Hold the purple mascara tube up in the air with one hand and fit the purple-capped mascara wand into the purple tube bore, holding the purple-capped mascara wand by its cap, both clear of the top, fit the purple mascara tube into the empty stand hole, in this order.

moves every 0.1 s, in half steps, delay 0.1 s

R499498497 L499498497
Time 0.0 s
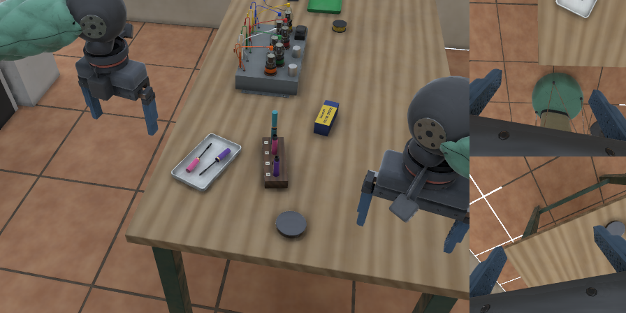C545 R557638348500600500408500539110e633603249 L445638409500600500592500461110e323603387

R496500502501504503500 L502500501
R492506509500510507500 L506504506499502502500
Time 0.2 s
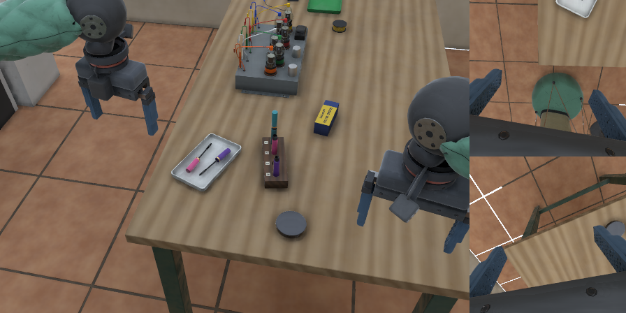C545 R557638348500600500408500539110e633604249 L446638409500600500592500461110e323603387

R487514518500516512500 L510508511496502502500
R483520525501524517497 L515514514496502502500
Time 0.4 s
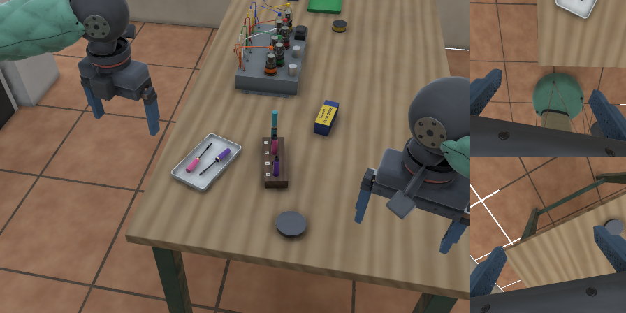C545 R556639350496600500410497544110e633604250 L446639411499600499592500460110e324603387

R480524530501528522500 L517516518496502502500
R476524532501528522491 L522518521496504502493
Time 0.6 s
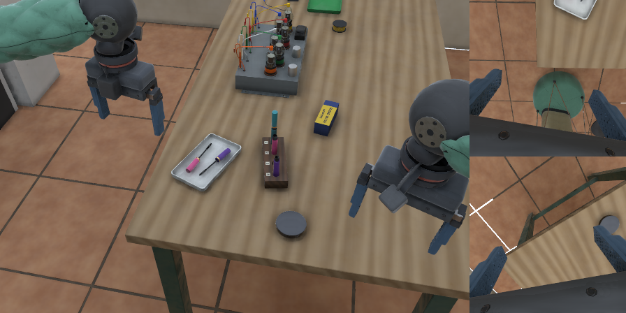C545 R554642353490599501415491552107e633606251 L448641412498600497592501460110e326603389

R475526534501528522500 L525520525493504503500
R476526535503530523494e502518515 L525522527493504503494
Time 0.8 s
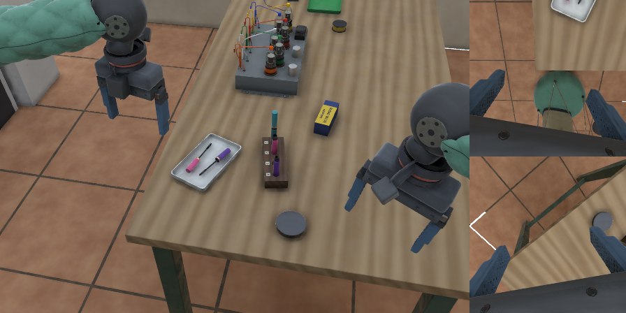C545 R552645357482598502422484561101e633608253 L451643415497600496591501458103e329604391

R476526535503530523500e502516513 L528522527495504504500
R476524535503530523494 L530520528495504504494
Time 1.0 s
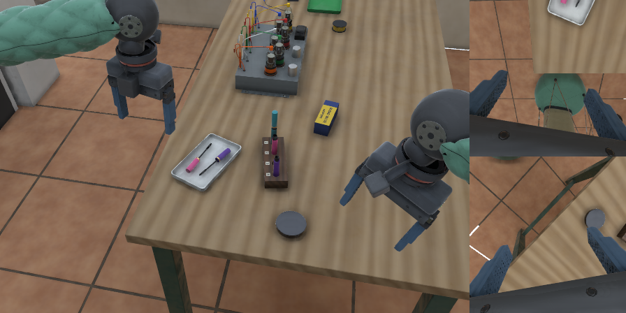C545 R549648361474596505431478569095e634609254 L454645419496600493590501457097e333605393

R475524536503530523500 L529522529493504503500e551506524
R477526538501528522494 L528522531493504503495
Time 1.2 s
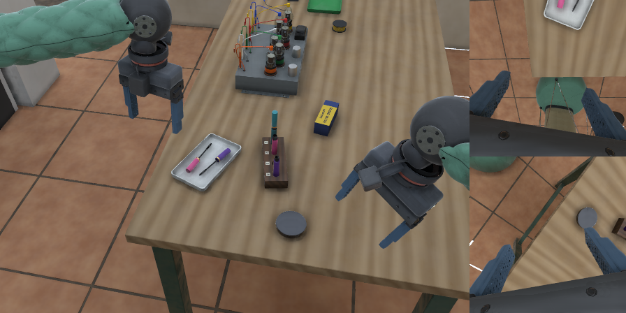C545 R547651365467594509442472576089e634611254 L457648422494599490590501456091e337605395

R475526536501528522500 L527520528495504504500
R475526536503530523494 L527520528495502504494
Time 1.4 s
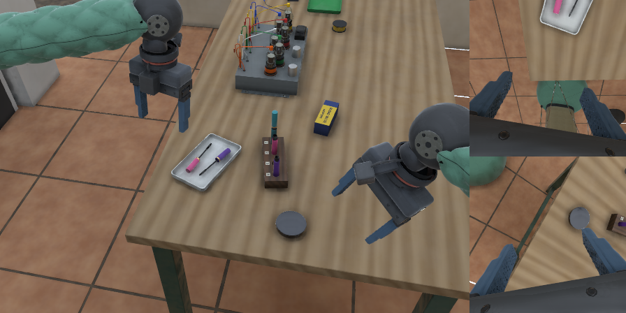C545 R544654369460591513452468582083e634613256 L460651425492599488589501454086e342605397

R477524538503530523500 L527520528496502502500
R477524538501530522494 L527520528496504502494
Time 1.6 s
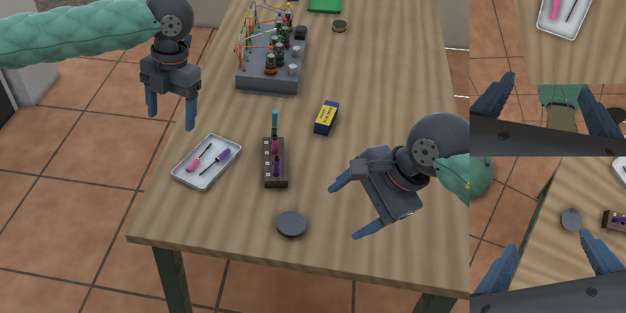C545 R542658373455587518465464586077e634616257 L464653429491599486589502454080e346606400

R474524538501530522500e499518521 L529522529493504503500
R476526539503528523495 L528522531493504503494
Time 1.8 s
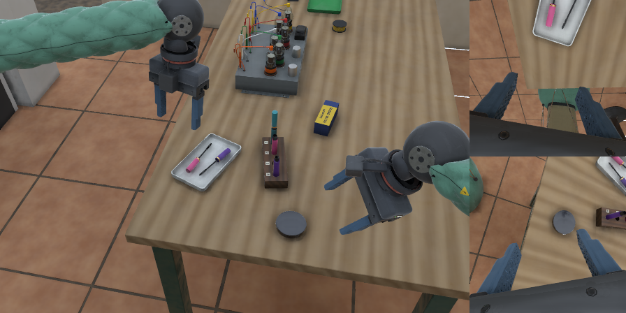C545 R540660378450583523478462590071e635619258 L467656432489598484588502452074e351607401

R476526539503530523500 L528520531495504504500e557510518
R479524539501530522494 L527520528496504502494e560508518
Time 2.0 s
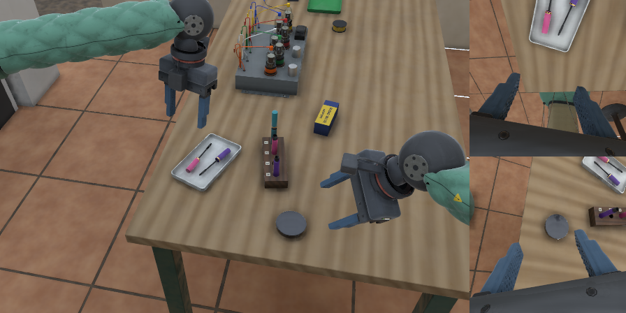C545 R537664382446579529491460591066e635620259 L470658436488598482587502451068e356609403

R480522537503528523500 L527520528496504502500
R478524536503530523494 L529522529495504504494
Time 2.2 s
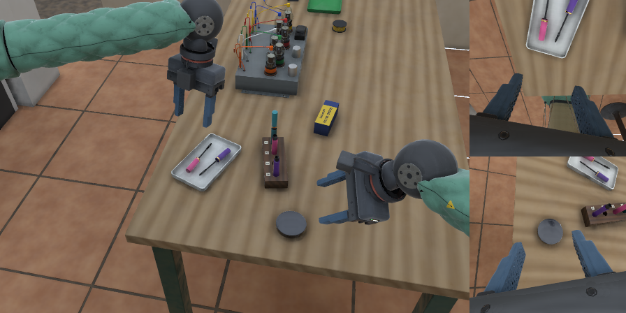C545 R535666386443574535504460591060e635622260 L473661439486597480586502449062e360609405

R480524537501530522500 L528522531493502503500
R479522539501530522494 L528522531493504503494
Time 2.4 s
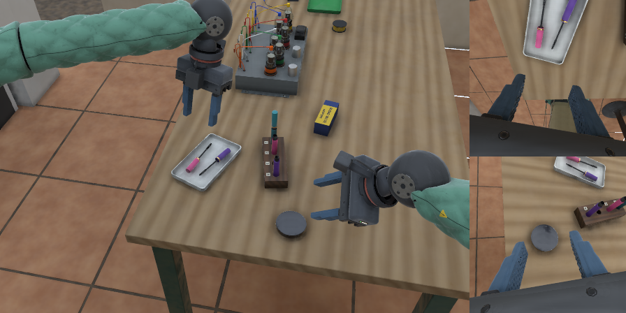C545 R533669390441569542518460590054e635624261 L477663442484596478586502448056e366610406

R480522537503530523500 L524522529495504504500
R481522535503530523494e491502530 L525522527495504504493
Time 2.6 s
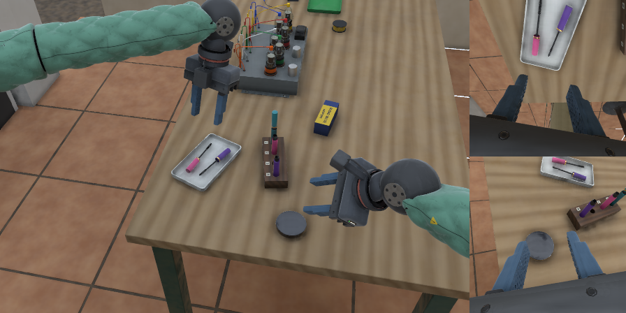C545 R531672395441564549531462587048e634625263 L480666446483595476585502447050e371612408

R484520534501530522500e489494533 L525522527493504503500
R484518534502530520494e490498536 L524524529493504503492e569520510
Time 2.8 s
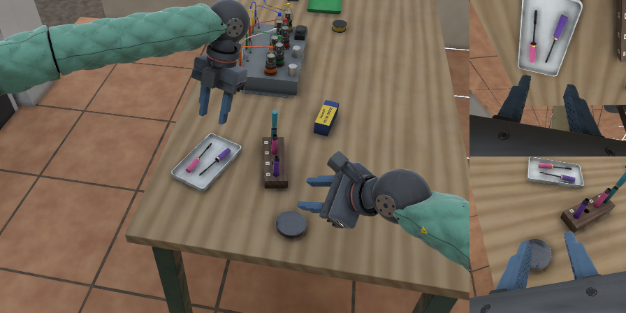C545 R529675399441559555543465583042e634625265 L483669449481595474584502446043e377614409

R484520534501530522500e488498539 L525526527493504503500
R483520532501530522494e491518537 L527526526494506506492
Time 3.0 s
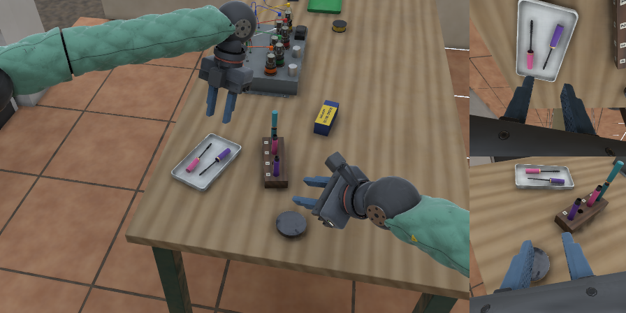C545 R528677403444554562555469577036e633624268 L486672452479593471583501445035e382615410

R487520529501530522500e498558529 L522528525492506505500
R487518529501530522496e500582526 L521526522492506505494
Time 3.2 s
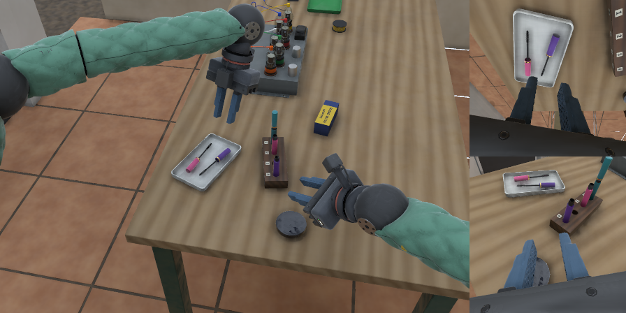C545 R526680406446550568565474571030e632625271 L489675455477592469582501443027e389617410

R488516528501530522500e495592527 L517526518492504505500e570522501
R486516527501530522500e493604524 L512528515492504505500e567524499
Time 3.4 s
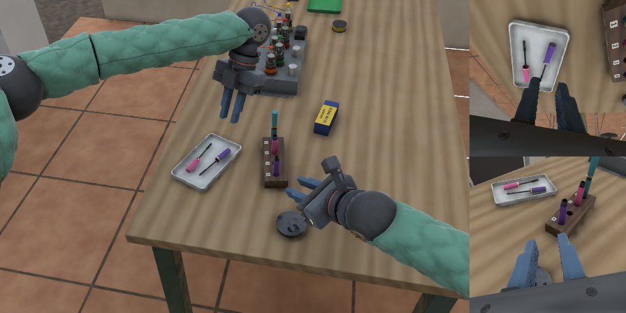C545 R525682410450546574575479563026e632633273 L491678458474591466581501441021e394618411

R489514526503528523500e489610522 L507522511493506503500e561520500
R490512524504528521500e486608519 L504520505495506504500e552518499
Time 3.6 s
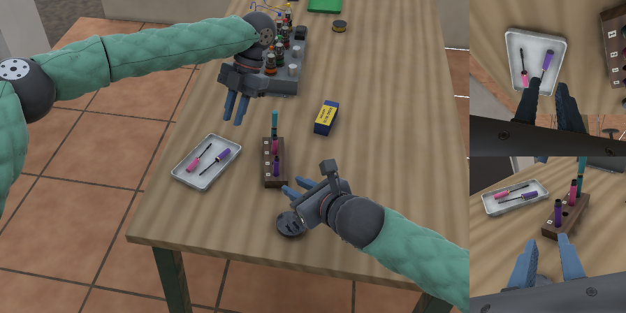C545 R524684413455542579583486555026e632644275 L493681460472589464580500440021e400620411

R495510520503528518500e482602517 L502518501495504504500e548516499
R495508516501524517500 L498516499496502502500e540512499
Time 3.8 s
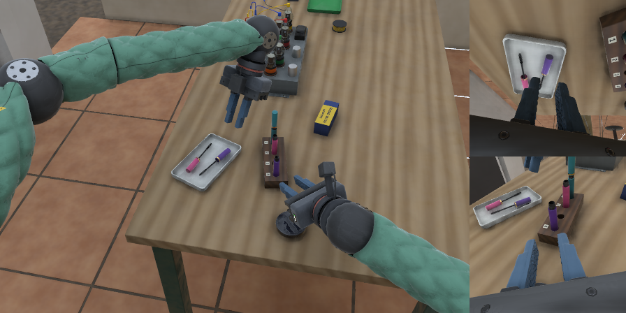C545 R524686415460538583588492546026e631655276 L493684460470588463579500438021e403620410

R495508516501518514500 L497514498497502501500e533512499
R492508516502512508500 L497508498
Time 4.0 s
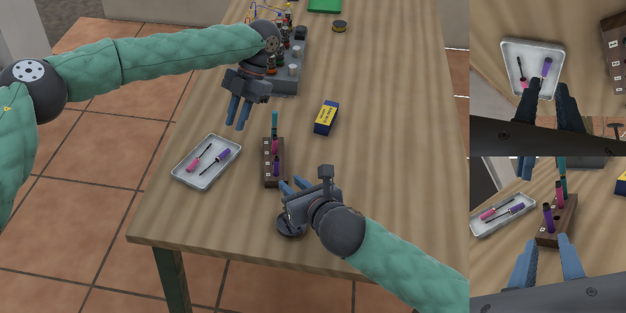C545 R524687417465536586592498539026e629664277 L493686460469587462578500438021e405620410

R493508512 L497506498
L497502498500500500500
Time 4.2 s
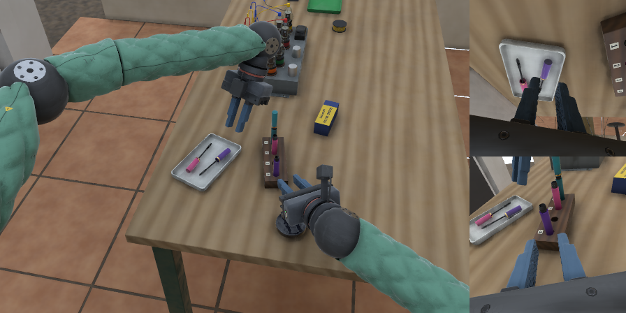C545 R523688419467535588593500536026e628668278 L493687460469587461578500437021e406620410

hold
hold
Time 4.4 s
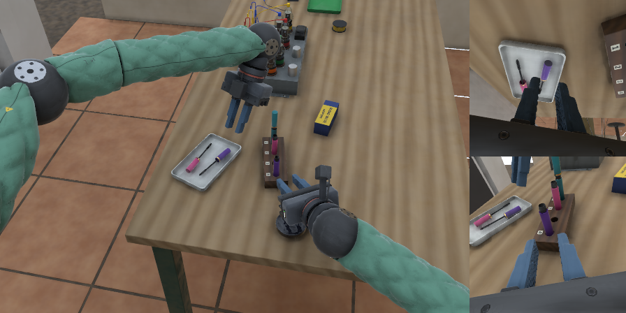C545 R523688419467534588594500535026e627670279 L493687460469587461578500437021e405620410

hold
hold
R496496500 L495494497
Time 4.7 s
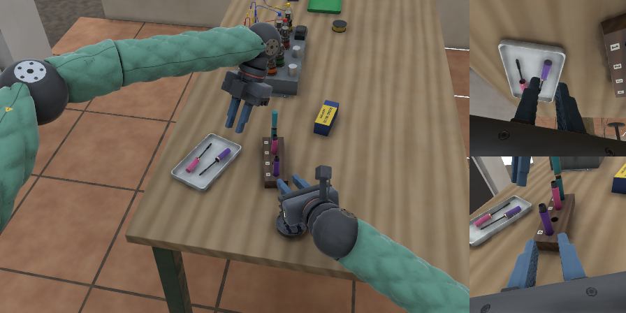C545 R523688419467534588594500535026e627670279 L493687460469587461578500437021e406620410

R494494499
hold
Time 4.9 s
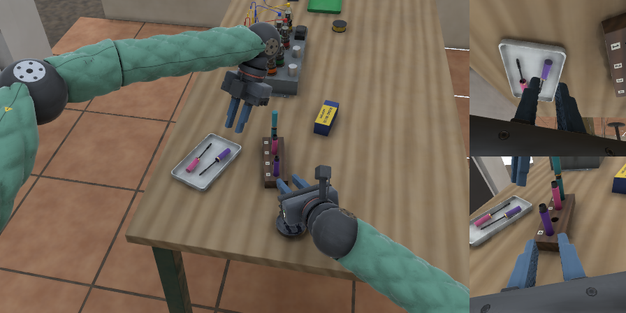C545 R523688419467534588594500535026e627670279 L493687460469587461578500437021e405620410

L497498498
R498498499
R497498501
R493504512 L491510495
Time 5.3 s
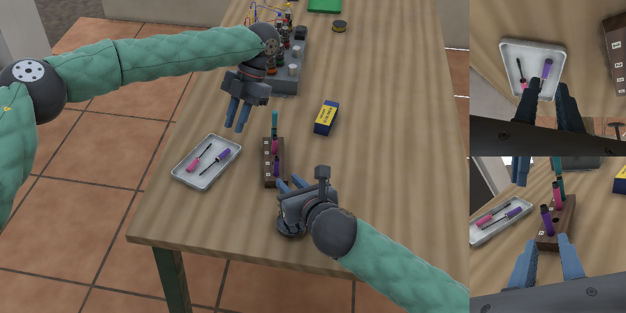C545 R523688419467534588594500535026e627670279 L493687460469587461578500437021e405620410

R488510528 L487524487
R485514540 L482538484
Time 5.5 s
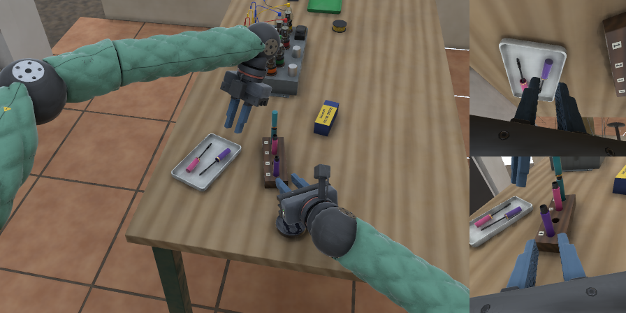C545 R522688420467534588594500535026e626670280 L492688459469587461578500437021e404620410

R482514545 L483542482e498528503
R485512540500502500500 L483538482e502524504
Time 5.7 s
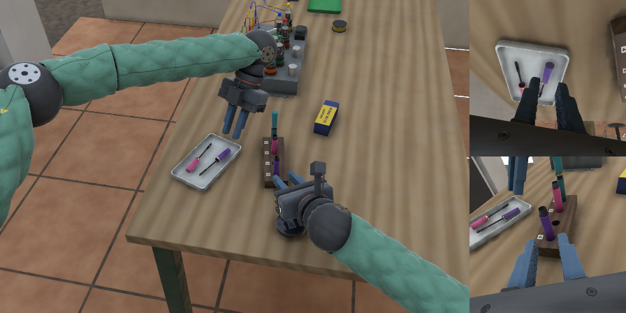C545 R521690425467534588594500535026e624672284 L491692458469587461578500437021e402622411

R486510531 L487528483
R489506522 L489520487
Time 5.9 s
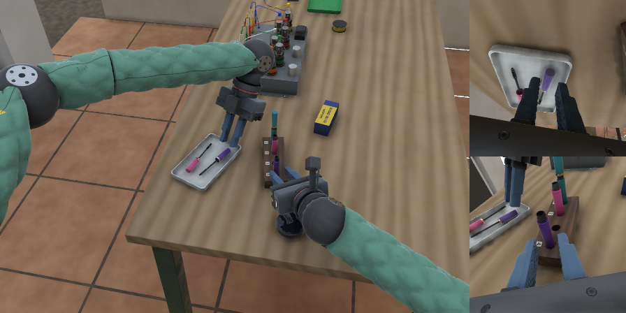C545 R519692429467535588594500535026e622673288 L489697456469587461578500437021e400623411

R491502515e489500522 L494512491
R494502510 L494508494
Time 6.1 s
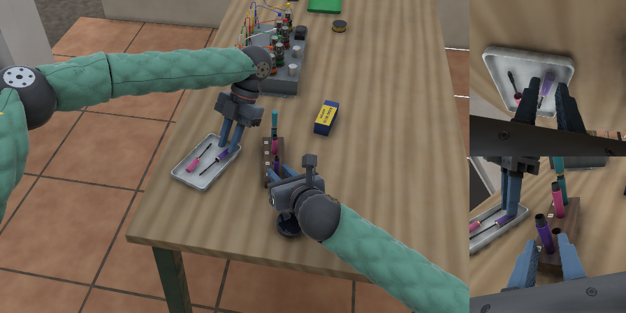C545 R518693432468534588594500535026e621675290 L488699455469587461578500437021e398624411

R496500507 L494506494
R497500505
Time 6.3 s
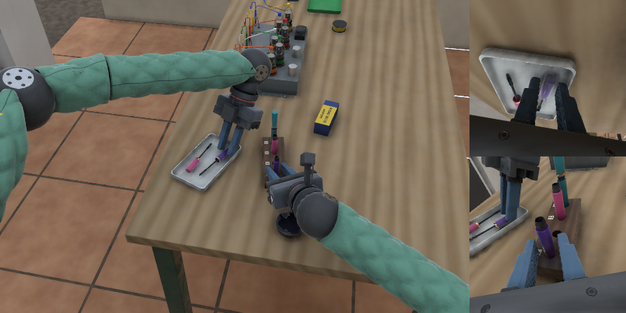C545 R518694434468534588594500535026e620674292 L488700454469587461578500437021e398625411

hold
hold
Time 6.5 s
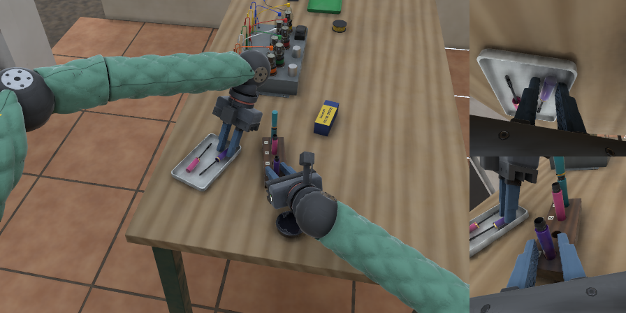C545 R517694434468534588594500534026e620674292 L487701454469587461578500437021e397625411

R499496497500500500474 L498496499500502500479
hold
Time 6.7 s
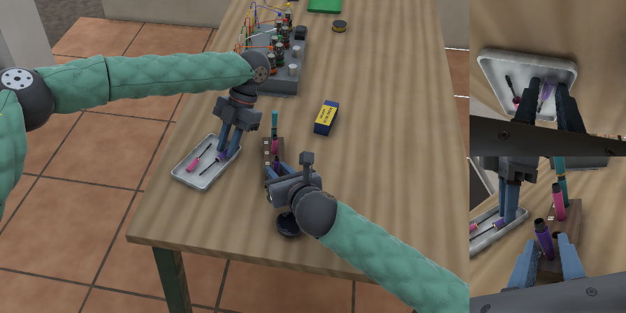C545 R517694434468534588594500534026e620674292 L487701454469587461578500437021e397625411

hold
hold
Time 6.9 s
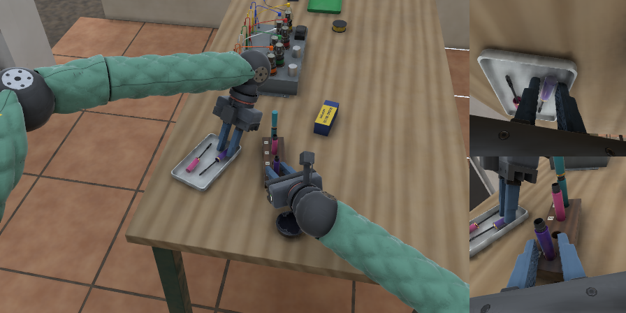C545 R517694434468534588594500534026e620674292 L487701454469587461577500437021e397625411

hold
hold
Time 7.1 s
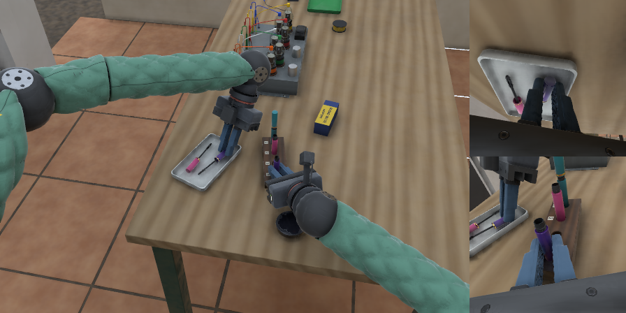C545 R517694434468534588594500534013e620674292 L487701454469587461577500437013e397625411

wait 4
L499498497
hold
hold
hold
R499488497 L499478497
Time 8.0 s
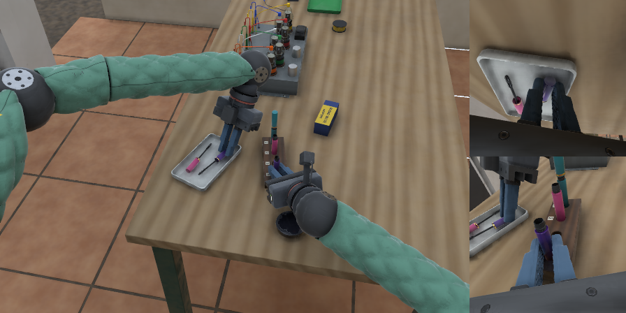C545 R517694434468534588594500534013e620674292 L488701454469587461577500437013e397625411

R499478497 L499454497
R498468499 L504428498e518476494
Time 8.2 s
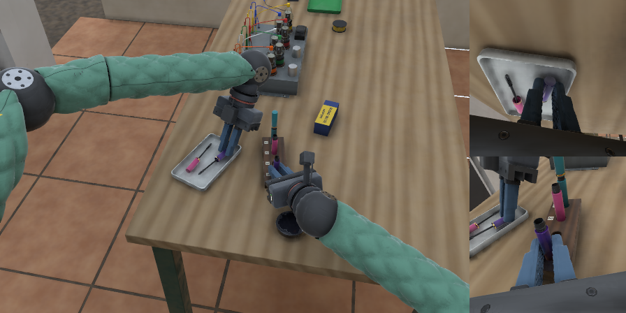C545 R518693434468534588594500534013e620674292 L488700454468587461577500437013e397625411

R497466498 L508414495503500499500e522470495
R497468498 L519406495511500493500e511464493
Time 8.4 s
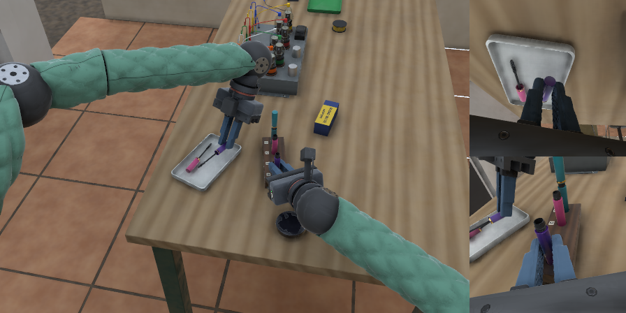C545 R518691434468534588594500534013e620672292 L488695454469587462577500437013e397621411

R498468499499500502500 L531408495521502485500e501458491
R497474501495500509500 L540412496526502481500e502454489
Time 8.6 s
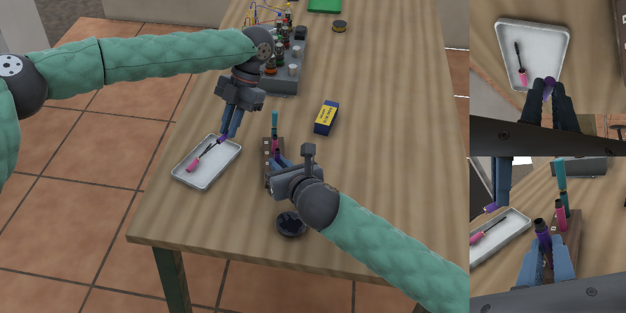C545 R518687434468534588594500534013e621670293 L490683453470589465577501437013e396616410

R497480501490500513500 L548418494530504478500
R499484502488500516500 L554424493530504478500
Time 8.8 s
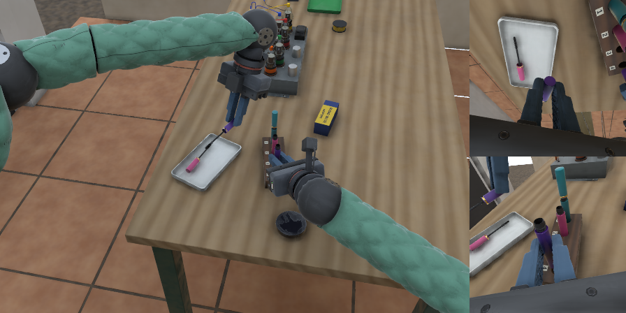C545 R517684434467535588594503534013e621668293 L495674453476594474577502436013e395609409

R498484503487500518500e501472510 L559430492530502478500
R498486503487498518500e497476512 L562438491530502478500
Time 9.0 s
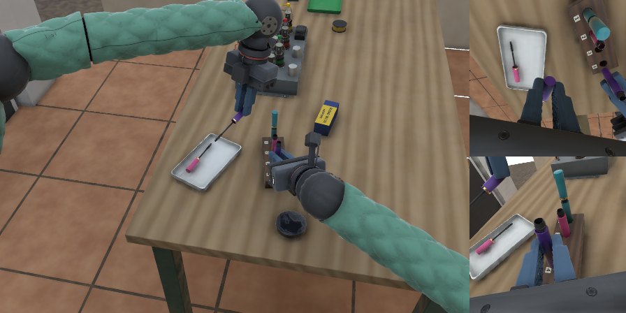C545 R517683435465537586593510534013e621666294 L501666452484598485576503435013e394604407

R498484503487498518500e498476511 L561442488530504478500
R498488503487500518500e498478511 L561446488530504478500
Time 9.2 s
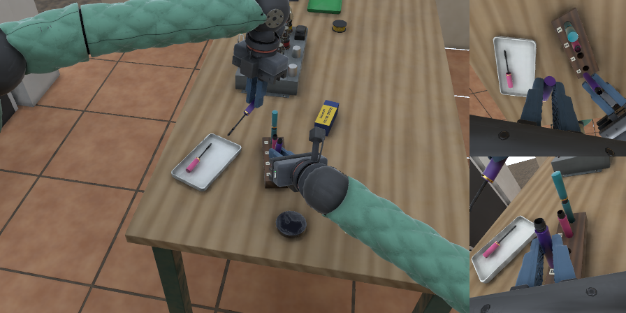C545 R517682435462539584592518534013e621663294 L507659452491600496576504435013e394600406

R497488505487500518500 L559454487530502478500
R497488505487500518500 L558460489531502477500e516482493
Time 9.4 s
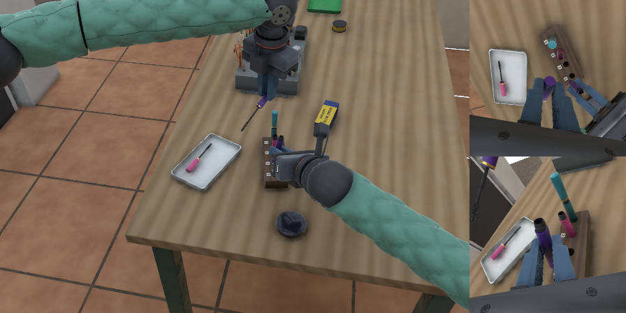C545 R517680436459540582591526533013e622660295 L514654451499600507575506434013e394597405

R498488503488500516500 L554466488530504478500
R498488503490500513500 L548472487531504479500
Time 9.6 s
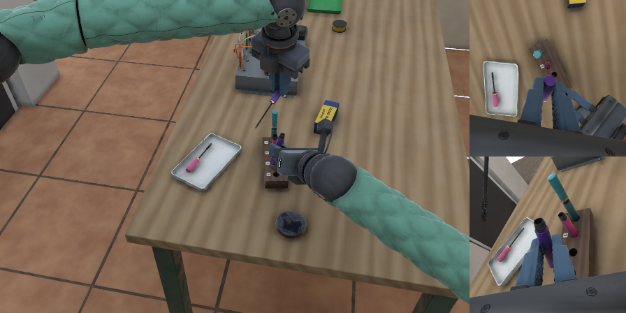C545 R517680437456541580589534531013e622658295 L521650450507598519575507435013e395594404

R498490503491500511500 L541480487529504480500
R496492502492500509500 L530486490525504482500
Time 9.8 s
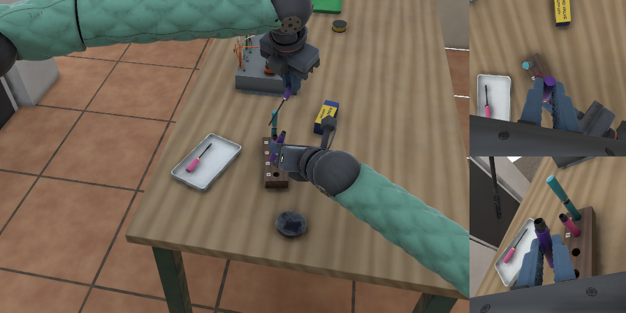C545 R518679437454542578587539530013e622657295 L525647449513595527575508434013e395591403

R495492501493500507500 L520490494521502485500
R496494500496500507500 L511494493515502488500
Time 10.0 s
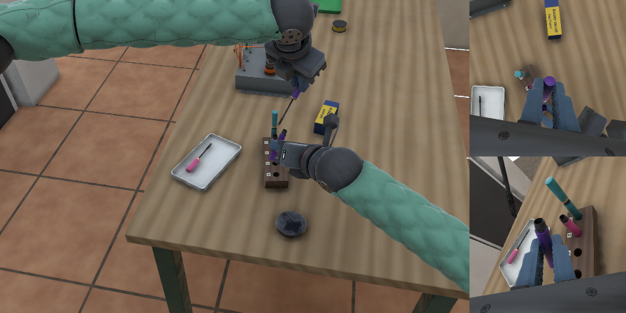C545 R518678437452543577585544528013e622656296 L530645447521590538575511434013e394590403

R497494498497500505500 L506496494510502492500
Le511504502
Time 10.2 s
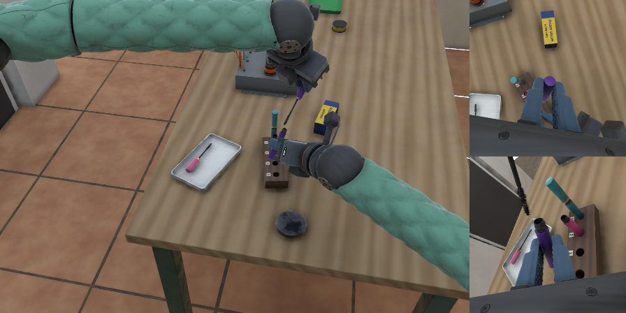C545 R517678438451543576584547528013e621655296 L532645447525587543575511434013e393590403

L498496496
L498496496
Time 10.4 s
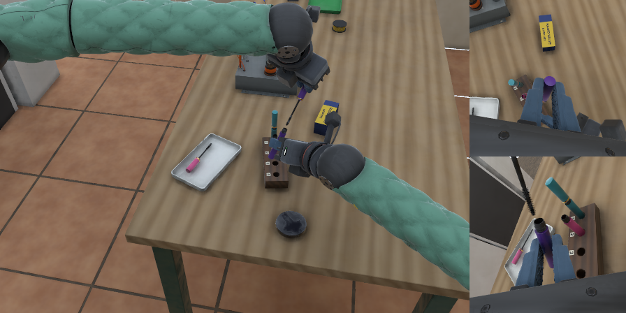C545 R517677438451543576584548527013e622655296 L533645447527585545575511434013e393590402

hold
hold
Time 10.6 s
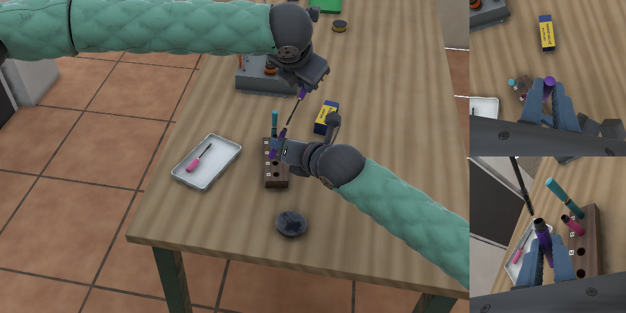C545 R517677437451543576584548527013e622655296 L533645446527585545575511434013e393589402

hold
hold
R496498500
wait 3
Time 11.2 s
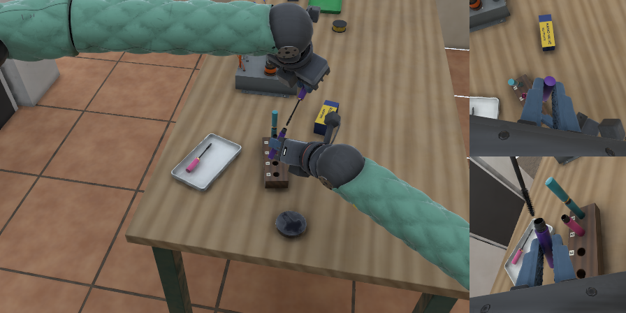C545 R517678438451543576584548527013e621655296 L533645446527585545575511434013e393589402

L497498498501500498500
L496500500504500498500
L496502500
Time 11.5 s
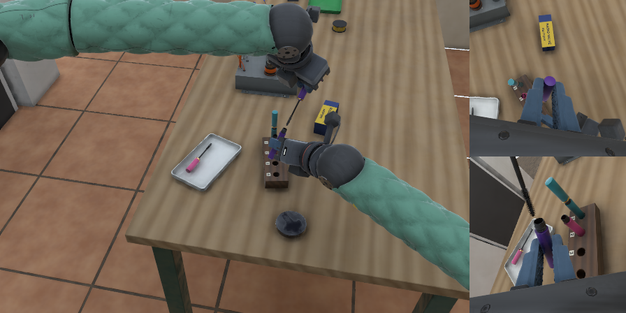C545 R517678438451543576584548527013e621655296 L533645446527585545575511434013e392589402

L494504499503500499500
L493508496
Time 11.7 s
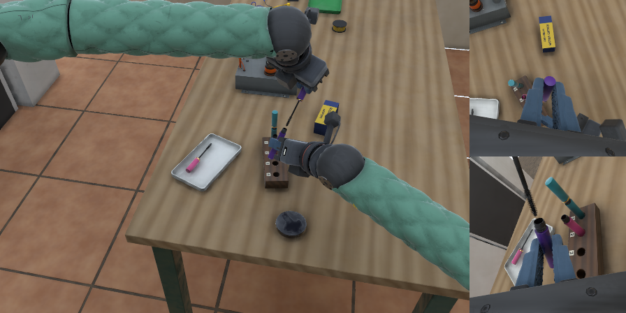C545 R517677438451543576584548527013e621655296 L533646446528584546575512434013e392589402

L490510494
L488514493
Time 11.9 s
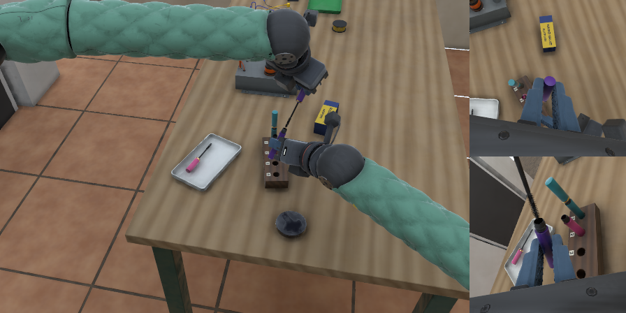C545 R517677438451543576584548527013e621655296 L532647446528584547575512435013e391590402

L487518490
L484528488
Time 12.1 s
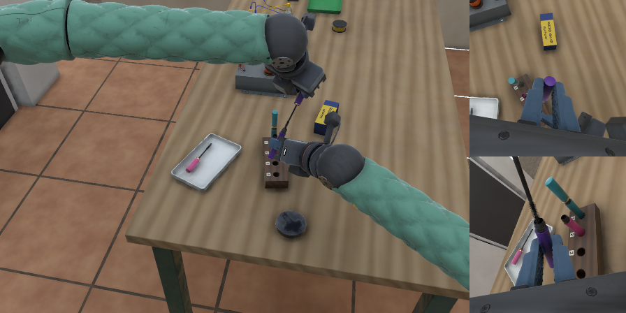C545 R517678438451543576584548527013e621655296 L531649446528584547575512435013e390591403

L479536485
L476540485e492524509
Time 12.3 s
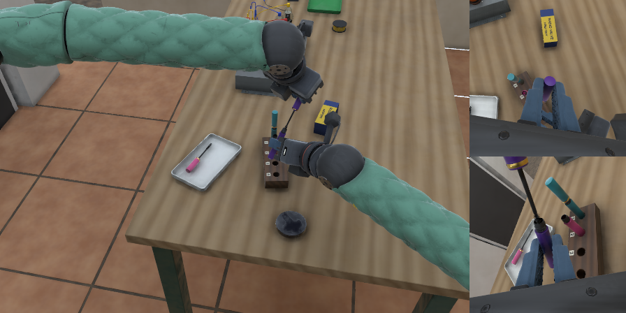C545 R517678438451543576584548527013e621655296 L530651445528584547575512435013e389592403

L480536487e496520507
L486526489
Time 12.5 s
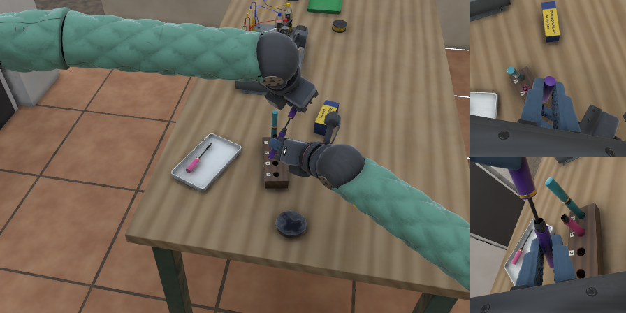C545 R517678438451543576584548527013e621655296 L528656443528584547575512435013e387593404

L489516491
L491512492
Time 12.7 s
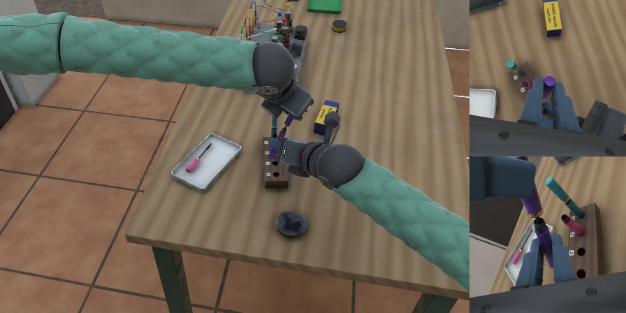C545 R517678438451543576584548527013e621655296 L526660442528584547575512435013e386594404

L491510495
L493504496
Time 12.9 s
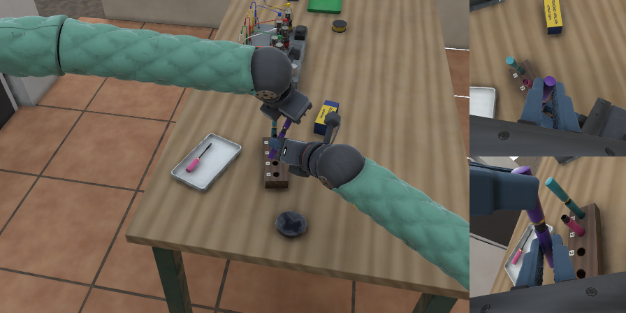C545 R517678438451543576584548527013e621655296 L525661441528584547575512435013e385595404

hold
hold
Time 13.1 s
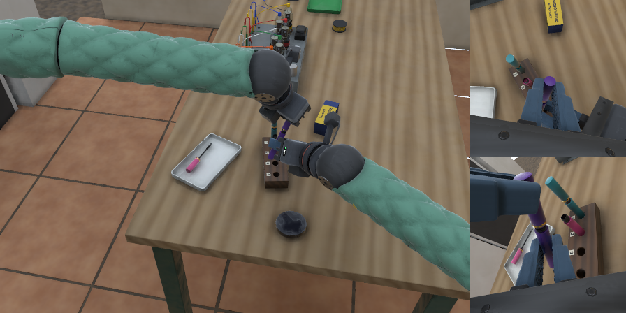C545 R517678438451543576584548527013e621655296 L525662441528584547575512435013e385595404

hold
L498498499498500499515
hold
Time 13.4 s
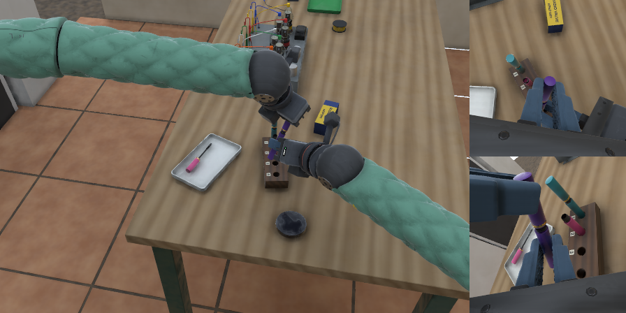C545 R517678438451543576584548527013e621655296 L525662441528584547575512435013e385595404

L497498498
hold
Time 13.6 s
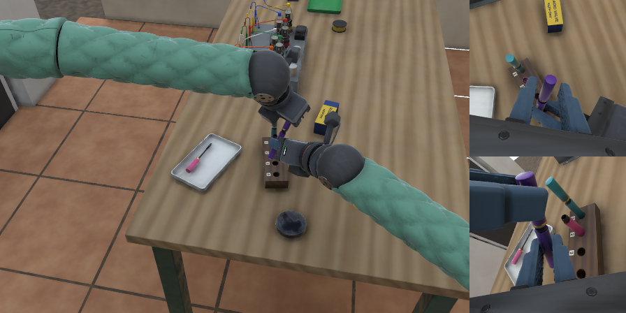C545 R517678438451543576584548527013e621655296 L525662441528584547575511435028e385596404

L495486492
L489468484
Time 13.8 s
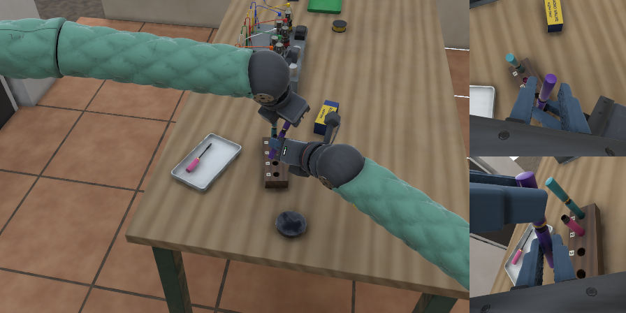C545 R517677438451543576584548527013e621655296 L525662441528584547575511434028e384596404

L483448473e493480493
L479430466e488470488
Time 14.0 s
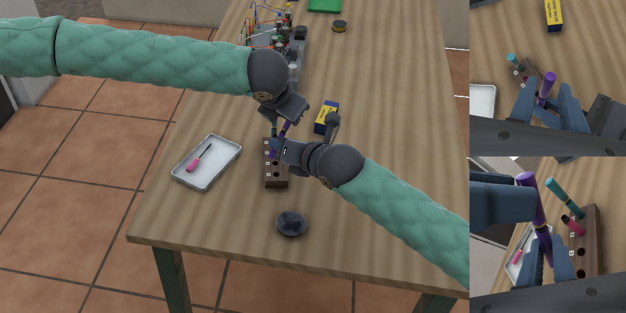C545 R517678438451543576584548527013e621655296 L524660440528584547575511435028e383595404

R497496498502500497500 L479422466e487472487
R497498501505500491500 L479424469e488478488
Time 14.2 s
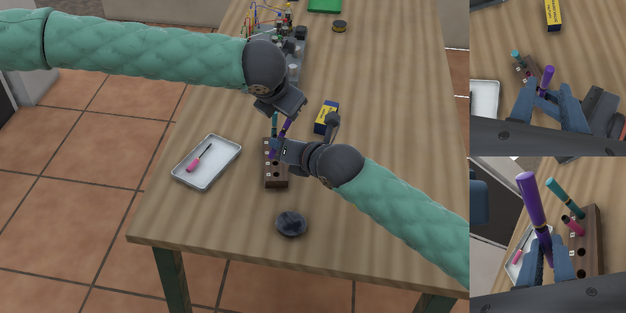C545 R517677438451543576584548527013e621655296 L522653436528584547575511435028e381590402

R497500505510500487500 L483436478e494482491
R496502510514500481500 L489454484
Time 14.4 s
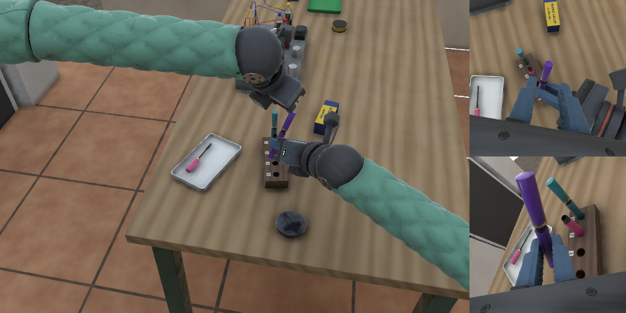C545 R517677438452543576585545528013e621655296 L520645433528584547575511435028e378586400

R498504511517500475500 L493472489
R498506511520500475500e489518514
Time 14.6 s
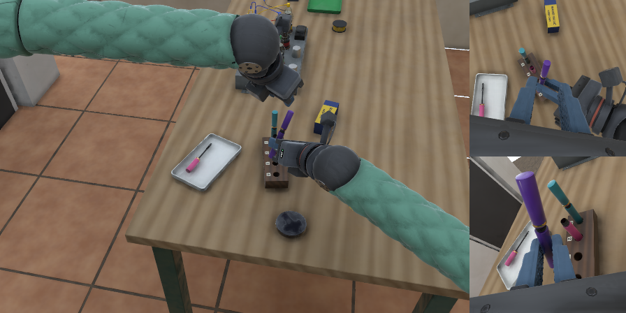C545 R517678439455542579588538530013e621656297 L519639431528584547575511435028e377584399

R498506511520500475500e490518513
R499506509520500475500e490520513
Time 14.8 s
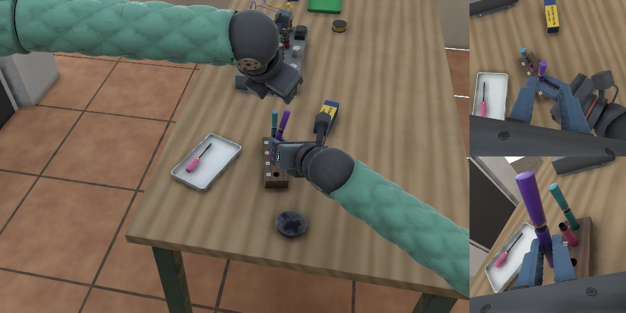C545 R517679440459540582591527533013e620658298 L519638430528584547575511435028e377584399

R498508508517500475500e487526513
R497508505515500479500e488526512
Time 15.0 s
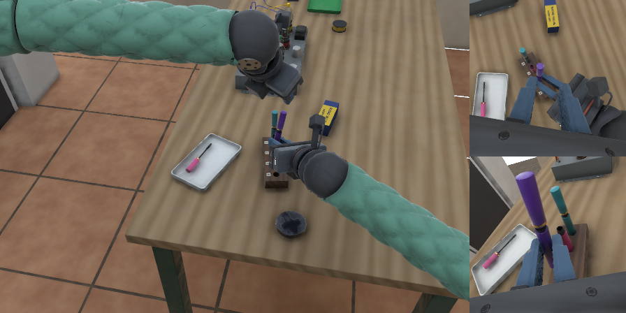C545 R517680442462538584593515534013e619660299 L519638430528584547575511435028e377584399

R498512503512500484500e490524508
R499522502508500491500e491526506 L497498498
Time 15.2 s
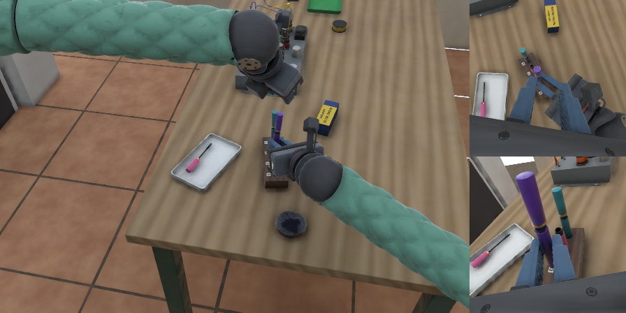C545 R517681442465536587593506535013e618662299 L519638431528584547575511435028e377583399

R499524502
R497524501501500498500
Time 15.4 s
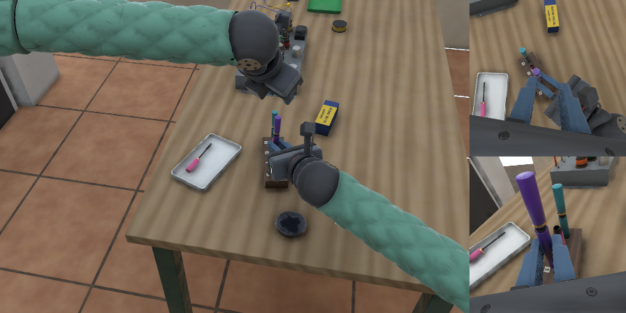C545 R517683443467535588594501535013e618665299 L519638430528584547575511434028e377584399

R498514499
hold
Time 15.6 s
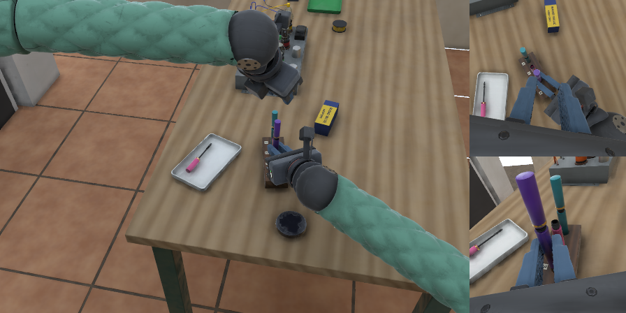C545 R517686443467534588594500535013e618667299 L518638430528584547575511434028e377584399

hold
R498498499
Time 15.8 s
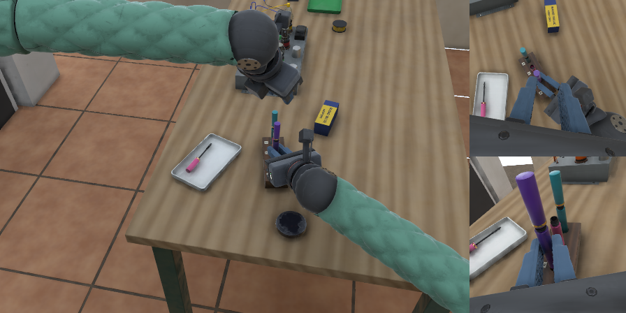C545 R517687443467534588594500535013e618668299 L518638431528584547575511434028e377584399

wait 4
R499496497
hold
hold
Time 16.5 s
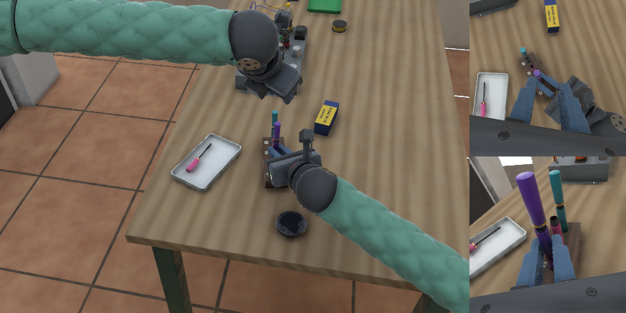C545 R517687443467535588594500535013e618668299 L518638430528584547575511434028e377584399

R498498499
hold
R498500499
R498504499
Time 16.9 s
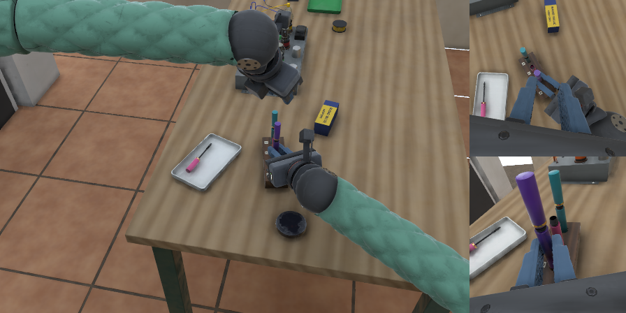C545 R517687443467535588594500535013e618668299 L518638430528584547575511434028e377584399

R498506499
R498506499
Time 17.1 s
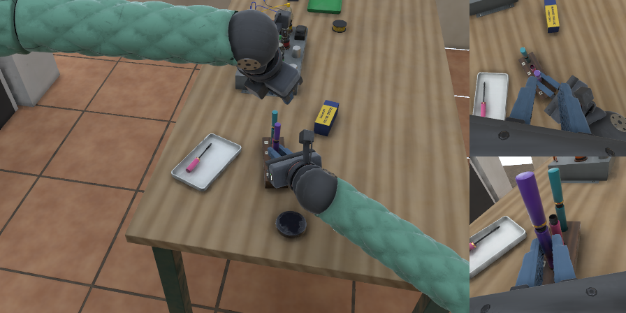C545 R517688443467535588594500535013e617668299 L518638430528584547575511434028e377584399

R498504499
R498506499
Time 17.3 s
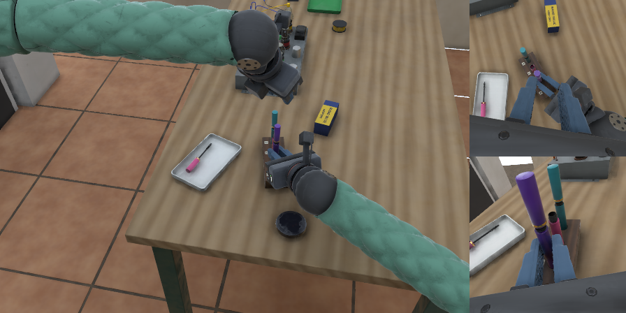C545 R517689443467535588594500535013e617669299 L518638430528584547575511434028e377584399

R498506499
R499508497
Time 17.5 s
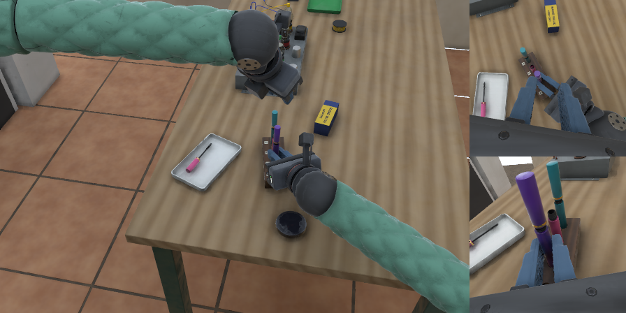C545 R517690443467535588594500535013e617670299 L518638430528584547575511434028e377584399

R499508497
R498508499
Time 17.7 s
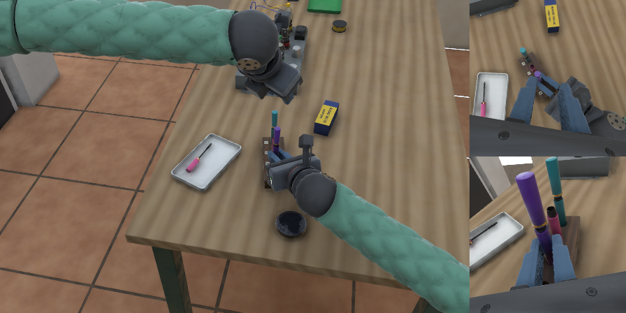C545 R517691443467535588594500535013e617670299 L518638430528584547575511434028e377584399

R498506499500502500500
R498506499e493506507
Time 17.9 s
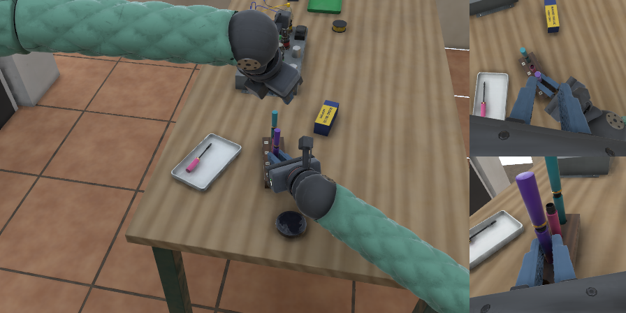C545 R517692443467535588594500535013e617672299 L518638430528584547575511434028e377584399

R498506499
R498506499
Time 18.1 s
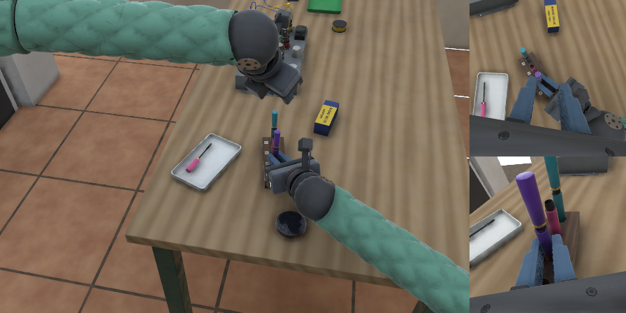C545 R517693443467534588594500535013e617672299 L518638431528584547575511434028e377584399

hold
hold
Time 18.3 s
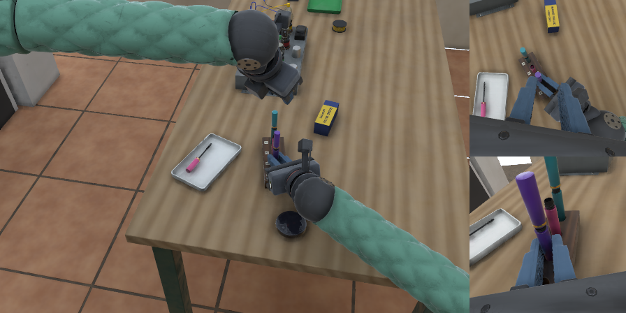C545 R517694443467534588594500535013e617673298 L518638430528584547575511434028e377584399

R498498499
hold
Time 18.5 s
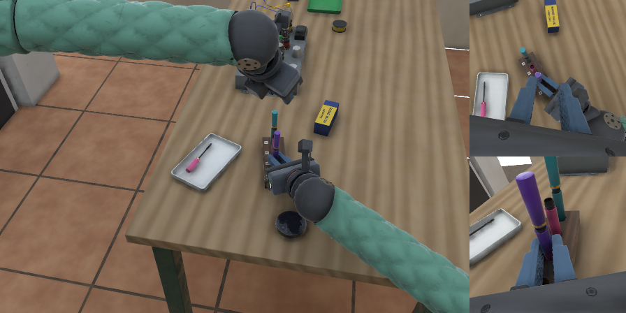C545 R517694443467534588594500535013e616673298 L518638430528584547575511434028e377584399

hold
hold
R498496499
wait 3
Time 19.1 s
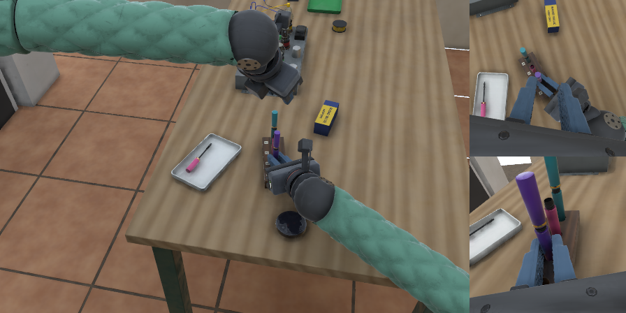C545 R517694443468535588594500535013e617673298 L518638431528584547575511434028e377584399

R498496499500500500513
hold
hold
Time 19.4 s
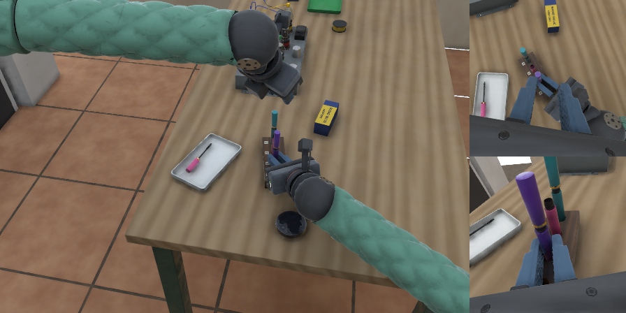C545 R517694443467535588594500535014e617673299 L518638430528584547575511434028e377584399

hold
R499496495
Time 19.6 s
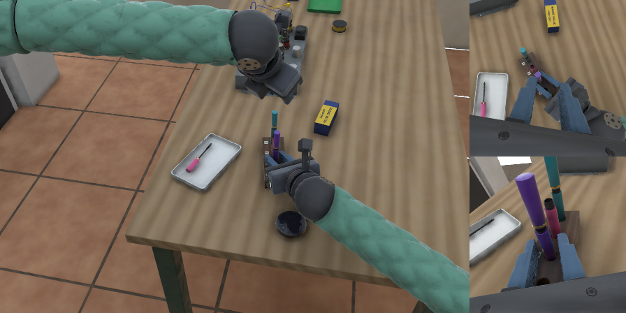C545 R517694443467535588594500535026e617672299 L518638430528584547575511434028e377584399

R504494482
R511490467
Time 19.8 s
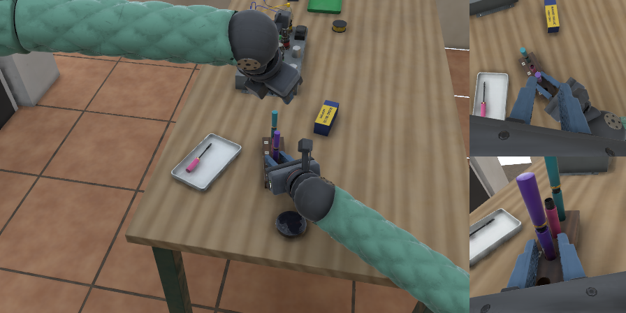C545 R517694443467535588594500535026e617673298 L518638431528584547575511434028e377584399

R514482457
R515474453 L499496497
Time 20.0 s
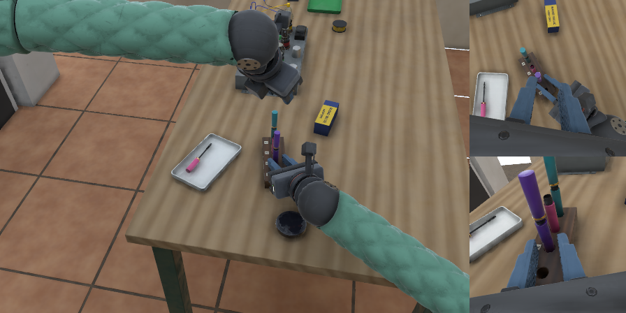C545 R519693439468535588594500534026e618672295 L518638430528584547575511434028e377584399

R517458449e525470466
R515448448e524462468
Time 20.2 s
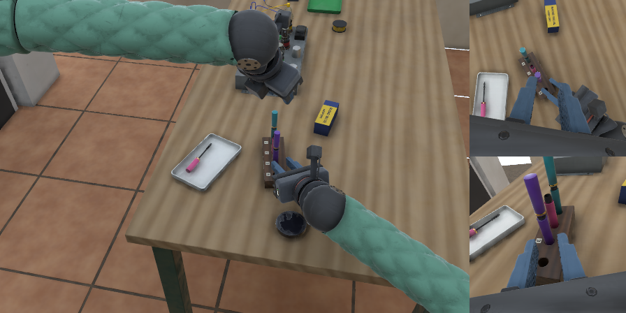C545 R521690434468535588594500534026e621671291 L519638430528584547575511435028e377584399

R513448456e522462471
R509456466
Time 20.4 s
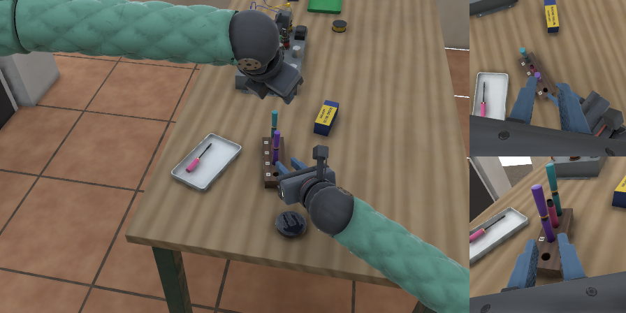C545 R523684428468535588594500534026e624667287 L519638430528584547575511435028e377584399

R506466475
R503478483
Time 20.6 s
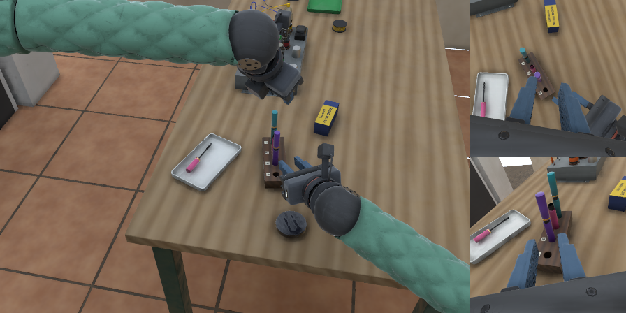C545 R524680425468535588594500534026e626664284 L519638430528584547575511434028e377584399

R501488491
hold
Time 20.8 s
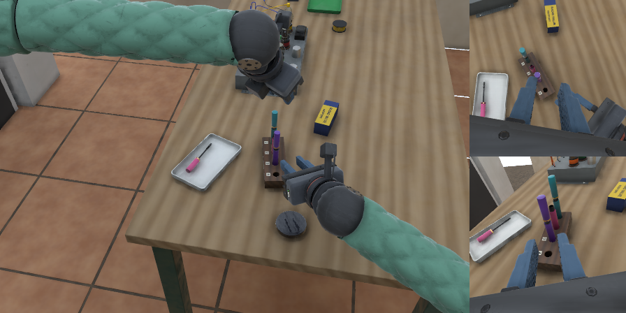C545 R525678424468535588594500534026e627662282 L519638430528584547575511434028e377584399

hold
R498496499
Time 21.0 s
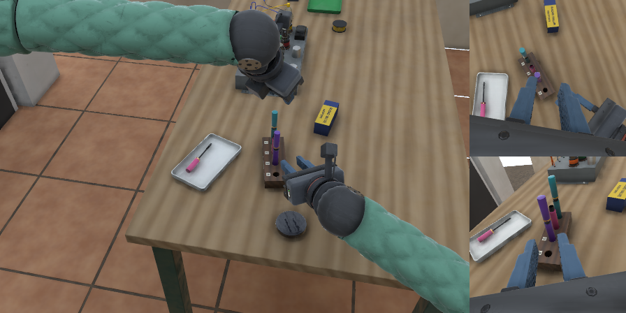C545 R525678423468535588594500534026e627662282 L519638430528584547575511434028e377584399

hold
hold
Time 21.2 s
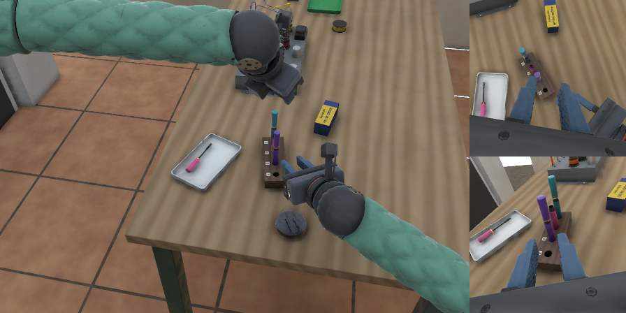C545 R525678423467535588594500535026e627662282 L519638430528584547575511434028e377584399

hold
hold
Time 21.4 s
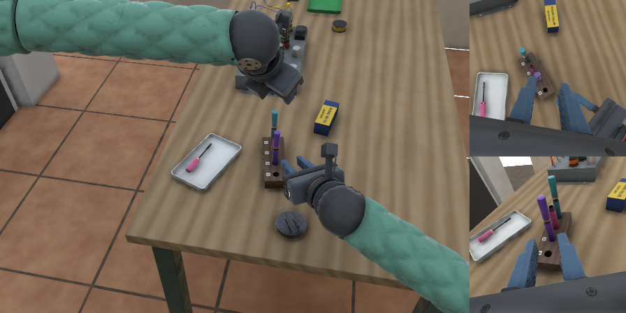C545 R525678423467535588594500535026e627662282 L519638430528584547575511434028e377584399

hold
hold
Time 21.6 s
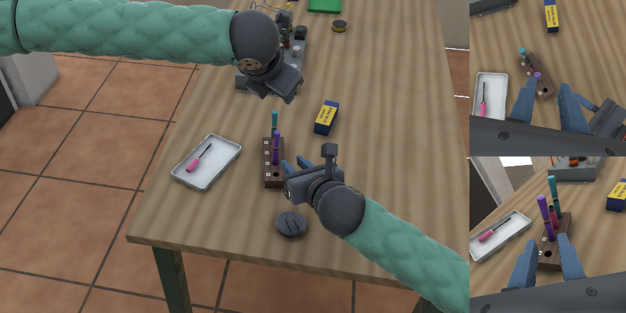C545 R525678423467535588594500535026e627662282 L519638430528584547575511434028e377584399

done
